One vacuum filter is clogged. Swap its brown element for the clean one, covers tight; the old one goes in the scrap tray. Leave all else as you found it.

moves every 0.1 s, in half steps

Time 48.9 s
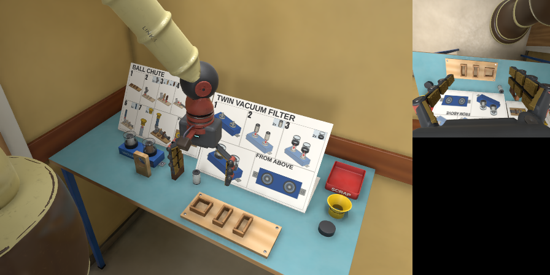C537 R492648399500600500408500539132e425500383

R496496498
B500498500
R498496499 B500492500
B500484500
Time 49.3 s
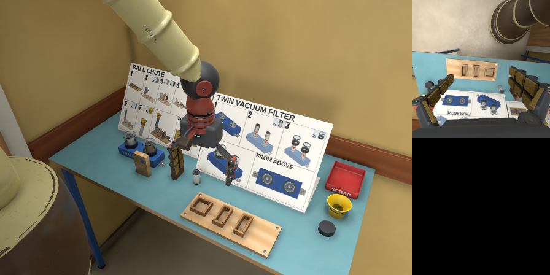C537 R493648398500600499408501539132e426500383

B501476500
B501469500
B501461500
B501455501
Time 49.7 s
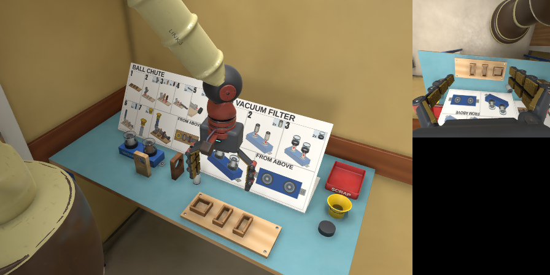C537 R506648393500600499408501539132e438500378

B501449501
B501445500
B501442500
B502440500
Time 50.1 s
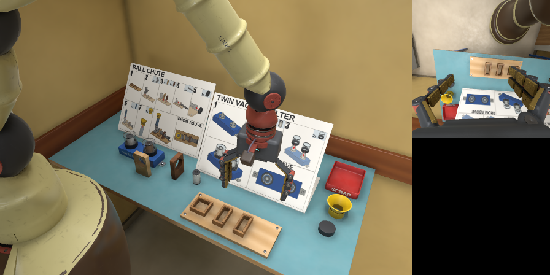C537 R527648384500600500408500539132e458500370

B502438500
B502438500
B501440501
B501442501
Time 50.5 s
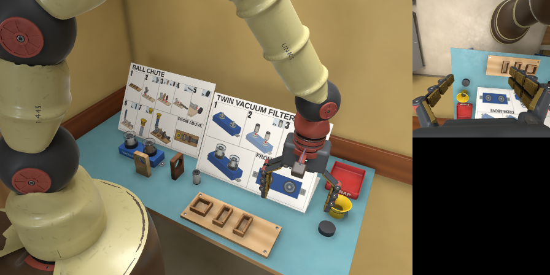C537 R550649376500600500408500539132e481500361

B501446500
B501450500
B501456500
B501462501
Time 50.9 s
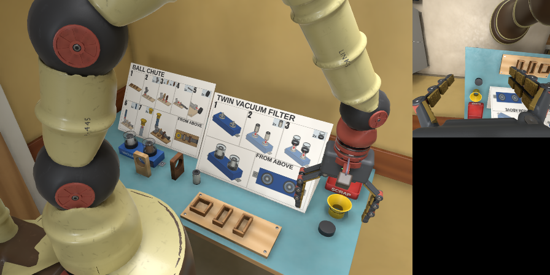C537 R567648369500600500408500539132e500500354

B501470500
B501478500
B500486500
hold
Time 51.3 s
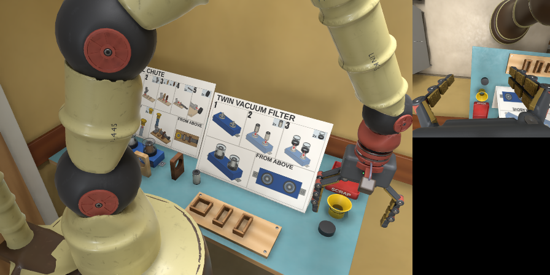C537 R576648365500600500408500539132e509500350

hold
hold
hold
hold
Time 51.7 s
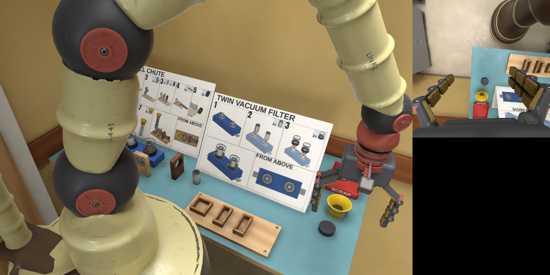C537 R576648365500600499408500539132e509500350

R485498512502506501460
R462496530502514501460
R437494551500524500460
R421492565500528500500
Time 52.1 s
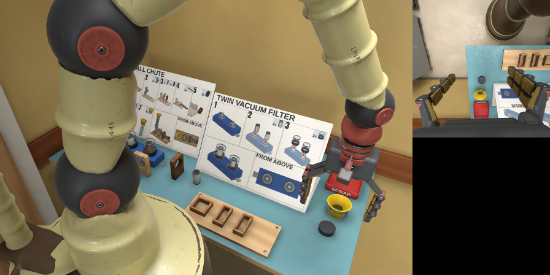C537 R568648373500600500413500550124e506498352

R412492573500530500460
R413494574502530501460
R413494574502530501460
R413492574501532503466
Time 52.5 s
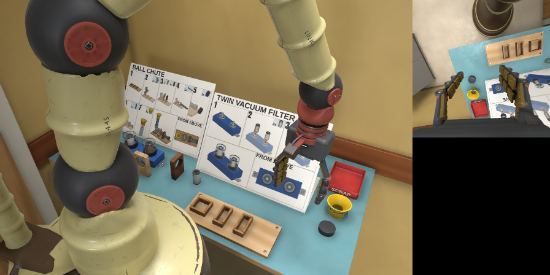C537 R550647388501600499426501568088e496495358

R411490575501532503500
R411492575501530503500
R413492576502530501500
R411492575504532502500
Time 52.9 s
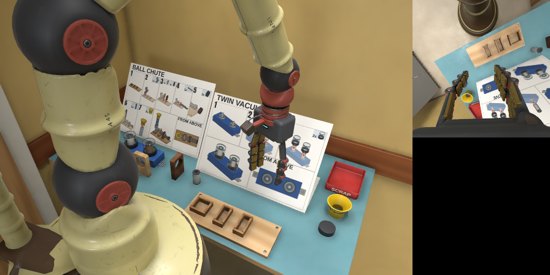C537 R533646404501600499443501582068e487493364

R411492575504532502500
R412492573501530503500
R412494573501530503500
R413494574501532503500
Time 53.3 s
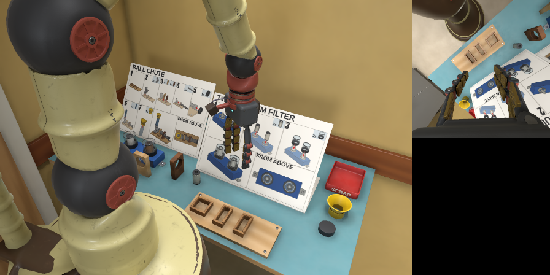C537 R517645418501600499460501592068e478492370

R413494574503532504500
R413494576504532502500
R413494576504530502500
R413496574501530503500
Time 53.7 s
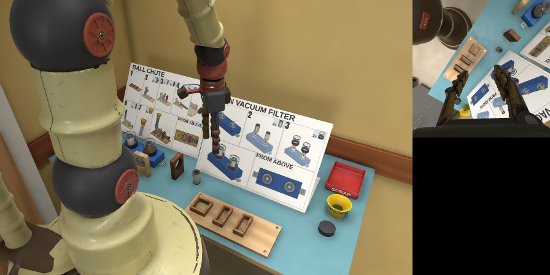C537 R498645435501600500484501599068e471493376

R413498574501532503500
R415498575501532503500
R415498575504532502500
R416500573503530504500
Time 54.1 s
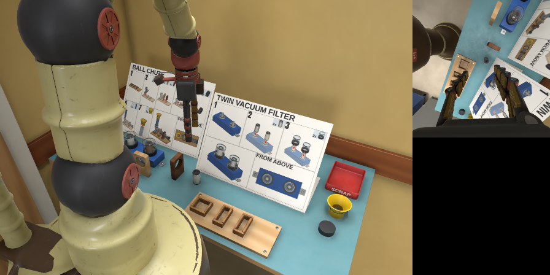C537 R480645451501600500507500600068e465495385

R416502573503530504500
R415506575501532503500
R415508575502532501500
R415512575502532501500
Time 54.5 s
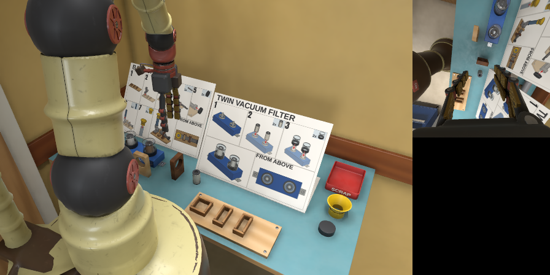C537 R465647465501600499526501596068e457500395

R416516573502532501500
R417522572501532503500
R421532569503530504500
R427542566504530502500
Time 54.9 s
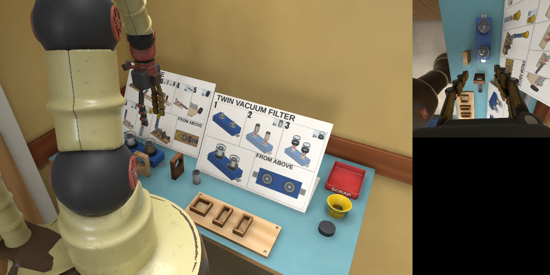C537 R446653482500600499549500587068e450508406

R442554551502532501500
R459558535502532501500
R479550518502526501500
R494534508504518502500
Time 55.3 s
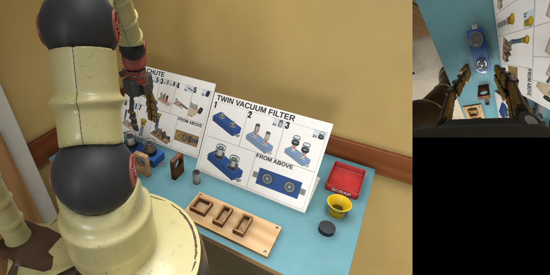C537 R438663488501600499565500576068e445518416

R500514500504510502500
hold
R501496498
hold
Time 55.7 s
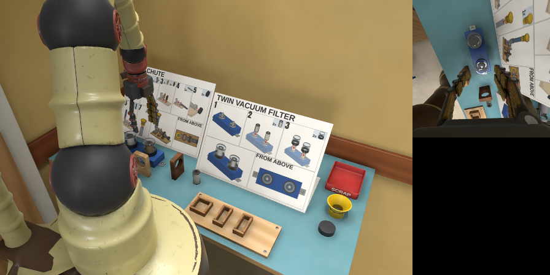C537 R438665489500600500568500573068e444519417

hold
hold
hold
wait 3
R503494495
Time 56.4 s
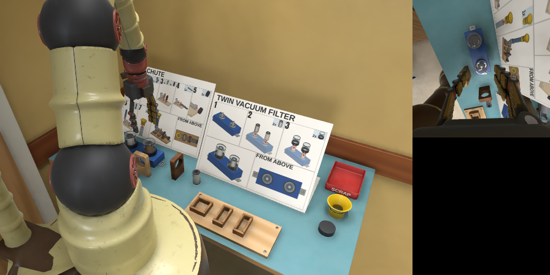C537 R438665489500600500568500573068e445519417

R503492495
hold
hold
hold
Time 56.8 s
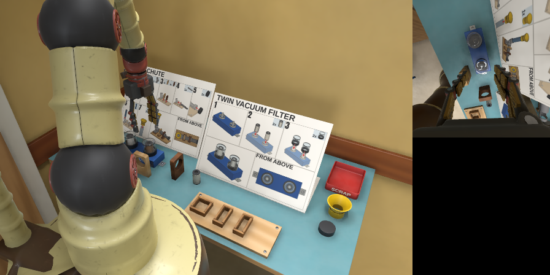C537 R439665489500600500568500574068e445519417

R505518496
R507540495
R510566489
R511574492
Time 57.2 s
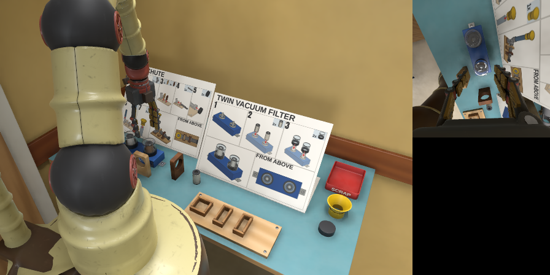C537 R439673488500600500568500574068e445523420

R508570493
R505552496
R502536496
R502524496
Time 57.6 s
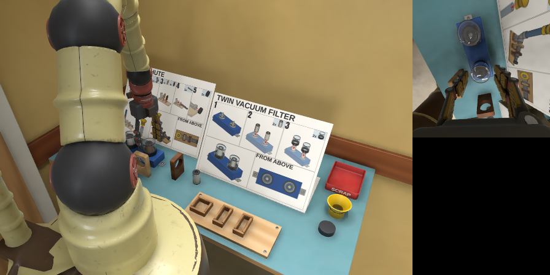C537 R440685488500600500568500574068e445531425

R502512496
hold
hold
R501494498500500500468
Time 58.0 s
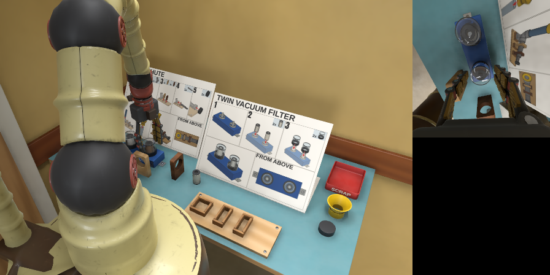C537 R441687488500600500568500574068e445533426

hold
hold
hold
hold
hold
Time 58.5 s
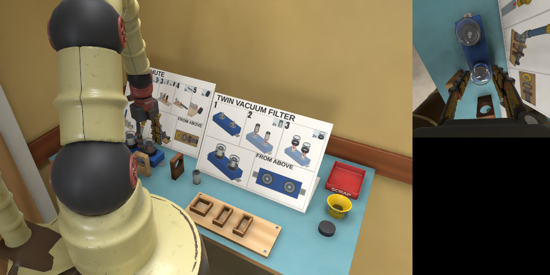C537 R441687488500600500568500574055e445533426

hold
hold
hold
hold
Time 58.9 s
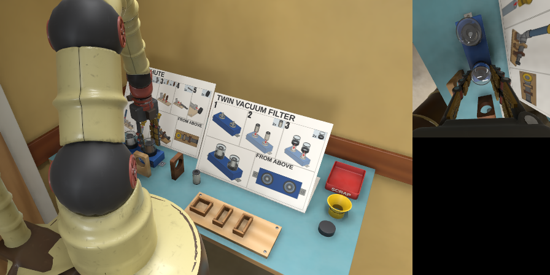C537 R440687487500600500568500574047e445533426

hold
hold
R503496499502464501500
R503496499502424501500
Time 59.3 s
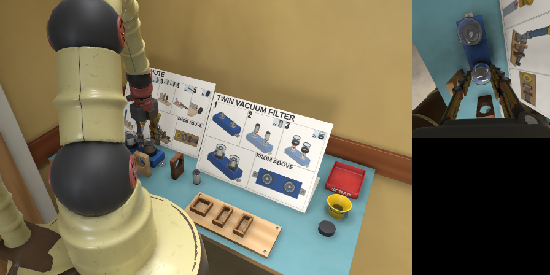C537 R440687487500600500562500578047e445533426

R503496499502394501500
R503496499502384501500
R501494498502382501500
R501494498502382501500
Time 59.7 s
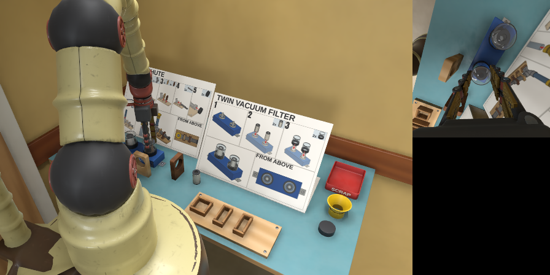C537 R440687488500600500490500599047e445533426

R502494496501380503500
R502494496501382503500
R502494496501382503500
R503494495501382503500
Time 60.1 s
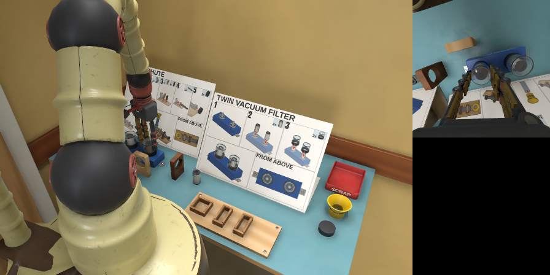C537 R440687488501600500419501559047e445533426

R503492495501382503500
R504492493501382503500
R504492493501382503500
R505492494499382502500
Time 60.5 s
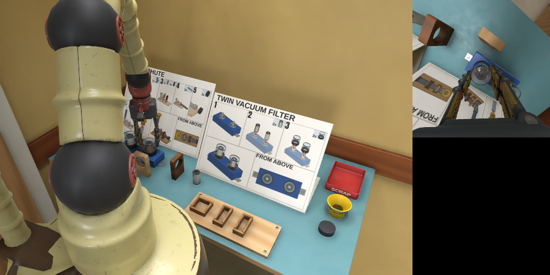C537 R440687488501600501402501479047e444533425

R505492494499384502500
R505490494499384502500
R507490495499382502500
R507490495499382502500
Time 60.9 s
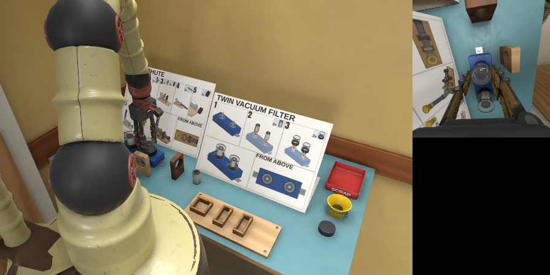C537 R439687488500600501441501420047e445532425

R509490496498382499500
R509490496498382499500
R508488497498382499500
R508488497501384498500
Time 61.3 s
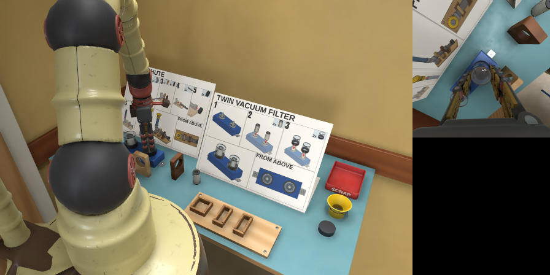C537 R439687488499600500530501405047e445532425

R508488497501392498500
R507488499501406498500
R507488499501442498500
R507488499501476498500
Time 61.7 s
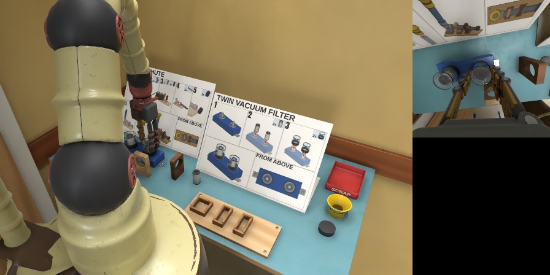C537 R440687487499600500581501441047e445533425

hold
hold
R507488499501502498511
hold
hold
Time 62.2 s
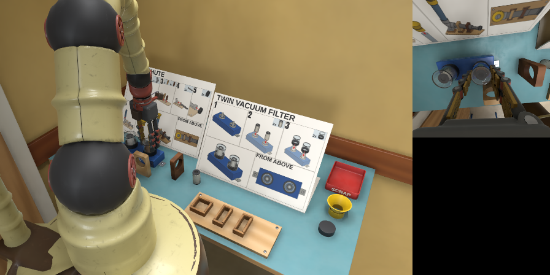C537 R440687487499600500582501443047e445532425

hold
hold
R499498497
R498498499500506500500
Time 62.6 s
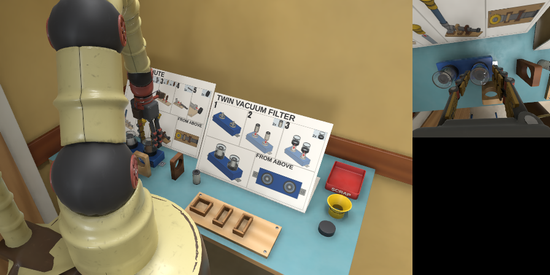C537 R441686487500600500582500443058e445532425

R498498499500538500500
R501496498500574500500
R502496496500600500500
R502496496500612500500
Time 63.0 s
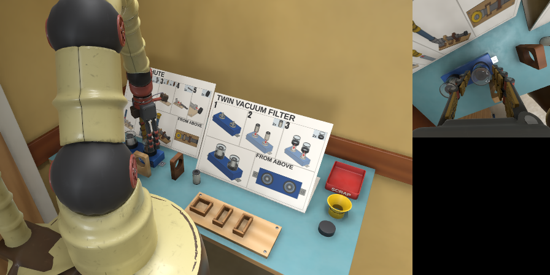C537 R440686488500600500558500419058e445532425

R502498496500616500500
R501498498500618500500
R499498497498618499500
R499496497498618499500
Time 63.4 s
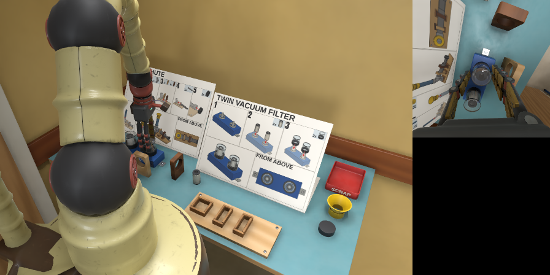C537 R440686488500600500469500405058e445532425

R501496498500618500500
R502496496500618500500
R502496496500616500500
R502496496500616500500
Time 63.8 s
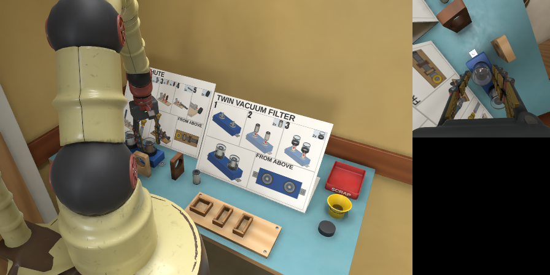C537 R440686488500600500409500459058e445532425

R499498497500618500500
R499498497500618500500
R499496497500618500500
R502496496500616500500
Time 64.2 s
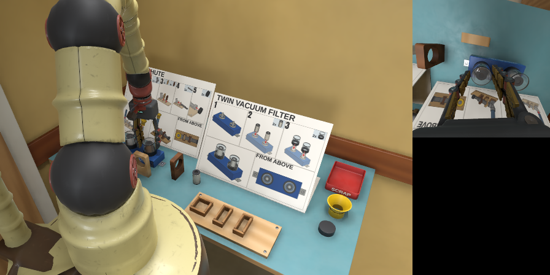C537 R440686488500600500408500540058e445533425

R502496496499616502500
R502498496499618502500
R501496498500618500500
R501496498500618500500
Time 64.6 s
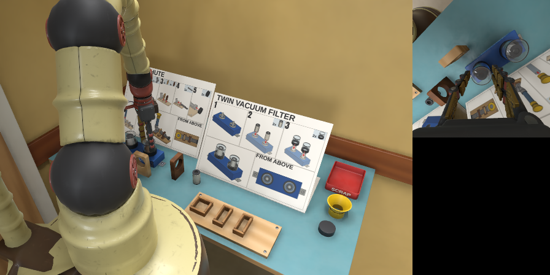C537 R440686488500600500468500595058e445533425

R499496497500616500500
R500498496500616500500
R500498496500608500500
R501498498500594500500
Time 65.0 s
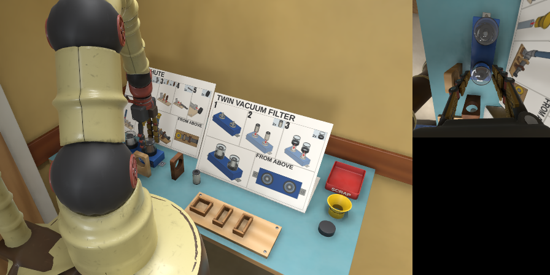C537 R440686487500600500547500588058e445533425

R501496498500558500500
R501496498500524500500
hold
R502496496500500500478
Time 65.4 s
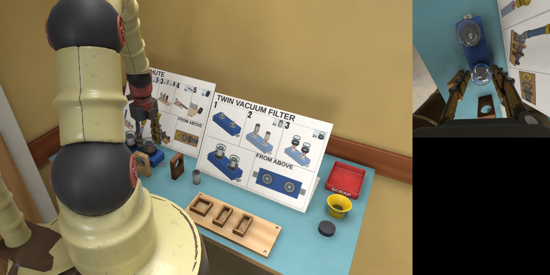C537 R440686488500600500568500573058e445533425

hold
hold
hold
hold
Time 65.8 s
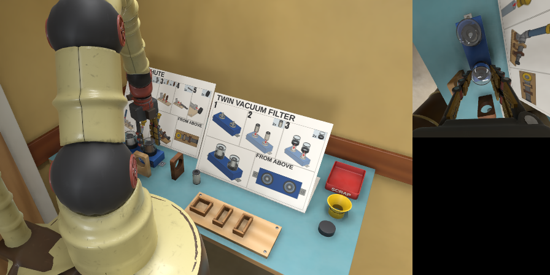C537 R440686487500600500568500573048e445533425

R501496498
hold
hold
R501496498500492500500
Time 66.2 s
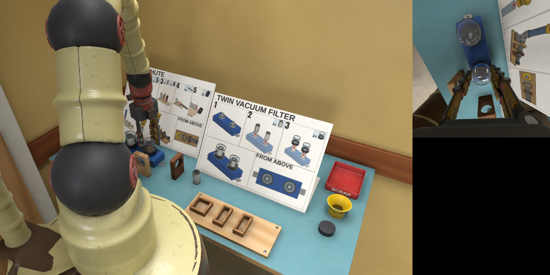C537 R440686487500600500568500573047e445533425

R501496498500462500500
R501496498500426500500
R501496498502400501500
R501496498502388501500
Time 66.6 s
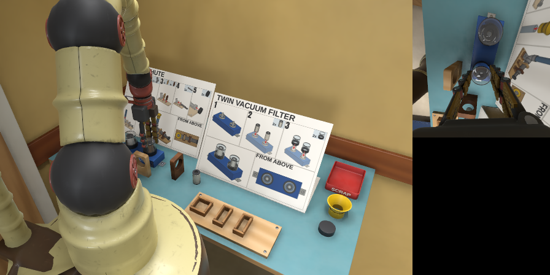C537 R440686488500600500520500598047e445533425

R499494497502384501500
R499494497502382501500
R499494497502382501500
R500494496502382501500
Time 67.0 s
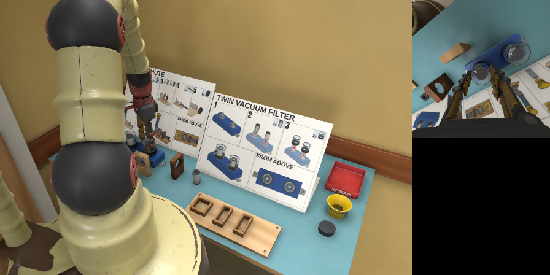C537 R440686488501600500441501581047e445533425

R500494496501382503500
R500494496501384503500
R501494494501384503500
R501492494501382503500
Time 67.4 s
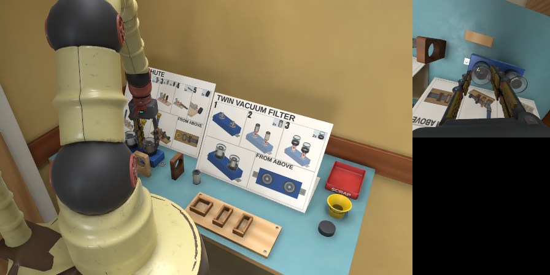C537 R440686488501600500401501511047e444533425

R501492494501382503500
R501492494501382503500
R501492494499382502500
R503492495499382502500
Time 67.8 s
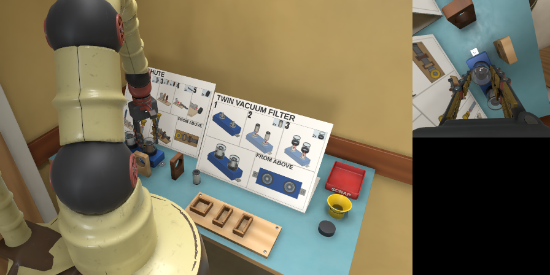C537 R440686488501600501426501433047e444532424

R503492495499384502500
R503492495499384502500
R505490496499382502500
R505490496498382499500
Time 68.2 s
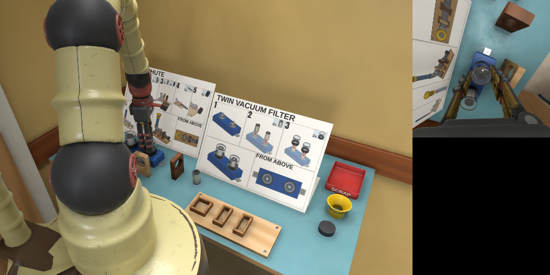C537 R440686488500600501500501400047e445532424

R505490496498384499500
R505490496500384500500
R505490496500390500500
R504490497500404500500
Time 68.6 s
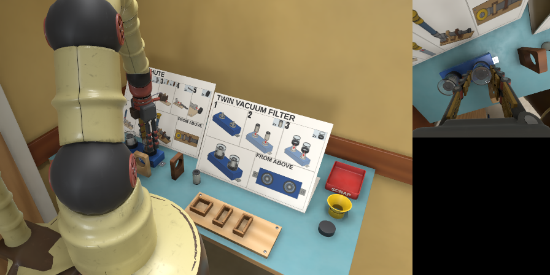C537 R440686487499600500571501430047e445532424

R504490497501442498500
R504490497501478498500
hold
hold
R504490497500500500511
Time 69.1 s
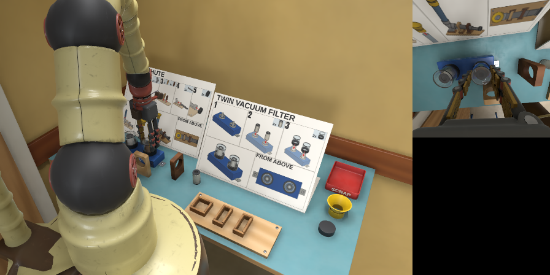C537 R440686487499600500582501443047e445532424

hold
hold
hold
hold
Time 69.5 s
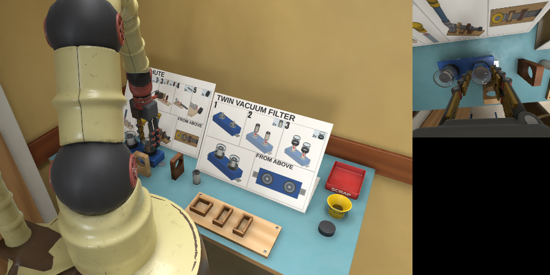C537 R440685487499600500582501443054e445532424

hold
hold
R500498500
R501498498500522500500
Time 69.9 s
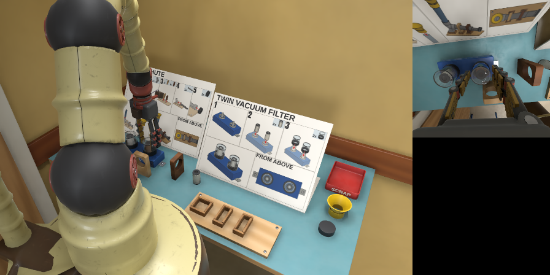C537 R440685488500600500582500442058e445532424

R502496496500558500500
R502496496500590500500
R501496498500606500500
R501498498498614499500
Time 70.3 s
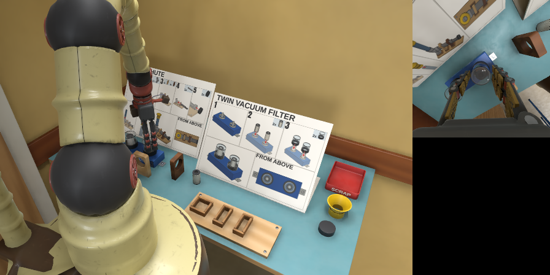C537 R440685487499600500541500409058e445532424

R501498498498618499500
R501498498500618500500
R502496496500616500500
R502496496500616500500
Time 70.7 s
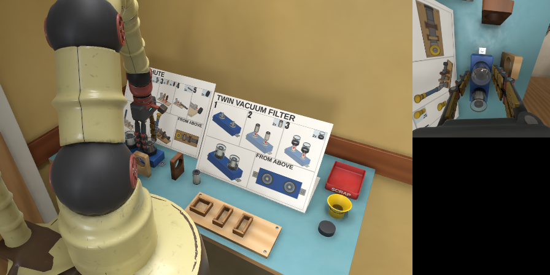C537 R440686488500600500460500408058e445532424

R502496496498618499500
R499496497498618499500
R501496498500618500500
R501498498500618500500
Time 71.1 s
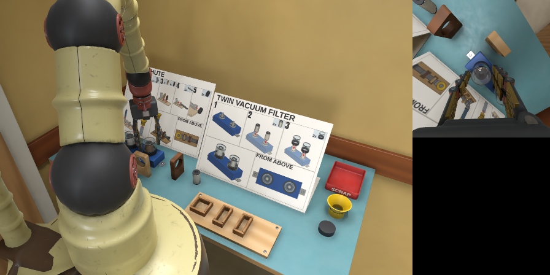C537 R440686488500600500405500469058e445532424

R502498496500618500500
R502496496500616500500
R502496496500616500500
R502496496500618500500
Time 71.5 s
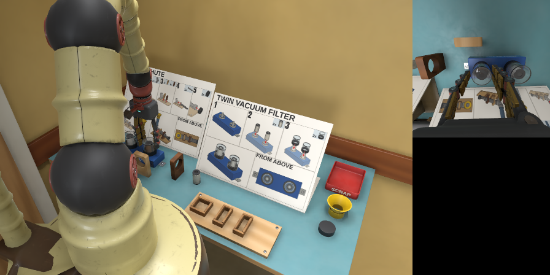C537 R440686488500600500418500558058e445532424

R499498497500618500500
R499496497500618500500
R499498497500616500500
R501496498500616500500
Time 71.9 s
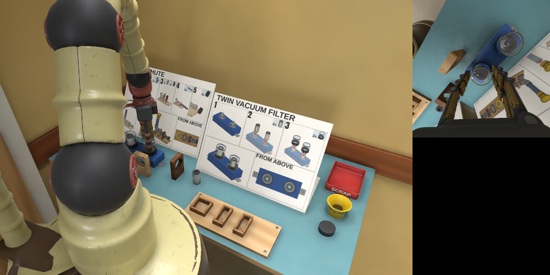C537 R440686488500600500488500599058e445533424

R502496496499618502500
R502496496500614500500
R502498496500604500500
R499498497500576500500
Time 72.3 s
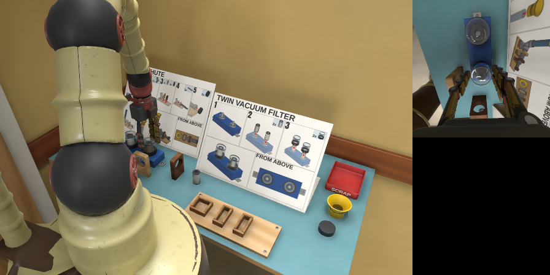C537 R440686487500600500561500580058e445533424

R501496498500540500500
hold
hold
R501496498500498500478
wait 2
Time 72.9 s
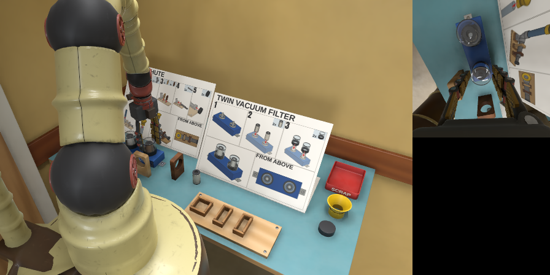C537 R440686488500600500568500573058e445533424

hold
hold
hold
Re499498515
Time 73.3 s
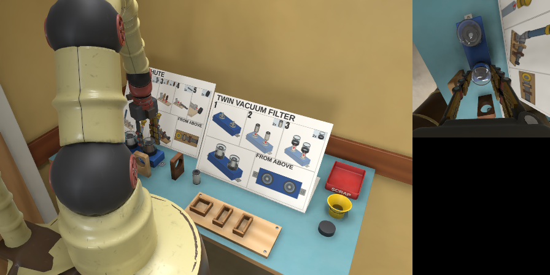C537 R440686488500600500568500573048e445533424

hold
hold
hold
R502496496502480501500
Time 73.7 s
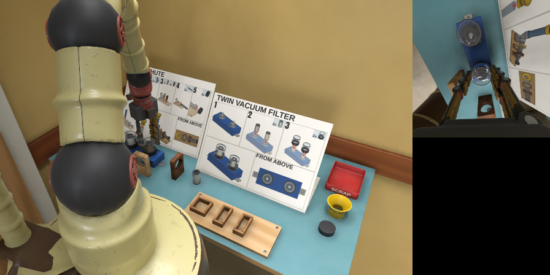C537 R440686488500600500568500573047e445532425

R502496496502444501500
R501496498502410501500
R502496496502392501500
R502496496502386501500
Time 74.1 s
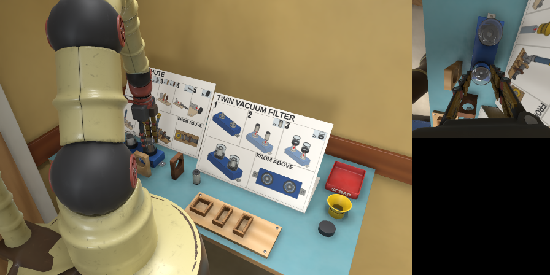C537 R440686488500600500520500598047e445532425

R502494496502384501500
R502494496502382501500
R502494496502382501500
R500494496501382503500
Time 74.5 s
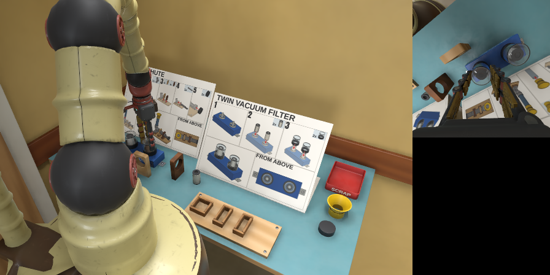C537 R440686488501600500441501581047e445532425

R500494496501382503500
R500494496501382503500
R502494496501384503500
R503494495501384503500
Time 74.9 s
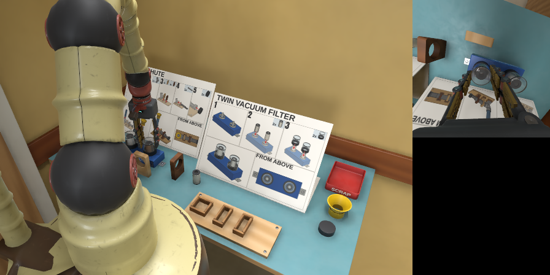C537 R440686488501600500401501511047e444532425

R503492495501382503500
R503492495499382502500
R503492495499382502500
R503492495499382502500
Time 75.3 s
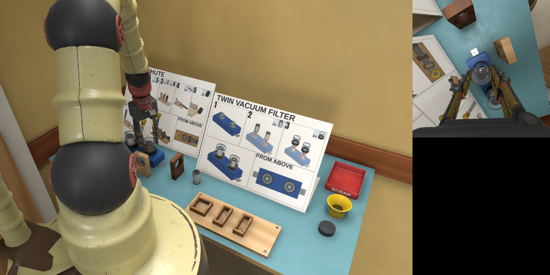C537 R440686488501600501426501433047e445532424

R503492495499384502500
R503492495499384502500
R503492495497382501500
R505490496498382499500
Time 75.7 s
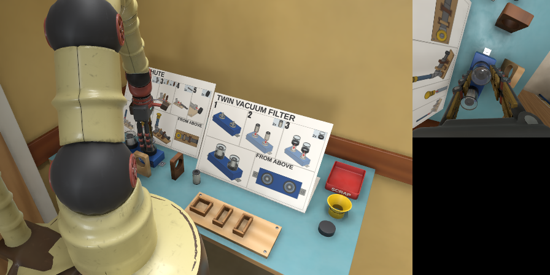C537 R440686488500600501499501400047e445532424

R505490496500382500500
R504490497500388500500
R504490497500396500500
R504490497500422500500
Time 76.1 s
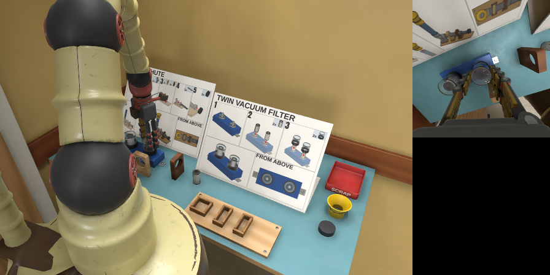C537 R440686488499600500571501429047e445532424

R504490497500460500500
hold
hold
R504490497500500500511
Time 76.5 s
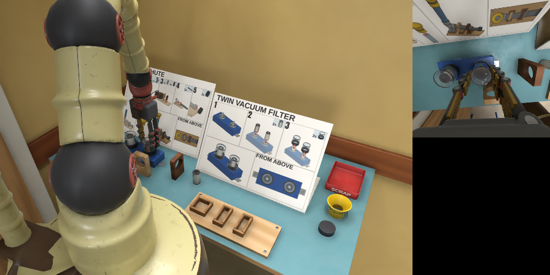C537 R440686488499600500582501443047e445532424

hold
hold
hold
hold
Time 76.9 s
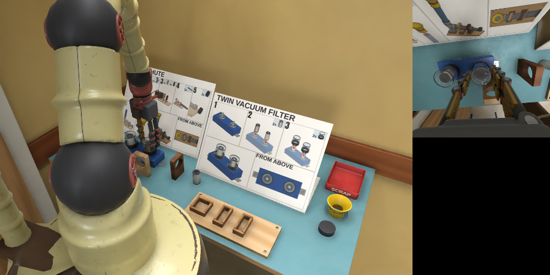C537 R440685488499600500583501444049e445532424

hold
R499498497500508500500
R498498499500538500500
R499498497500574500500
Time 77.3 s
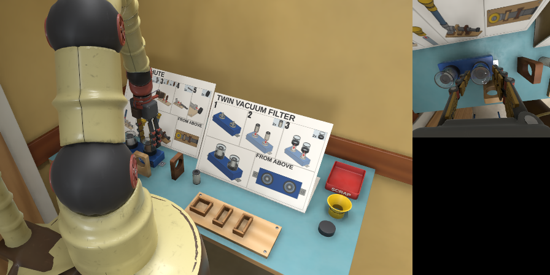C537 R440685488499600500576501435058e445532424

R502498496498600499500
R502496496498612499500
R501496498500616500500
R501496498500618500500
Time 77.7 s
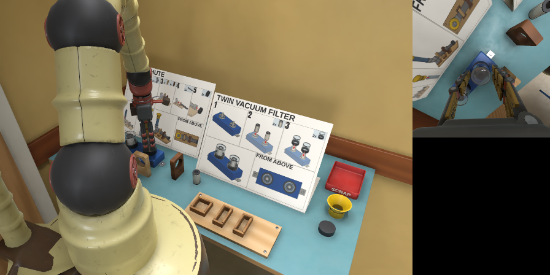C537 R440685488500600500511500401058e445532424

R502498496500618500500
R501498498498618499500
R501498498498618499500
R501496498500618500500
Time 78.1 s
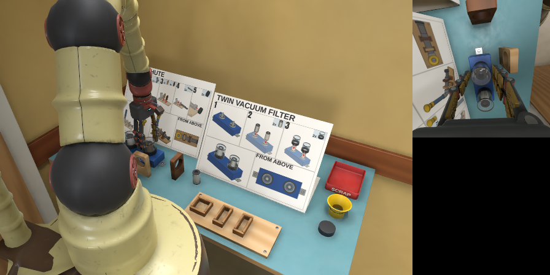C537 R440685488500600500433500426058e445532424

R502496496500616500500
R502496496500616500500
R502496496500618500500
R501496498500618500500
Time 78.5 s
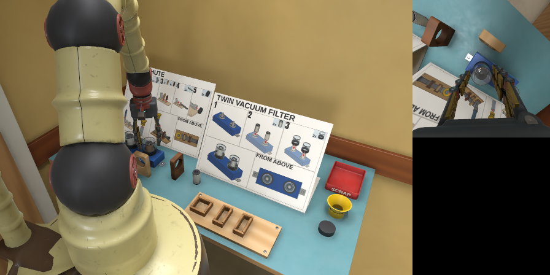C537 R440685488500600500400500499058e445532424

R499496497500618500500
R499498497498616499500
R502498496500616500500
R502498496500618500500
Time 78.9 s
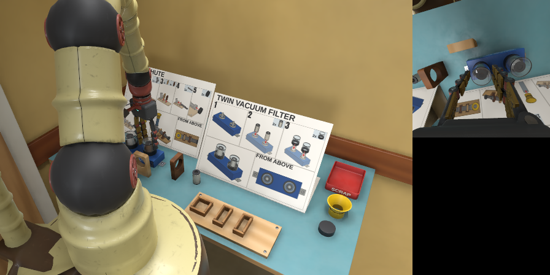C537 R440686488500600500432500573058e445532424

R502496496500618500500
R501496498499618502500
R501496498500618500500
R501496498500616500500
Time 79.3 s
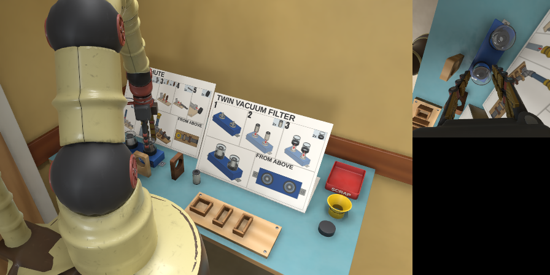C537 R440686488500600500509500600058e445532424

R499496497500608500500
R499496497500594500500
R502498496500558500500
hold
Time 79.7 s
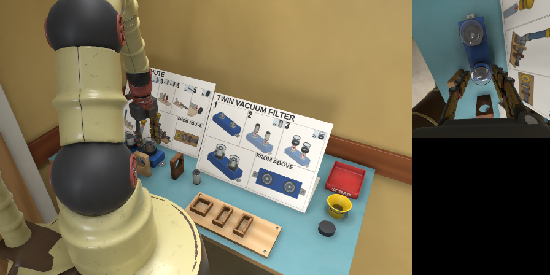C537 R440686488500600500567500574058e445532424

R502496496500504500500
R501496498500500500478
Re497500514
hold
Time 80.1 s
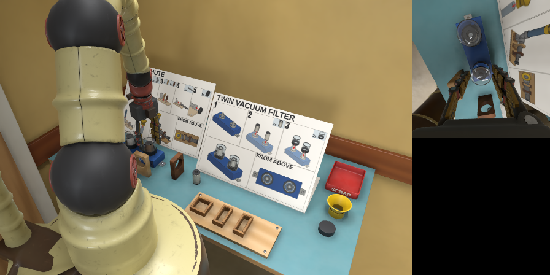C537 R440686488500600500568500573058e445532425

hold
R500496496
hold
hold
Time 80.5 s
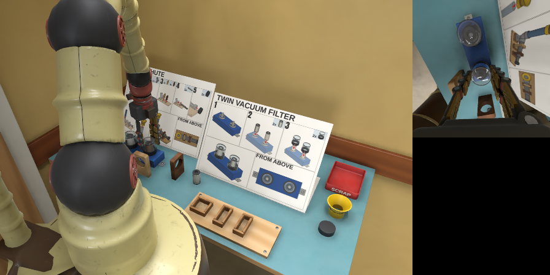C537 R440686488500600500568500573047e445532425

hold
hold
hold
R502496496500494500500
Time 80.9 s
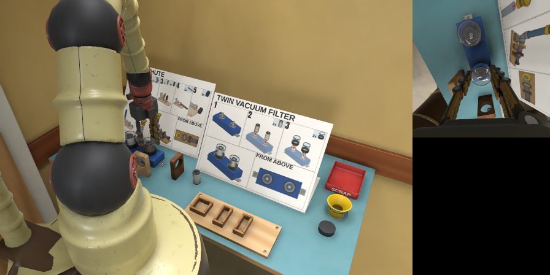C537 R440686488500600500568500573047e445532425

R502496496502462501500
R502496496502426501500
R502494496502400501500
R502494496502388501500
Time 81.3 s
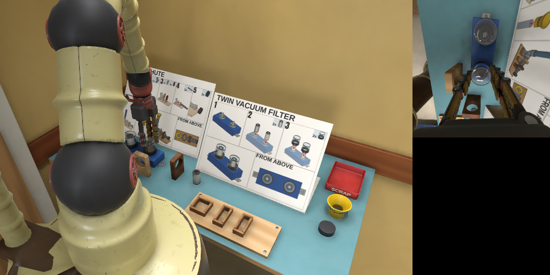C537 R440686488500600500539500592047e445532425

R502494496502384501500
R502494496502382501500
R502494496502382501500
R502494496502382501500
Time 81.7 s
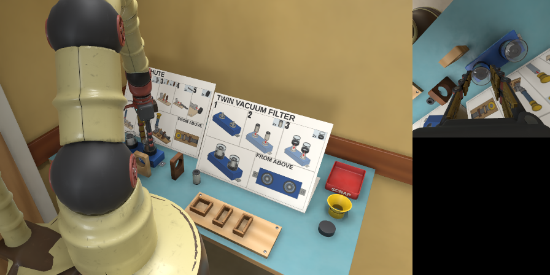C537 R440686488501600500450501587047e445532425

R502494496501382503500
R502492496501382503500
R502492496501382503500
R502492496501382503500
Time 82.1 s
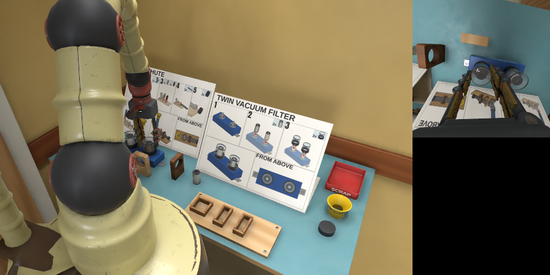C537 R440686488501600500405501531047e444532425

R503492495501382503500
R503492495501382503500
R503492495501384503500
R503492495499384502500
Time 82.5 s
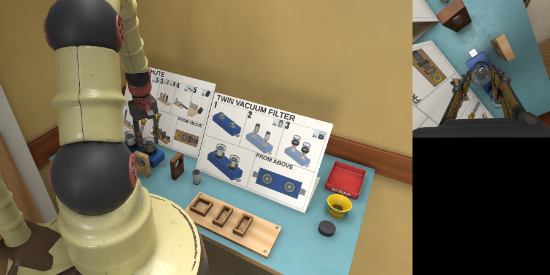C537 R440686488501600501419501442047e445532424

R503490495499382502500
R503490495499382502500
R503490495499382502500
R503490495500382500500
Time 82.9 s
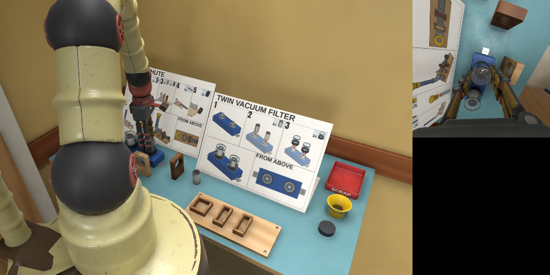C537 R440685488500600501489501401047e445532424

R504490497500382500500
R504490497500384500500
R504490497500392500500
R502492496500406500500
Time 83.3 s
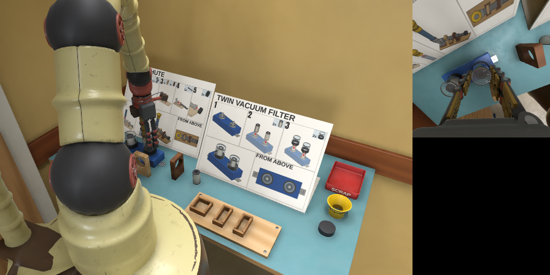C537 R440684488499600500564501423047e445531424

R502496496500442500500
R498498499500476500500
hold
hold
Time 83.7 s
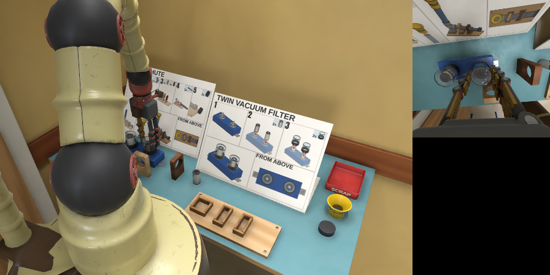C537 R440685488500600500582500443047e445532424

R502478496
R504458497
R503440499
R498438495
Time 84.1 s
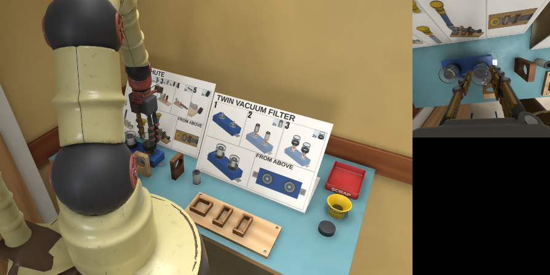C537 R440678487500600500582500443047e445527421

R486446493
R471458487
R445480476
R423496466
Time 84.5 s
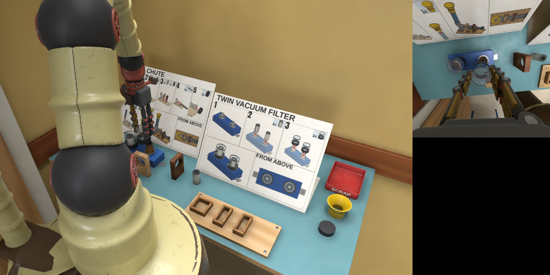C537 R434670485500600500582500443047e442521417

R412520461
R414536462
R427560466
R442572472
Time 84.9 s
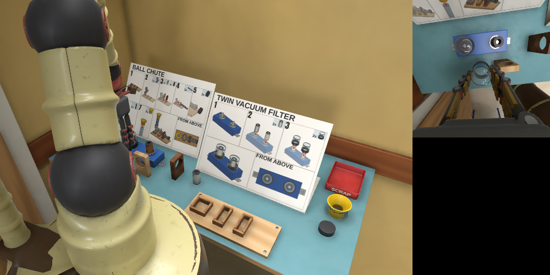C537 R417678478501600500582500443047e432525417

R466576482
R485566490
R498550495502500501500
R502534496
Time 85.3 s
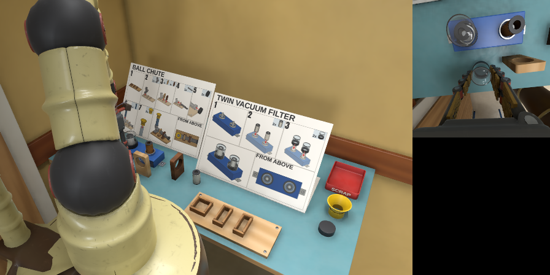C537 R412692476500600500582500443047e427535421

R502520496
R501514498
R501508498
hold
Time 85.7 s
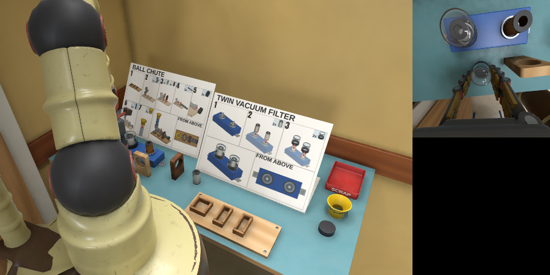C537 R412696476500600500582500443047e427537423

hold
R502500496500500500521
hold
hold
hold
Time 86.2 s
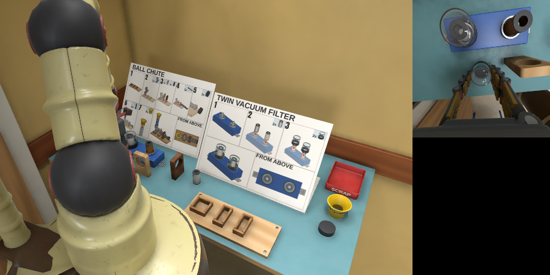C537 R412696476500600500582500443049e427538423

hold
hold
hold
hold
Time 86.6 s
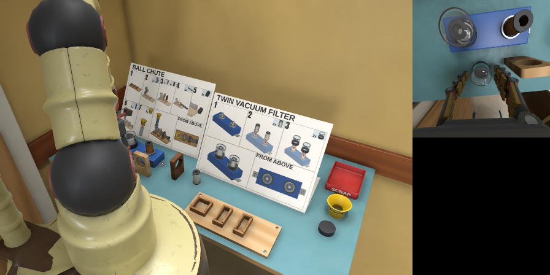C537 R412696476500600500582500443068e427538423

hold
hold
R499478497
R501454498
R502426501
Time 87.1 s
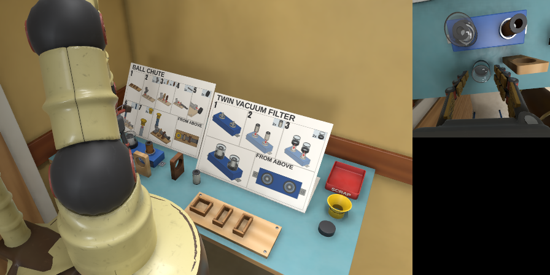C537 R412691476500600500582500443068e427535421

R510410503500500500480
R529408509
R552418518
R574440527
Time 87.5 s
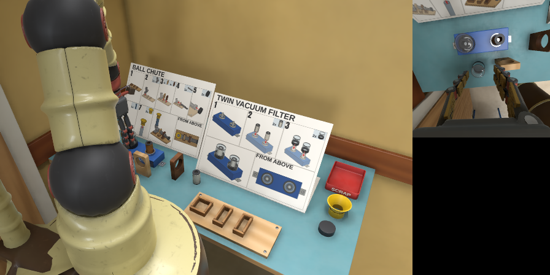C537 R417676478500600501582501443066e433523415

R588460535
R592488535
R585512531
R563536522
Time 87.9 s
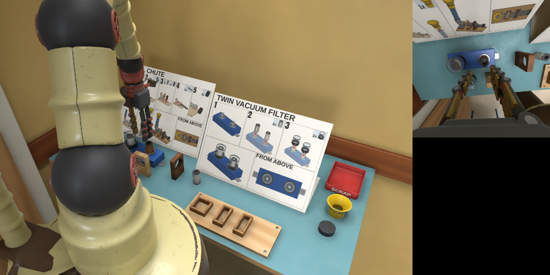C537 R437673486499600500582500443048e443523418

R540550514
R519554503
R505546498
R500534496
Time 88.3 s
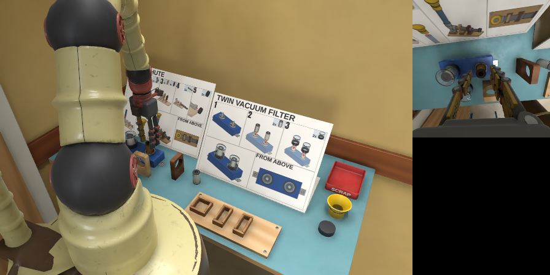C537 R440684488500600499582500443048e445531423

R500524496
R502512496
hold
hold
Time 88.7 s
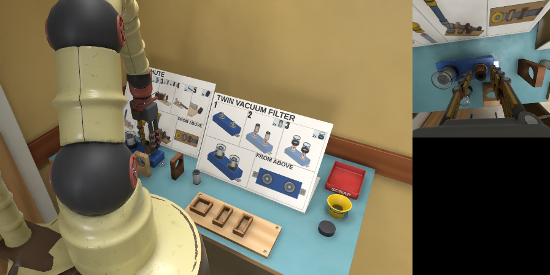C537 R440687488500600500582500443048e445533425

R501496498500500500468
Re499500515
R501496498
hold
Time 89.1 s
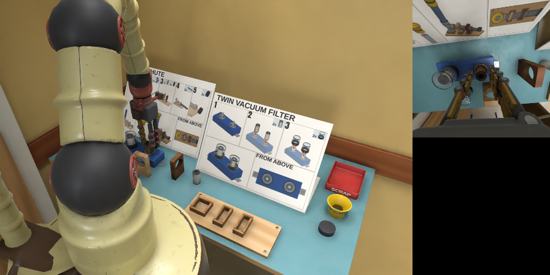C537 R440687488500600500582500443038e445533425

hold
hold
hold
hold
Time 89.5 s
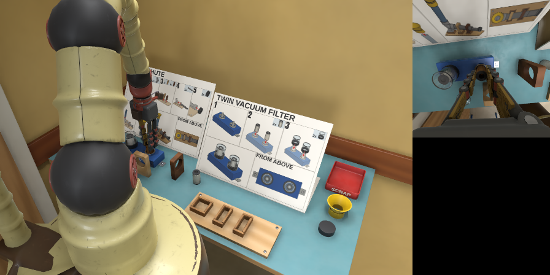C537 R440687488500600500582500443026e445533425

hold
hold
hold
hold
R502478496
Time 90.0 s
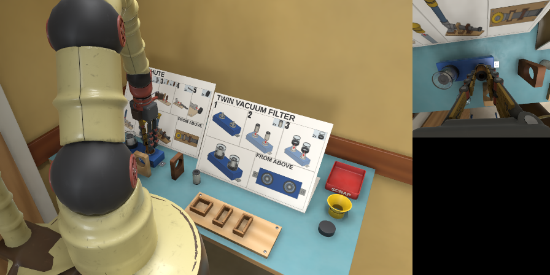C537 R440687488500600500582500443026e445533425

R502458496
R503436495
R506428492500502500500
R525424482500506500500
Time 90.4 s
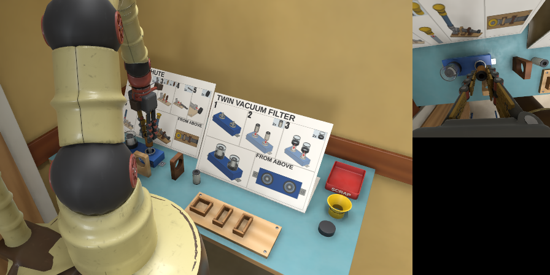C537 R441675487500600500582500442026e445525421

R545424474500514500500
R571436460500522500500
R590454450500528500500
R600472444499530502500
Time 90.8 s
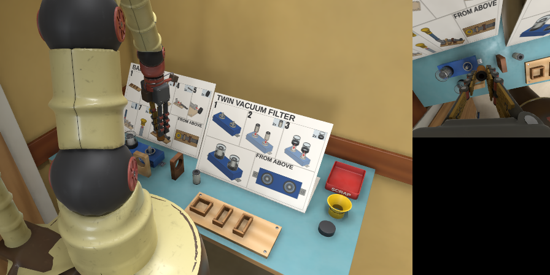C537 R456664478499600501571501430026e453515411

R602482443498532499500
R604490444498532499500
R604492444499532497500
R604494444498530499500
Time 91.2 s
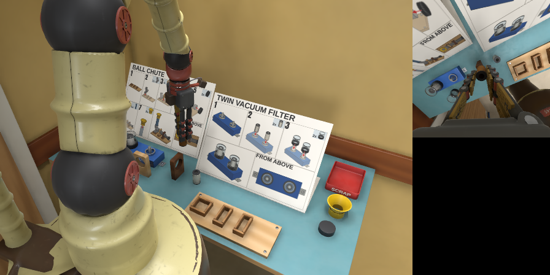C537 R477662467499600501554501416026e464510405

R602496443498530499500
R604498444498532499500
R605500442499532497500
R605500442499532497500
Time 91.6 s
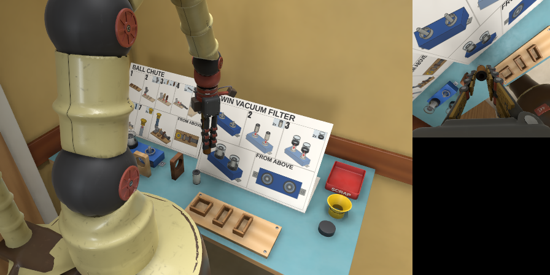C537 R498662456499600500534501406026e475508399

R605500442499530497500
R604500444499530497500
R604502444499532497500
R605502442498532499500
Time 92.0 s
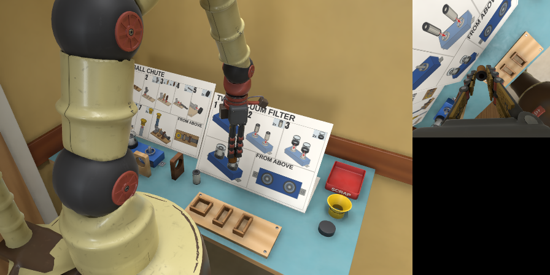C537 R516663446499600500515501401026e486508393

R605502442498532499500
R605502442499532497500
R604504444499530497500
R603502446499530497500
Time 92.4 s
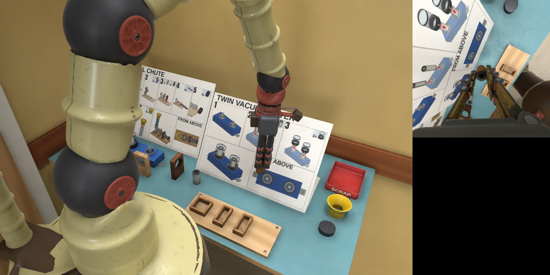C537 R540664433499600500491500400026e497510388

R605502447499532497500
R606502449499532497500
R607504450499530497500
R607504455498530499500
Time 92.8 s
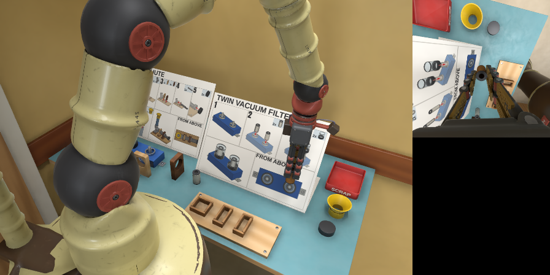C537 R562665422499600500469500405026e509514382

R607504459500530500500
R611504466499526497500
R612506473499520497500
R612506489499512497500
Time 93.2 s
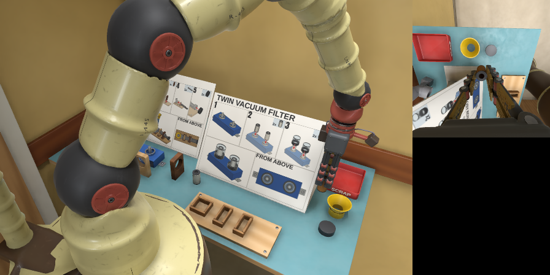C537 R585667416499600500453499412026e521521379

R613508505
R604510530
R594514554
R578516579
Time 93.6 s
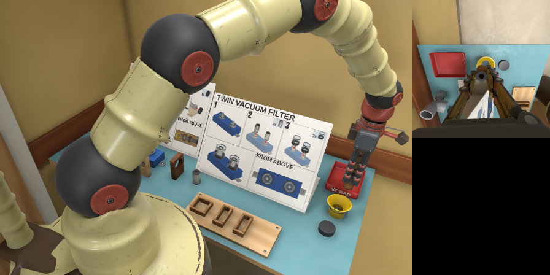C537 R606670423498600499452499412026e533534381

R562518593
R546522601
R535528602
R524538592
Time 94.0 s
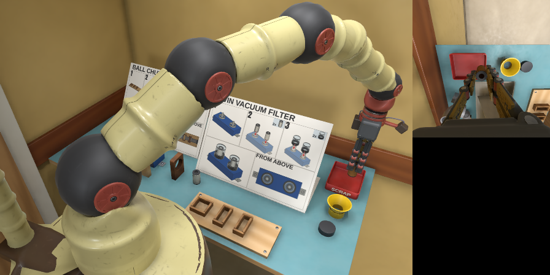C537 R617675443499600499452498412026e539552392

R515540575
R507536551
R500526530
R496512512
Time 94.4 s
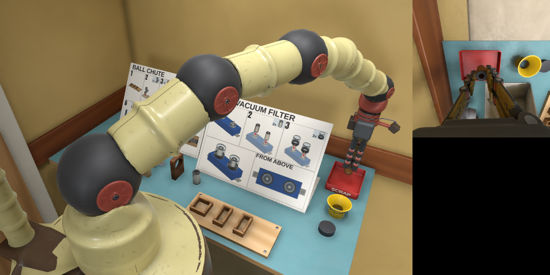C537 R619682452499600499452499412026e541566398

hold
R497494501
hold
hold
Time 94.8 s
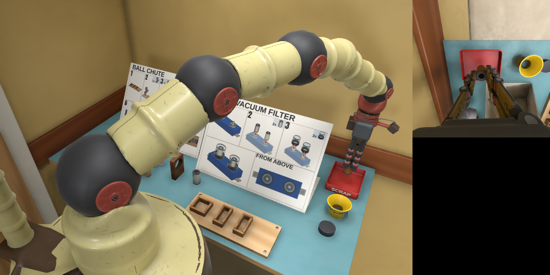C537 R619683452500600500452500412026e541567398

hold
hold
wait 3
R494496499
R492496498
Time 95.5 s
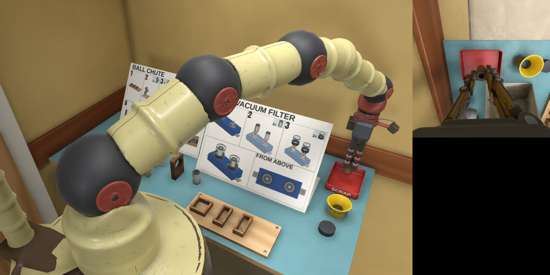C537 R619683453500600500452500412026e541567398

hold
hold
hold
R496510498
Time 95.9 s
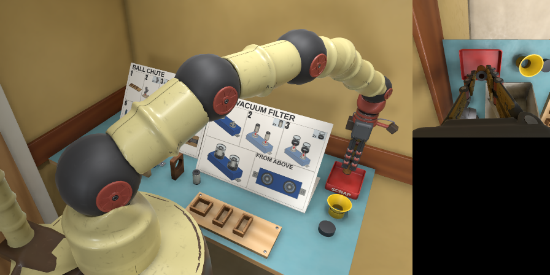C537 R618683452500600500452500412026e541566398

R496526498
R496538498
R496538498
R496530498
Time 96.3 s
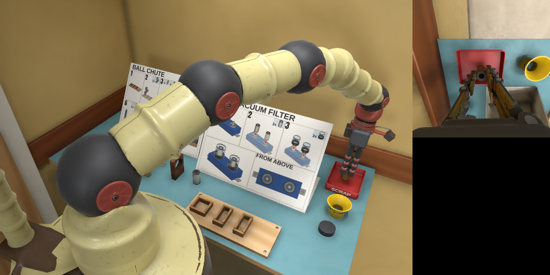C537 R618691452499600500452499412026e541572399

R496522498
R498512499
R496512498501500498522
hold
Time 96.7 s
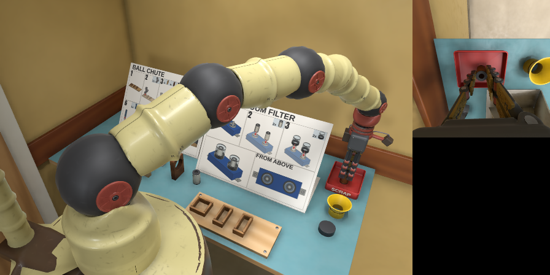C537 R618695453500600500452500412026e542575399

hold
R495500497
hold
hold
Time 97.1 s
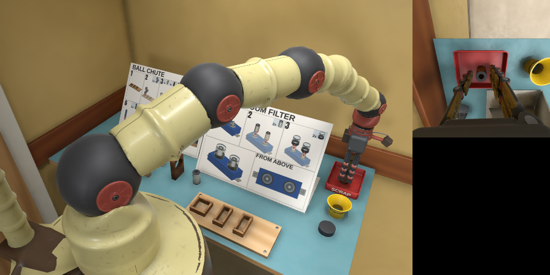C537 R618695453500600500452500412048e542576399

hold
hold
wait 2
R496472498
R496448498
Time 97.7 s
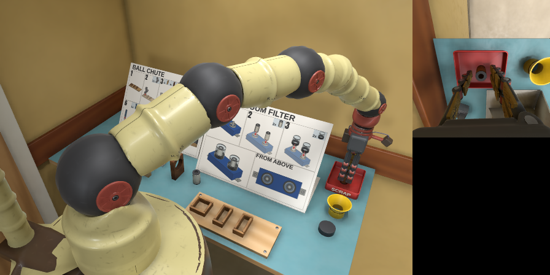C537 R618694452500600500452500412048e542574399

R497420489
R490416472
R482422443
R474438416
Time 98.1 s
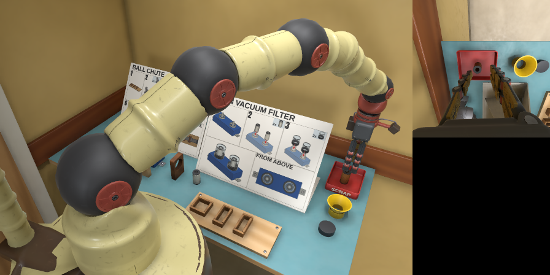C537 R617679447501600500452501412048e539558395

R468458397
R462470392
R453480392
R444484396
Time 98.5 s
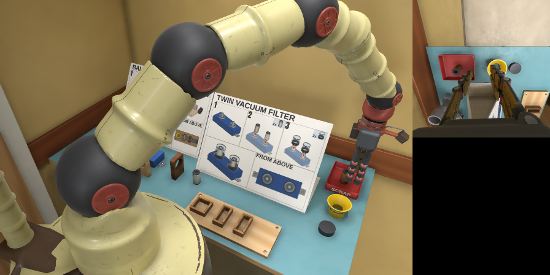C537 R610673429501600501452501412048e536540384

R429486408
R411490424
R397492450
R386494476499498502500
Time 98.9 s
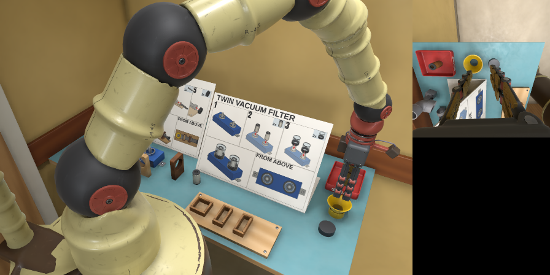C537 R595671411501600501453501412048e528526376

R380496500499490502500
R382498515497480501500
R384498527497468501500
R387498535499460502500
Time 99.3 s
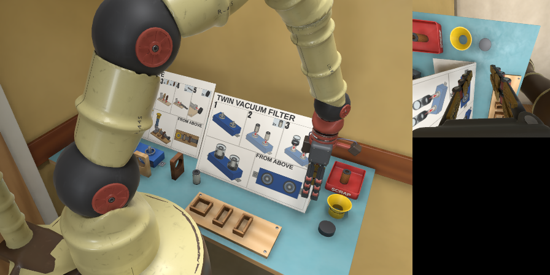C537 R569671413501600500465501407048e516518378

R386500540501456503500
R391500544501456503500
R391502549499456502500
R392502551499454502500
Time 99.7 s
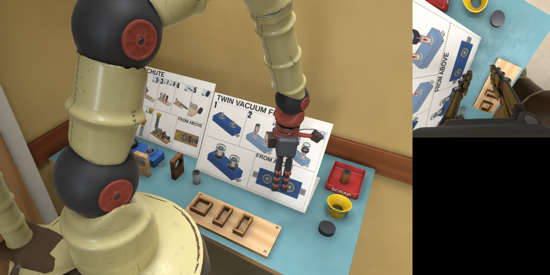C537 R547672422501600500495500400048e505515385

R392502554501454503500
R394502555502456501500
R396504556502456501500
R398506557502456501500
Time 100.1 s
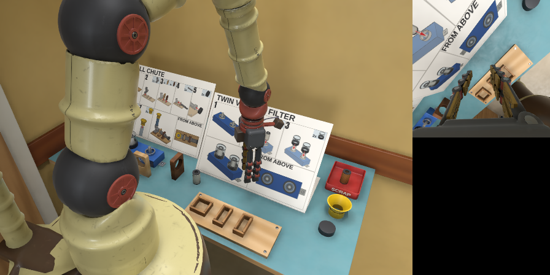C537 R525673433501600500527499404048e493513392

R398508557501456503500
R396510556501456503500
R398512557501454503500
R400516556501454503500
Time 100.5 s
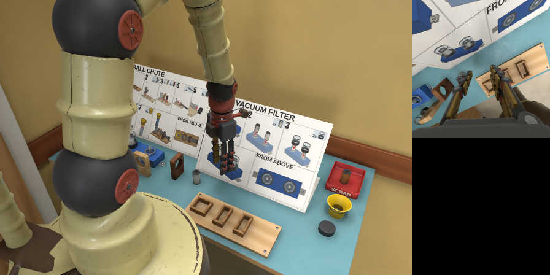C537 R504676445501600499555499417048e482515400

R410520550501456503500
R422522540503458504500
R445518527503464504500
R466512518504472502500
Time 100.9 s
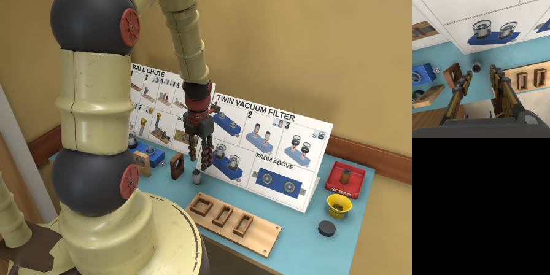C537 R488681454500600499577499437048e473519407

R486506509502484501500
hold
hold
R501496498
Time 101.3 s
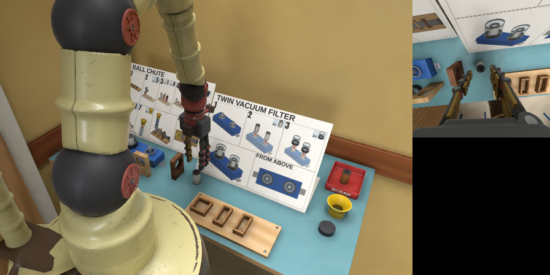C537 R486682456500600500582500442048e472520409

hold
hold
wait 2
R504498497
R505498498
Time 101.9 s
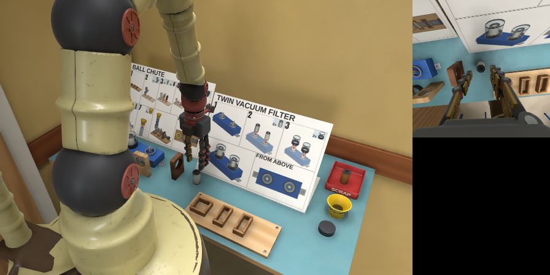C537 R486682456500600500582500442048e473520409

R504498497
hold
hold
R497518496
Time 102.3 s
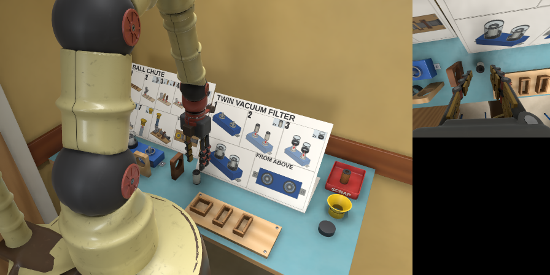C537 R486682456500600500582500442048e473520409

R496540495
R497556494
R500552500
R500542496
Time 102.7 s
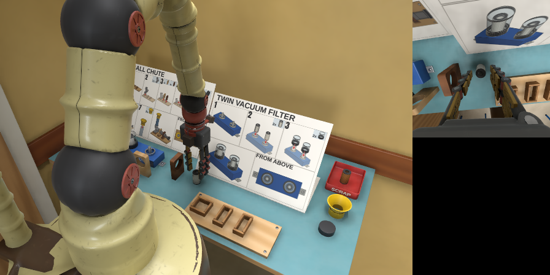C537 R486693456500600499582500442048e474528414

R500528496
R500510496
hold
R501496498
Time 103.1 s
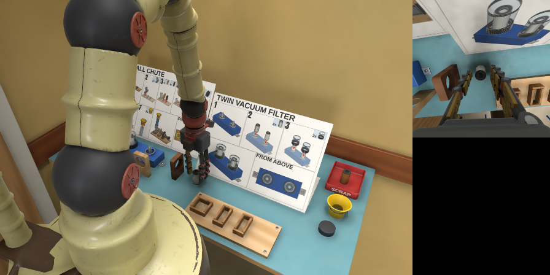C537 R486696455500600500582500442048e474531416

R501498498500500500468
hold
hold
Re509496518
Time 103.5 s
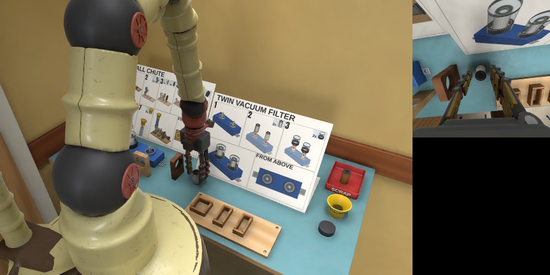C537 R486696455500600500582500442047e474531416

hold
hold
hold
hold
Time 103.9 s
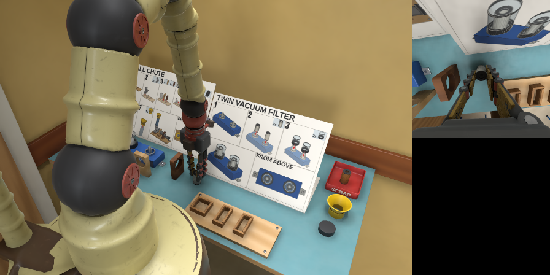C537 R486696455500600500582500442026e475530417

hold
hold
hold
hold
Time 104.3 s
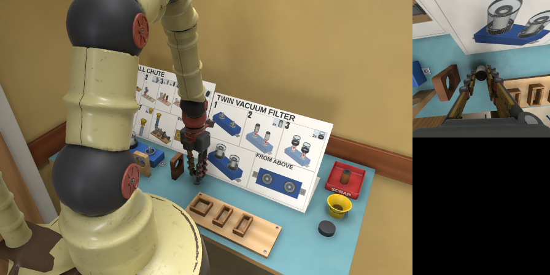C537 R486696455500600500582500442026e475530417

R501476498
R501452498
R494422503
R484406510
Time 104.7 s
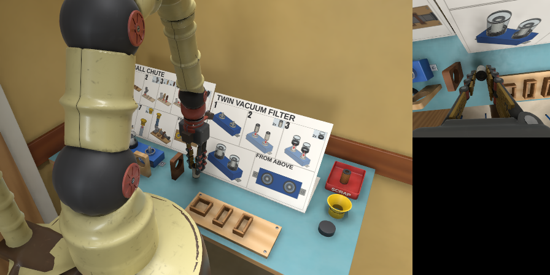C537 R485686456500600500582500442026e473524413

R467400523
R453406534
R436422543499498502500
R426434551
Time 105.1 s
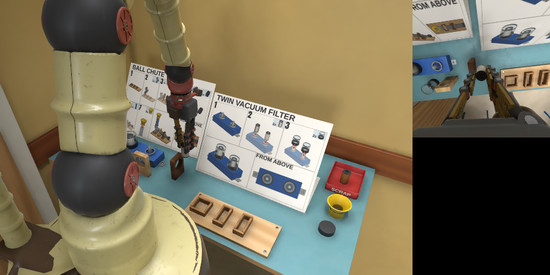C537 R474668463500600500582500443026e465513406

R418452556
R415464559
R412480560
R410496559
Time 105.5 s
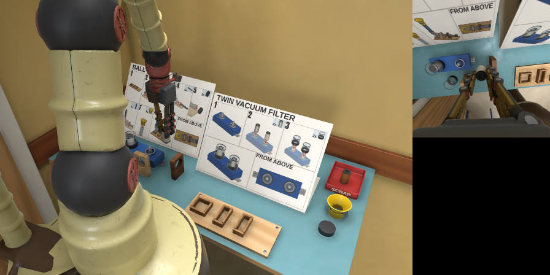C537 R457663476501600499582499443026e455512408

R413516558
R420534553
R438550540
R459556526
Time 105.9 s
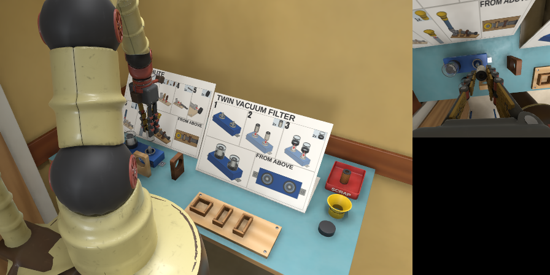C537 R442671486500600499582499443026e447521417

R480548512
R494534503
R501516498
hold
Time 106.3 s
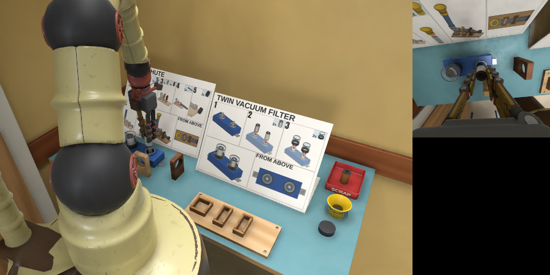C537 R440677488500600500582500443026e445526421

hold
hold
hold
R502504496
R502510496
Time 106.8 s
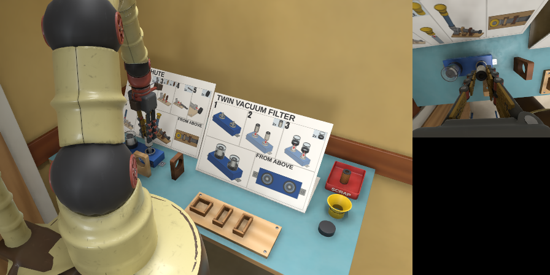C537 R440678488500600500582500443026e445527421

R502514496
R501512498
R501516498
R499518497
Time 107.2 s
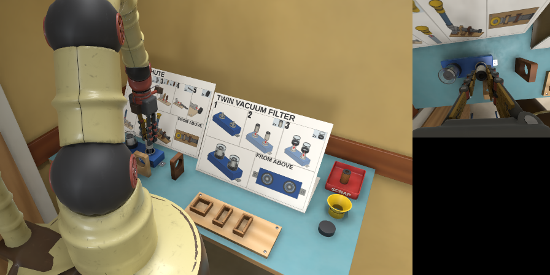C537 R440681488500600500582500443026e445529423

R502524496
R502524496
R502520496
R502512496
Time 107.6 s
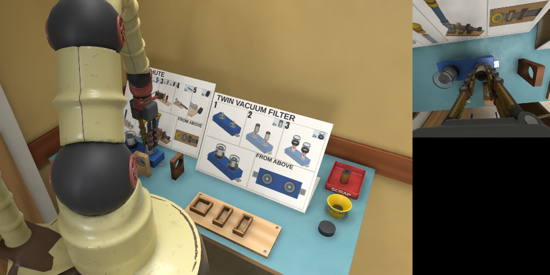C537 R440687488500600500582500443026e445533425

R502506496
hold
hold
R502502496500500500522
hold
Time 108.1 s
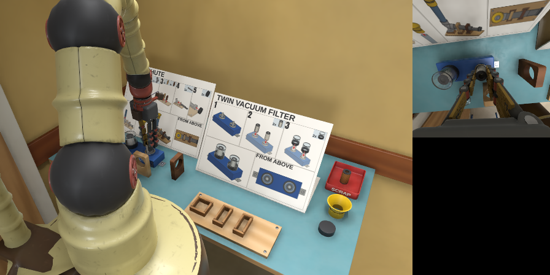C537 R440687488500600500582500443026e445533425

hold
hold
hold
hold
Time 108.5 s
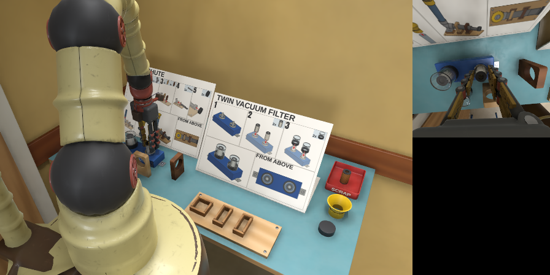C537 R440688488500600500582500443041e445534426

hold
hold
hold
hold
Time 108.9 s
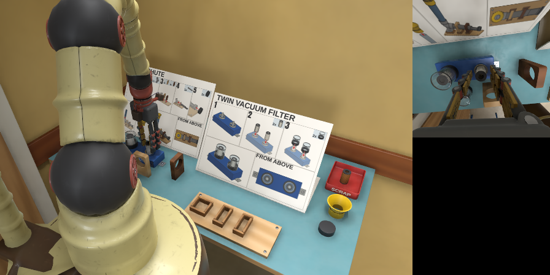C537 R440688488500600500582500443048e445534425

R501476498500500500520
R499454497
R493436496
R485436490
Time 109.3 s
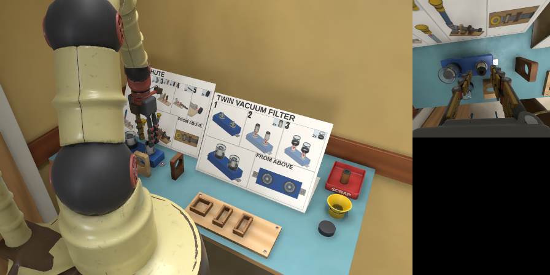C537 R439679487500600500582500443052e445529422

R458444480
R431458468
R408480461
R402496458
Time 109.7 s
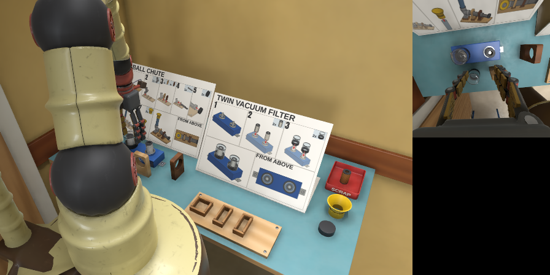C537 R424673481500600500582500443068e438522416

R414516462
R434526470
R463530480
R483526489
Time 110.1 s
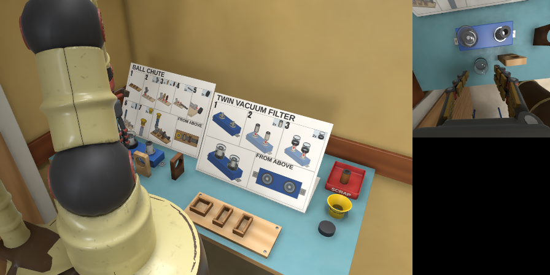C537 R412678476500600500582500443068e429524416

R496514495
hold
hold
hold
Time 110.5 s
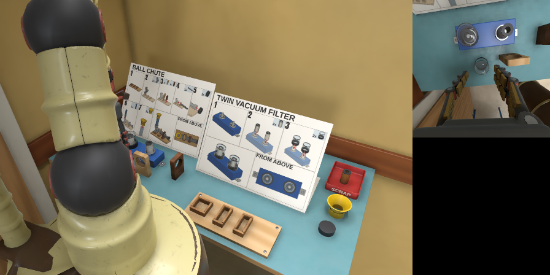C537 R412680476500600500582500443068e429526417

hold
hold
R502512496
R504530497
R504548497
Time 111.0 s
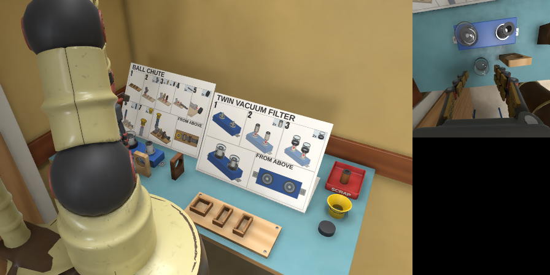C537 R412683476500600500582500443068e428528418

R501554498
R502548496
R502536496
R502524496
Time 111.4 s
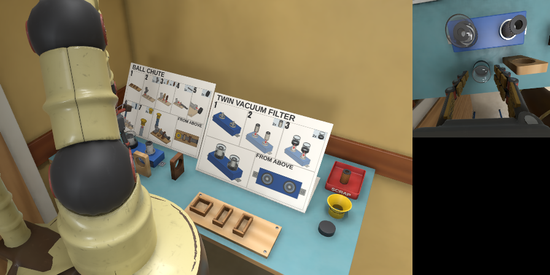C537 R412693476500600500582500443068e427535422

R500518496
hold
R502500496
hold
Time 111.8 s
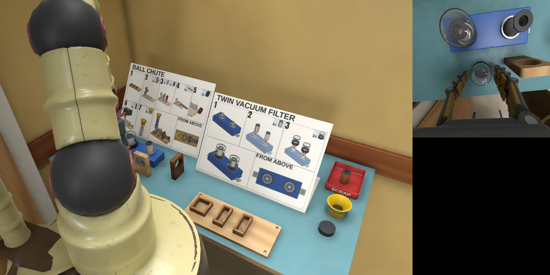C537 R412696476500600500582500443068e427537423

R502496496500500500468
hold
hold
hold
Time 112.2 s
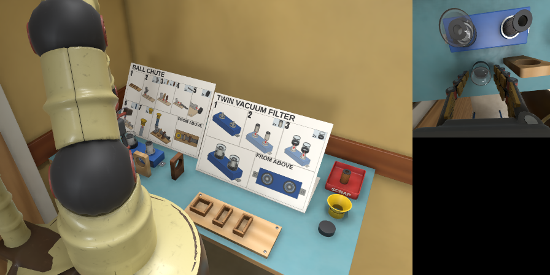C537 R412696476500600500582500443063e427537423

hold
R501496498
hold
hold
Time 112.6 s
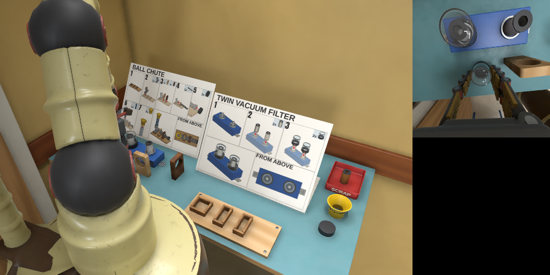C537 R412696476500600500582500443047e427537423

hold
hold
hold
hold
R501476498
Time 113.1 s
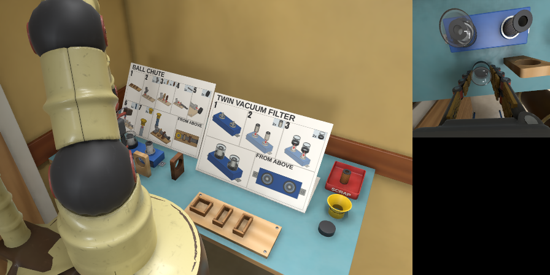C537 R412696476500600500582500443047e427537423

R503454499
R510424503
R523408503
R544406514
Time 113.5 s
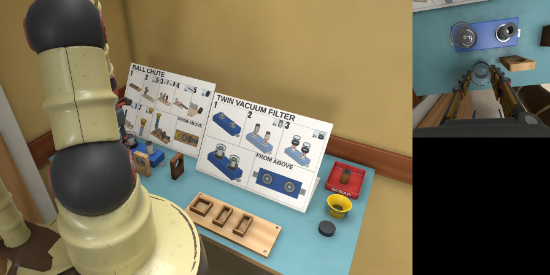C537 R414683477500600501582501443047e430528418

R567418524
R582436534
R589454538
R584478533
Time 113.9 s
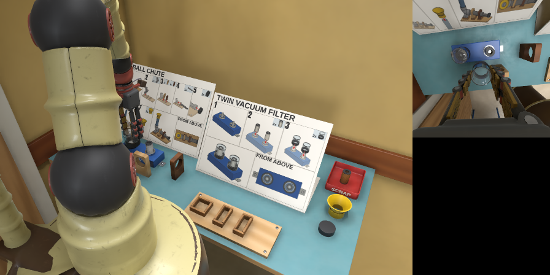C537 R427671482499600500582500443047e440521416

R572496527
R548512516
R526516507
R509512500
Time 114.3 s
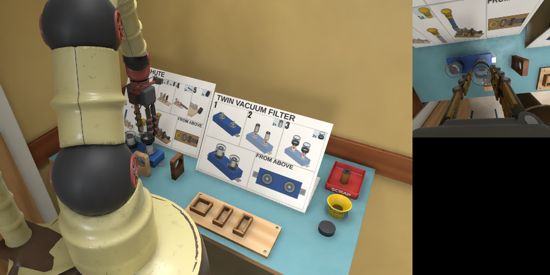C537 R440672488500600499582500443047e445523419

Re500504513
hold
hold
hold
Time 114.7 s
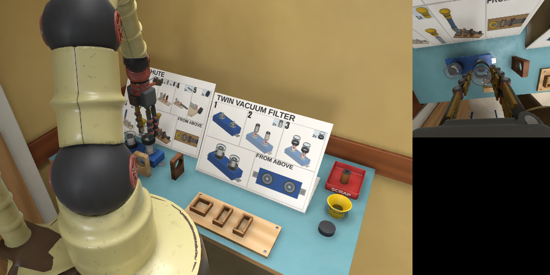C537 R440673488500600500582500443047e445523420

R502516496
R499536497
R500546496
R501540498
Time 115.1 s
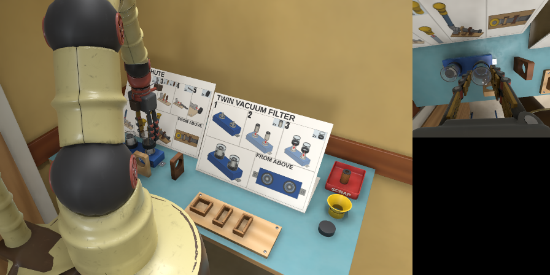C537 R440679488500600499582500443047e445528422

R502530496
R500520496
R499514497
R501512498
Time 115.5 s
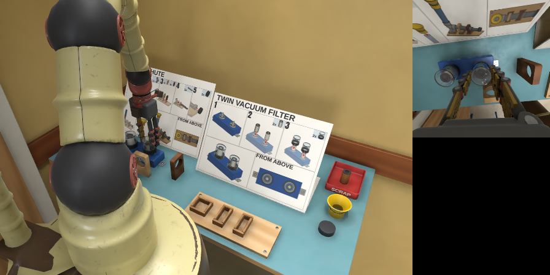C537 R440685488500600500582500443047e445531425

hold
hold
R501502498500540500500
R501502498500582500500
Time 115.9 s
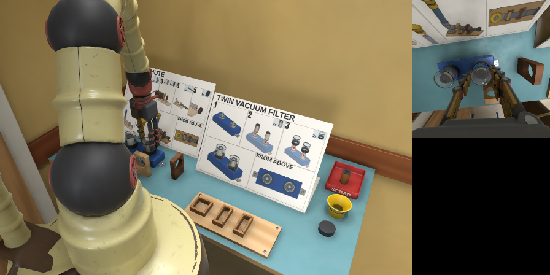C537 R440685488500600500577500436047e445532425

R501502498500608500500
R501502498500614500500
R502502496500618500500
R502502496500620500500
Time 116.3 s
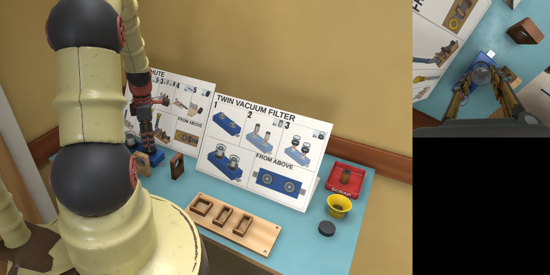C537 R440685488500600500509500400047e445532425

R502500496500620500500
R502500496498618499500
R502500496498618499500
R502500496498618499500
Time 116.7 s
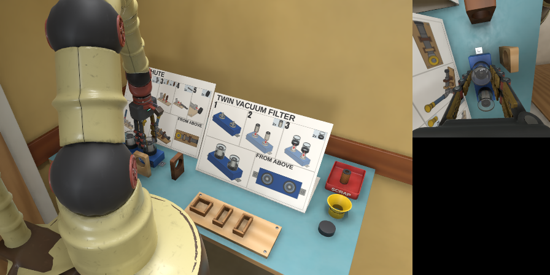C537 R440686488500600501432500427047e445532425

R502500496497620501500
R502500496499620502500
R502500496499618502500
R502500496499618502500
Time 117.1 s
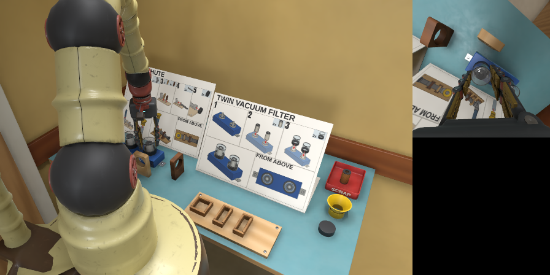C537 R440686488500600501400500501047e445532425

R500500496499620502500
R500500496499620502500
R500500496499618502500
R500500496499618502500
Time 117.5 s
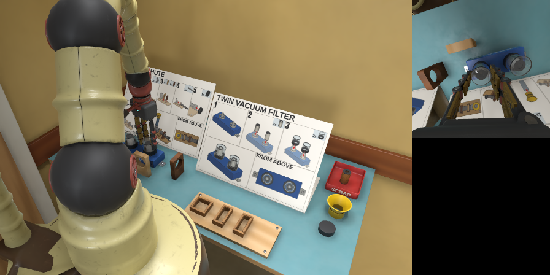C537 R440686488501600501434500575047e444532425

R499500497499620502500
R499500497499620502500
R499500497499618502500
R499500497499618502500
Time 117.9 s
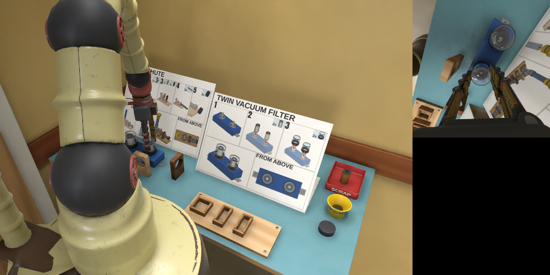C537 R440686488501600500511500599047e444532425

R501498498499614502500
R501498498501602503500
R501498498501564503500
R501498498501526503500
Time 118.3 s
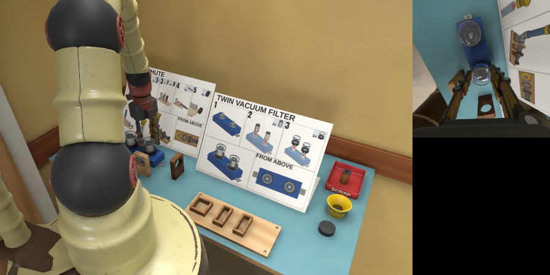C537 R440686488501600500570500571047e445532425

hold
hold
R501498498499500502511
hold
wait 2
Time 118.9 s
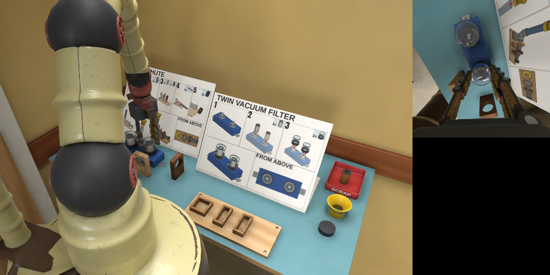C537 R440686488501600500571500570047e445532425

hold
hold
R500496496502494501500
R500496496502460501500
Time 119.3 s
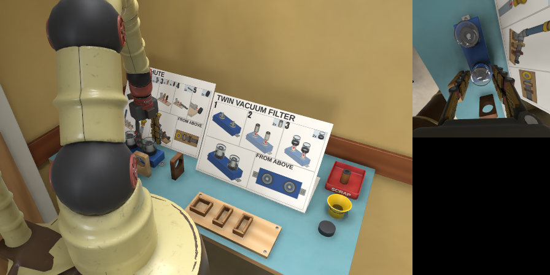C537 R440686488500600500571500571058e445532425

R500496496500422500500
R501496498500396500500
R501496498502386501500
R501496498502382501500
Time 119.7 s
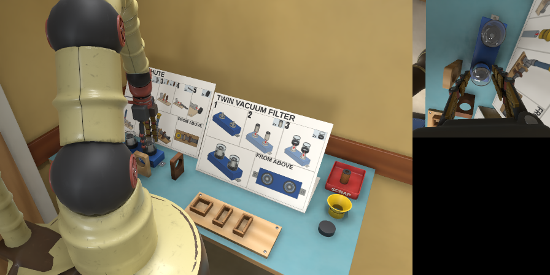C537 R440686488500600500523500597058e445533425

R502496496500382500500
R502496496500382500500
R502496496500384500500
R501496498502384501500
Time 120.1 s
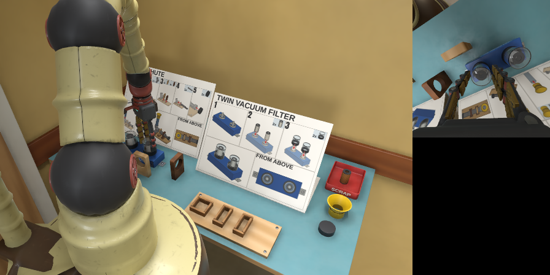C537 R440686488500600500443500582058e445533425

R501496498502382501500
R501496498502382501500
R502494496500382500500
R502496496500384500500
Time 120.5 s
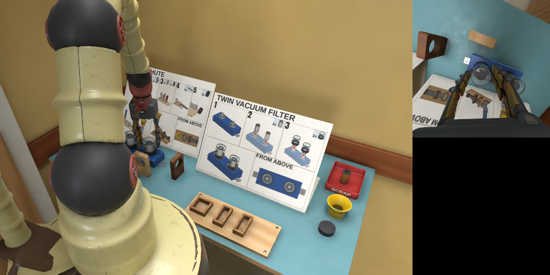C537 R440686488500600500400500503058e445532425

R501496498500384500500
R501496498502382501500
R501496498502382501500
R502496496502382501500
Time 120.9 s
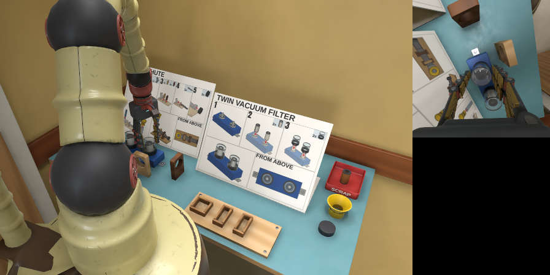C537 R440686488500600500431500428058e445533425

R502496496502384501500
R501496498502384501500
R501496498501382498500
R499496497501382498500
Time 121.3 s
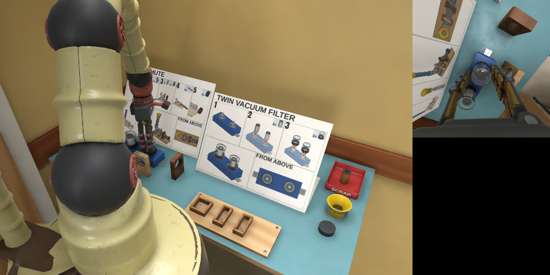C537 R440686488500600500507500400058e445533424

R499496497502384501500
R502496496502388501500
R504496497500400500500
R502496496500438500500
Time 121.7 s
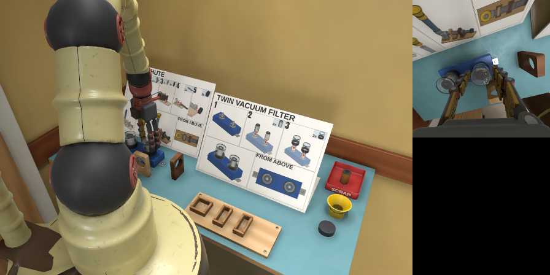C537 R440686488500600500570500429058e445533424

R499496497500476500500
hold
R501496498500500500478
hold
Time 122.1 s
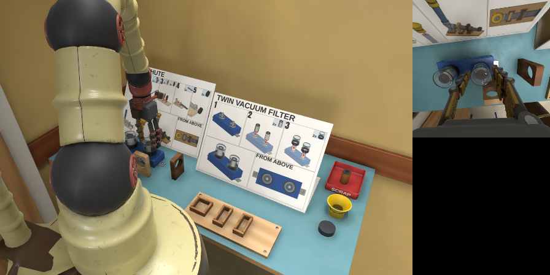C537 R440686488500600500582500443058e445533424

hold
hold
hold
hold
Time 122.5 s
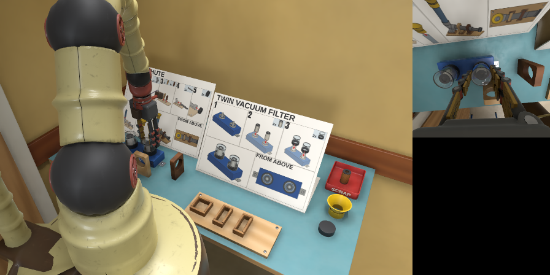C537 R440686488500600500582500443048e445533424

hold
Re501500514
R502496496500508500500
R502496496500542500500
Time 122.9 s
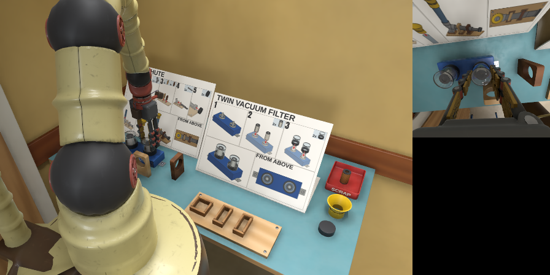C537 R440686488500600500581500442047e445532425

R502496496500578500500
R502498496500604500500
R502498496500614500500
R502498496500616500500
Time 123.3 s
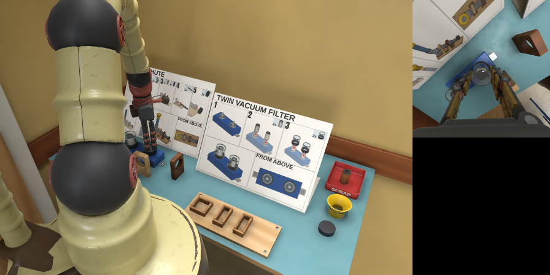C537 R440686488500600500528500404047e445532425

R502498496500616500500
R502498496500618500500
R502498496498618499500
R502498496498618499500
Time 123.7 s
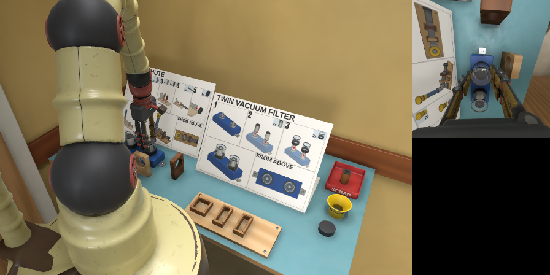C537 R440686488500600500448500415047e445532425

R502498496500618500500
R502498496499618502500
R501498498497618501500
R501498498497618501500
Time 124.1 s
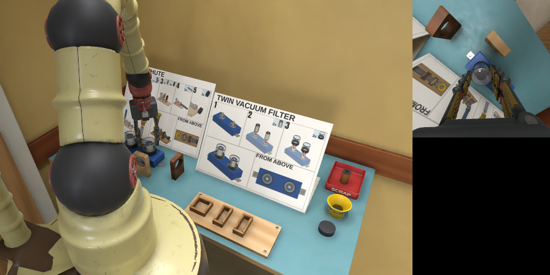C537 R440686488500600501402500481047e445532425

R501498498499618502500
R501498498499616502500
R501498498499616502500
R501498498499618502500
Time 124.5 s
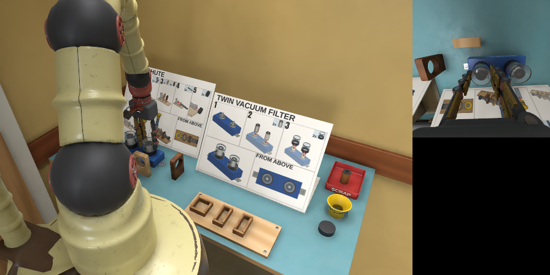C537 R440686488500600500420500560047e445532425

R501498498499618502500
R503498499499618502500
R504498497499618502500
R504500497499618502500
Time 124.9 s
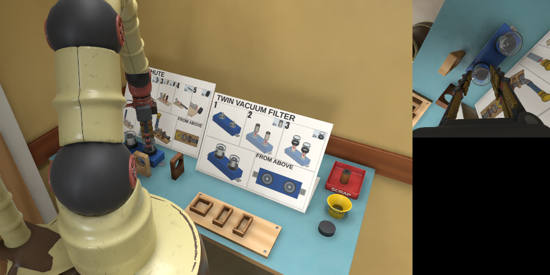C537 R440686488500600500491500600047e445532425

R504500497500616500500
R504500497500612500500
R504500497500602500500
R504500497500564500500
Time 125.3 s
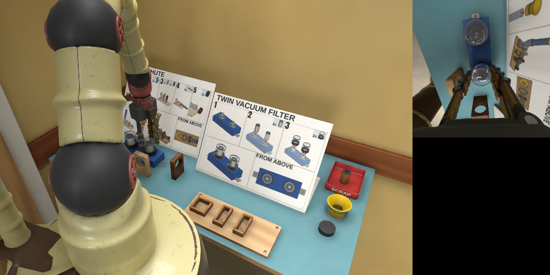C537 R440686488500600500564500577047e445533425

hold
R504500497500504500500
hold
hold
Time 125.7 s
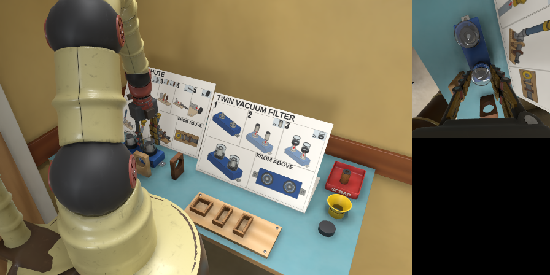C537 R440686488500600500572500569047e445533425

R504500497500498500511
hold
hold
hold
R501496498
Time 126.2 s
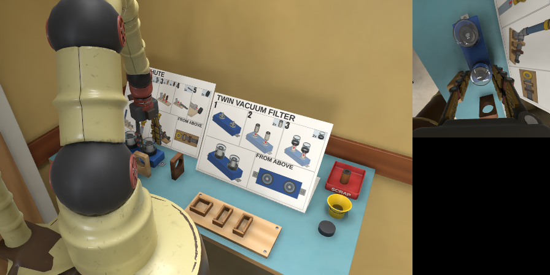C537 R440687488500600500572500570058e445533425

hold
R497494496500494500500
R500496496500460500500
R502496496500420500500
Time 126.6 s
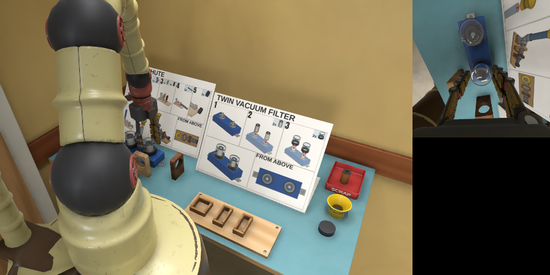C537 R440686488500600500564500577058e445533425

R503496499502394501500
R501496498502386501500
R502496496500384500500
R502496496500384500500
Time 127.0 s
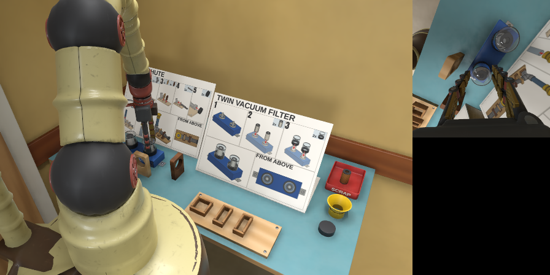C537 R440686488500600500481500598058e445533425

R501496498500382500500
R501496498500382500500
R501496498500382500500
R501496498502384501500
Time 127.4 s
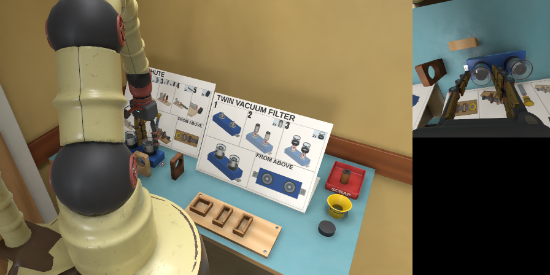C537 R440686488500600500415500552058e445533425

R502496496502384501500
R502496496500382500500
R502496496500382500500
R499496497500382500500
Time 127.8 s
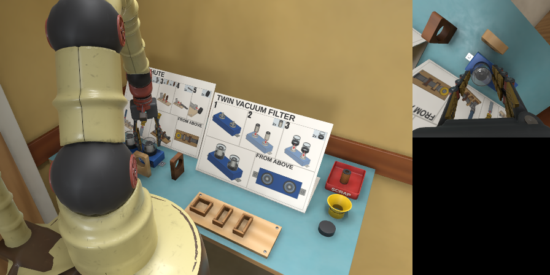C537 R440686488500600500404500472058e445533425

R501496498502384501500
R501496498502384501500
R502496496500382500500
R501496498500382500500
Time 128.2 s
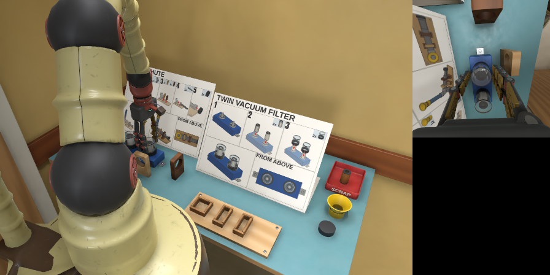C537 R440686487500600500457500410058e445533425

R501496498502382501500
R501496498502384501500
R500496496502382501500
R499496497502384501500
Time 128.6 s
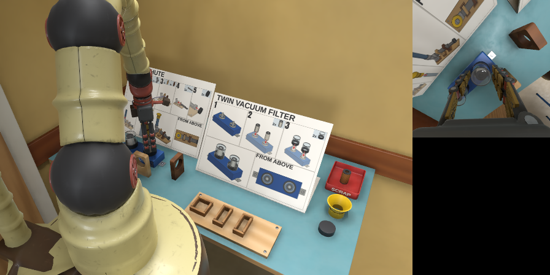C537 R440686488499600500538500407058e445533425

R501496498502388501500
R501496498501400498500
R502496496501438498500
R500496496500476500500
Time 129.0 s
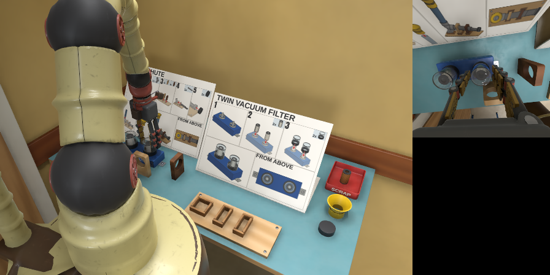C537 R440686488500600500582500443058e445533425

hold
R501496498500500500478
hold
R501496498e501500514
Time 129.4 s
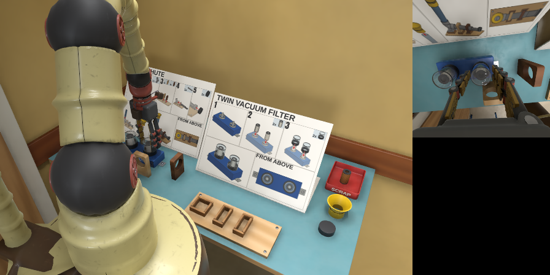C537 R440686488500600500582500443058e445533425

hold
hold
hold
hold
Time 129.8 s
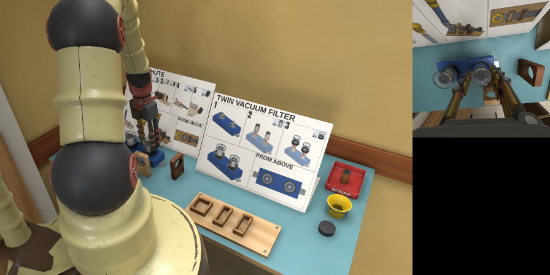C537 R440686488500600500582500443048e445532425

hold
hold
hold
R502496496500508500500
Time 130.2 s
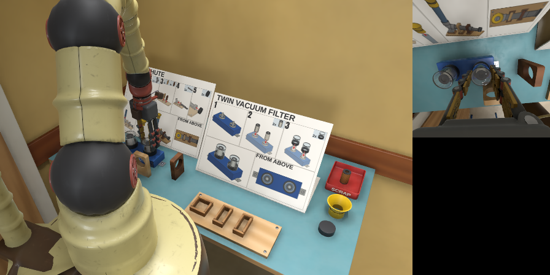C537 R440686488500600500582500443047e445532425

R502496496500540500500
R502496496500578500500
R502498496500604500500
R502498496500614500500
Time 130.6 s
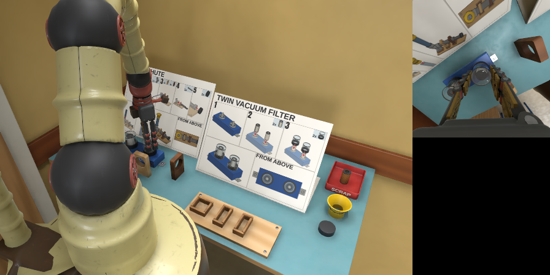C537 R440686488500600500538500408047e445532425

R502498496500618500500
R502498496500618500500
R502498496500618500500
R502498496500618500500
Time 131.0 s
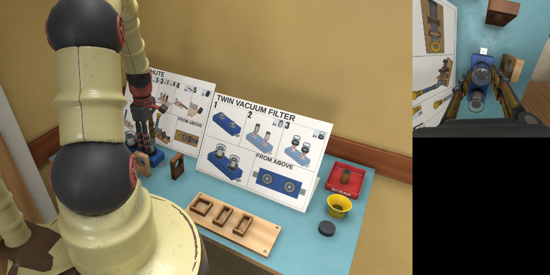C537 R440686488500600500457500410047e445532425

R501498498500618500500
R501498498500616500500
R501498498499616502500
R501498498499618502500
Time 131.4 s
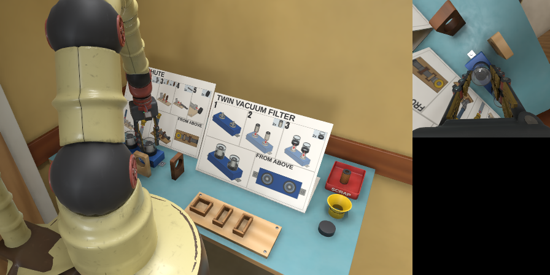C537 R440686488500600501404500471047e445533425

R501498498499618502500
R501498498499618502500
R501498498499618502500
R501498498499618502500
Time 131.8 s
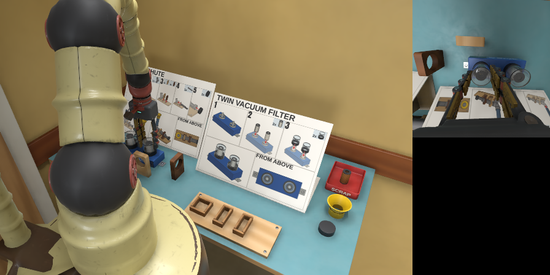C537 R440686488500600500414500551047e445533425

R504498497499618502500
R504498497499618502500
R504498497500618500500
R504498497500618500500
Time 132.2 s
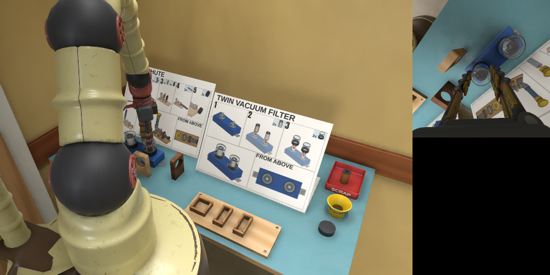C537 R440686488500600500481500598047e445533425

R502498496500618500500
R502500496498616499500
R504500497498612499500
R504500497500600500500
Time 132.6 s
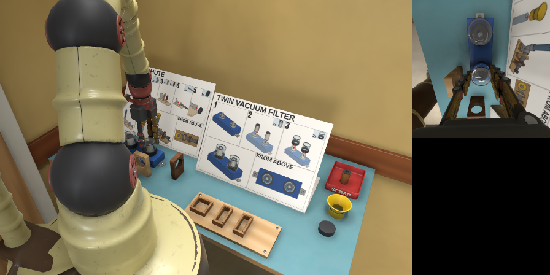C537 R440687488500600501557499582047e445533425

R502500496499562502500
R502500496499524502500
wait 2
R502500496499500502511
hold
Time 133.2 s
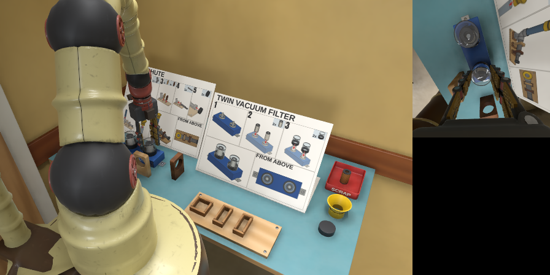C537 R440687488500600501572499569047e445533425

hold
hold
R502498496
R501494498500500500500
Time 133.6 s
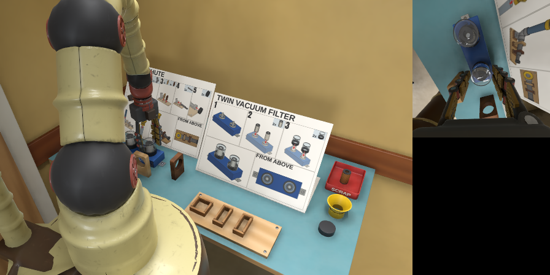C537 R440687488500600500572500569058e445533425

R501494498500492500500
R501496498500458500500
R501496498500420500500
R502496496500396500500
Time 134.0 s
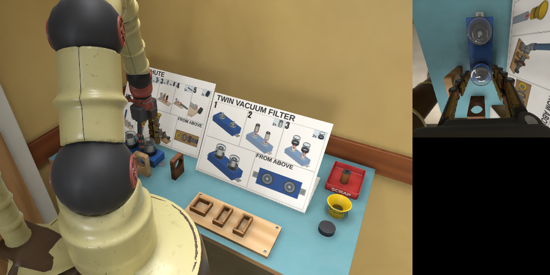C537 R440687488500600500542500591058e445533425

R502496496502386501500
R501496498502384501500
R501496498502384501500
R499496497500382500500
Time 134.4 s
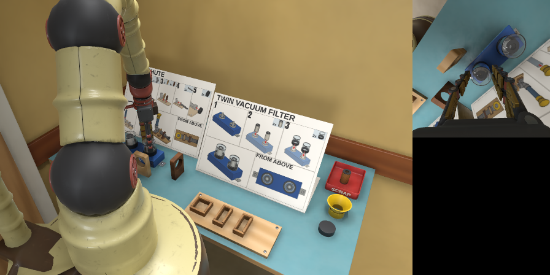C537 R440687488500600500462500592058e445533425

R502496496500382500500
R501496498500382500500
R501496498502384501500
R501496498502382501500
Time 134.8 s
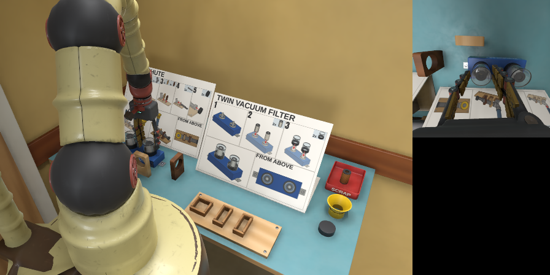C537 R440687488500600500406500534058e445533425

R502496496500382500500
R502496496500382500500
R501496498502384501500
R501496498502384501500
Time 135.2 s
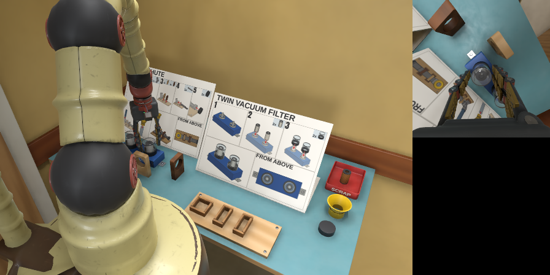C537 R440687488500600500412500453058e445533425

R502496496502382501500
R500496496500382500500
R501496498501384498500
R501496498503384499500
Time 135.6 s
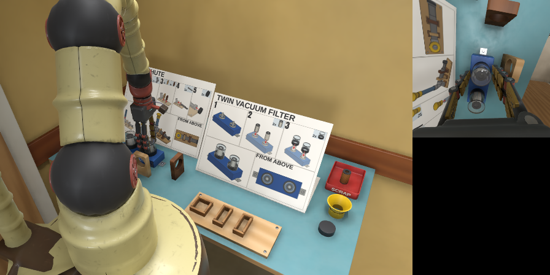C537 R440687488500600500476500403058e445533425

R501496498502382501500
R500494496500382500500
R501494498500384500500
R501496498502388501500
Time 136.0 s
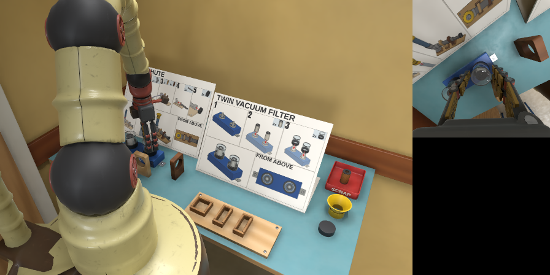C537 R440687488500600500547500412058e445533425

R501496498502400501500
R502496496500438500500
R500496496500476500500
hold
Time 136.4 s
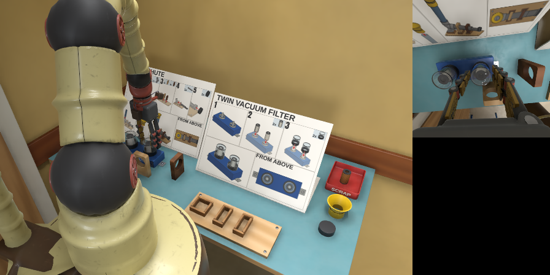C537 R440687488500600500582500443058e445533425

R501496498500500500478
hold
R501496498
hold
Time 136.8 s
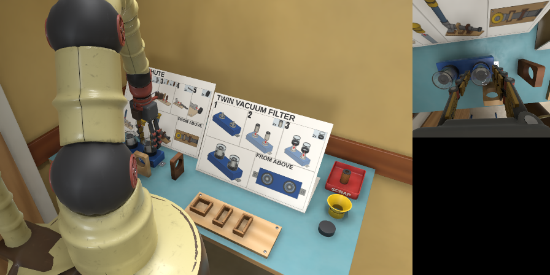C537 R440687488500600500582500443058e445533425

hold
hold
hold
hold
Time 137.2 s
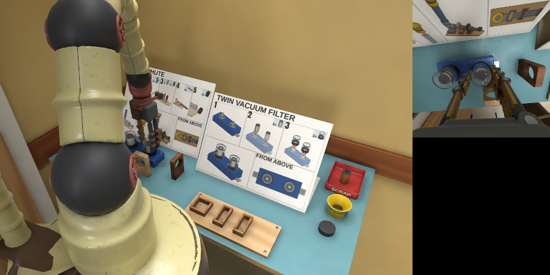C537 R440687488500600500582500443047e445533425

hold
hold
R502496496500506500500
R502496496500534500500
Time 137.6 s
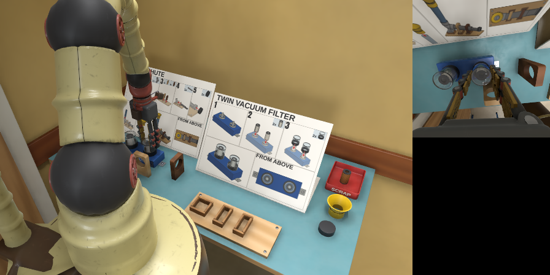C537 R440687488500600500580500440047e445533425

R502496496500568500500
R502496496500596500500
R502498496500610500500
R502498496500614500500
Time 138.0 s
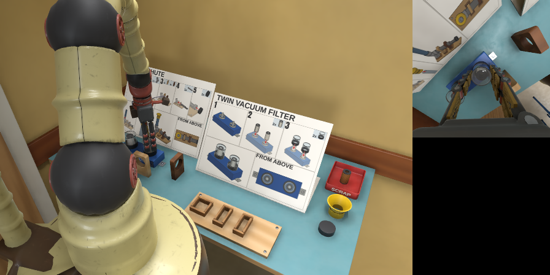C537 R440687488500600500524500403047e445533425

R502498496500616500500
R502498496500616500500
R502498496500616500500
R502498496500616500500
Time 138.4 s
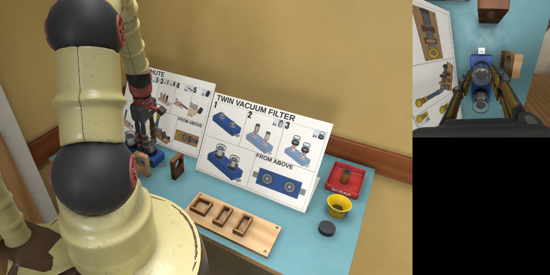C537 R440687488500600501445501416047e445533425

R502498496497616501500
R502498496497616501500
R502498496499616502500
R502498496499616502500
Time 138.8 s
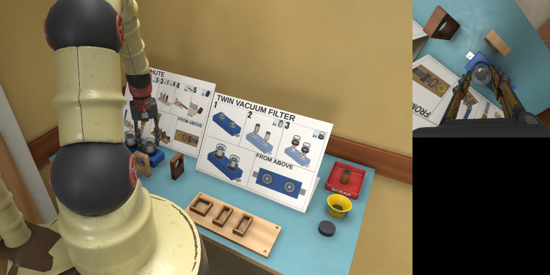C537 R440687488500600501401500483047e445533425

R502498496497616501500
R502498496499616502500
R502498496499616502500
R501498498499616502500
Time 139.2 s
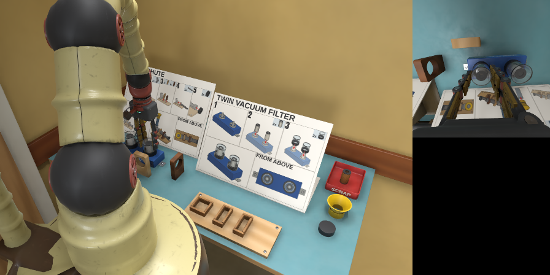C537 R440687488500600500421500561047e445533425

R502498496499618502500
R502498496499618502500
R502498496499614502500
R502498496499606502500
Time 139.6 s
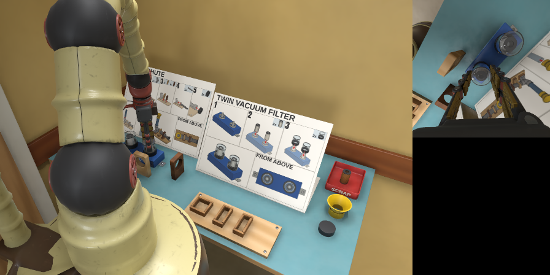C537 R440687488500600500489500599047e445533425

R502498496500598500500
R502498496500586500500
R504498497499578502500
R504498497497568501500
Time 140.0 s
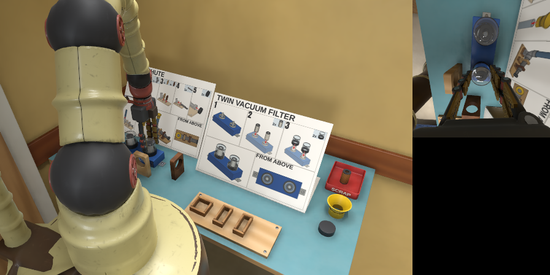C537 R440687488499600500544500590048e445533425

R502498496500558500500
R502498496501552498500
R502498496501546498500
R500498500500530500500
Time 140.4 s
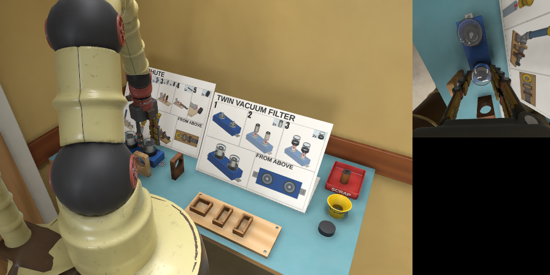C537 R440687487500600500567500574047e445533425

hold
hold
R504494497
R504490497
hold
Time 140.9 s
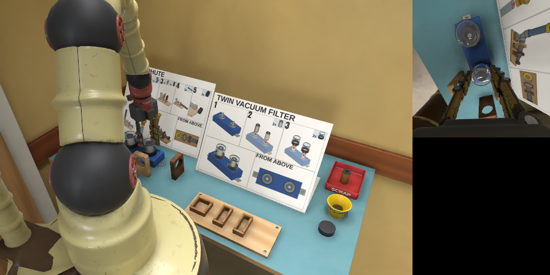C537 R440687488500600500570500571047e445533425

hold
R502488496500506500521
hold
hold
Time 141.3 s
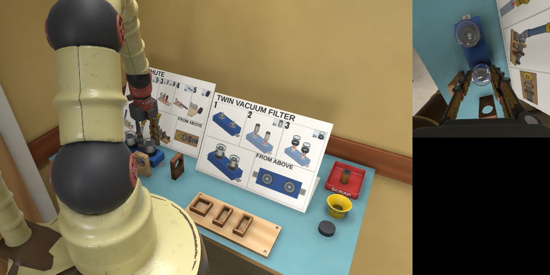C537 R440687488500600500570500571047e445533425

hold
hold
hold
hold
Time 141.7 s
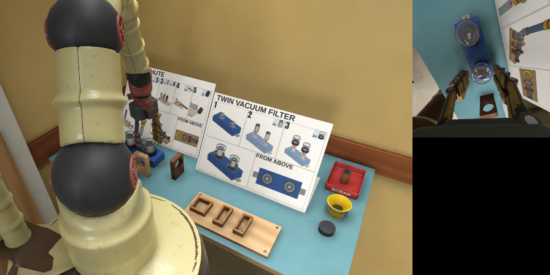C537 R440686487500600500572500570068e445532424

hold
R501488498
R502470496
R501446498
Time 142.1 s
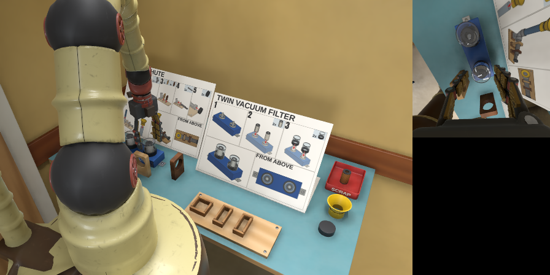C537 R440683488500600500572500570068e445531423

R501428498
R501418489
R502418474
R504428462
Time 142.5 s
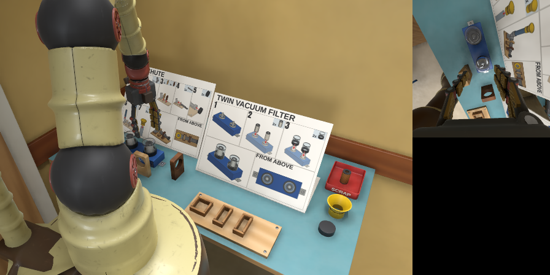C537 R440667485500600500572500569068e445521416

R505440455
R505456460
R503466472
R501480485
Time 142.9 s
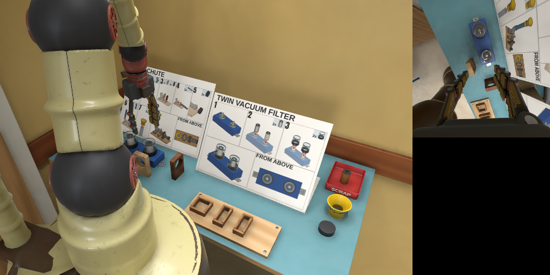C537 R441659478500600501572500570068e446512408

R501490494
hold
Re499496515
hold
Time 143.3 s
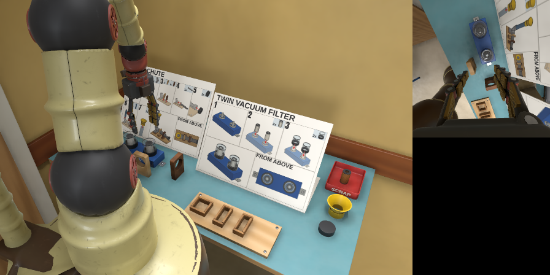C537 R441659478500600500572500570068e446511408

hold
hold
hold
hold
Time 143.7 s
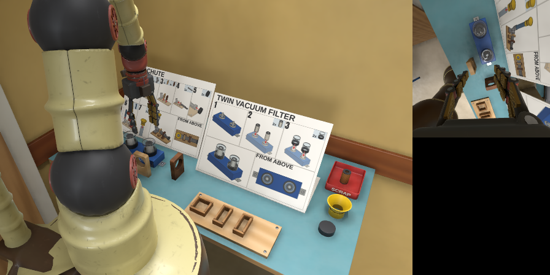C537 R441659478500600500572500570068e446511408

hold
hold
hold
hold
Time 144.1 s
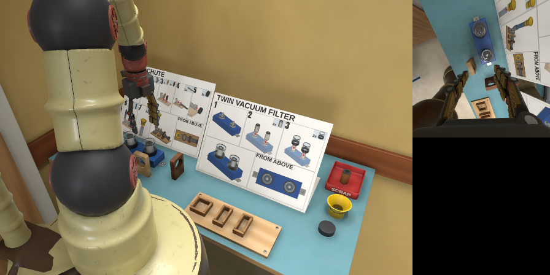C537 R441659478500600500572500570068e446511408

done
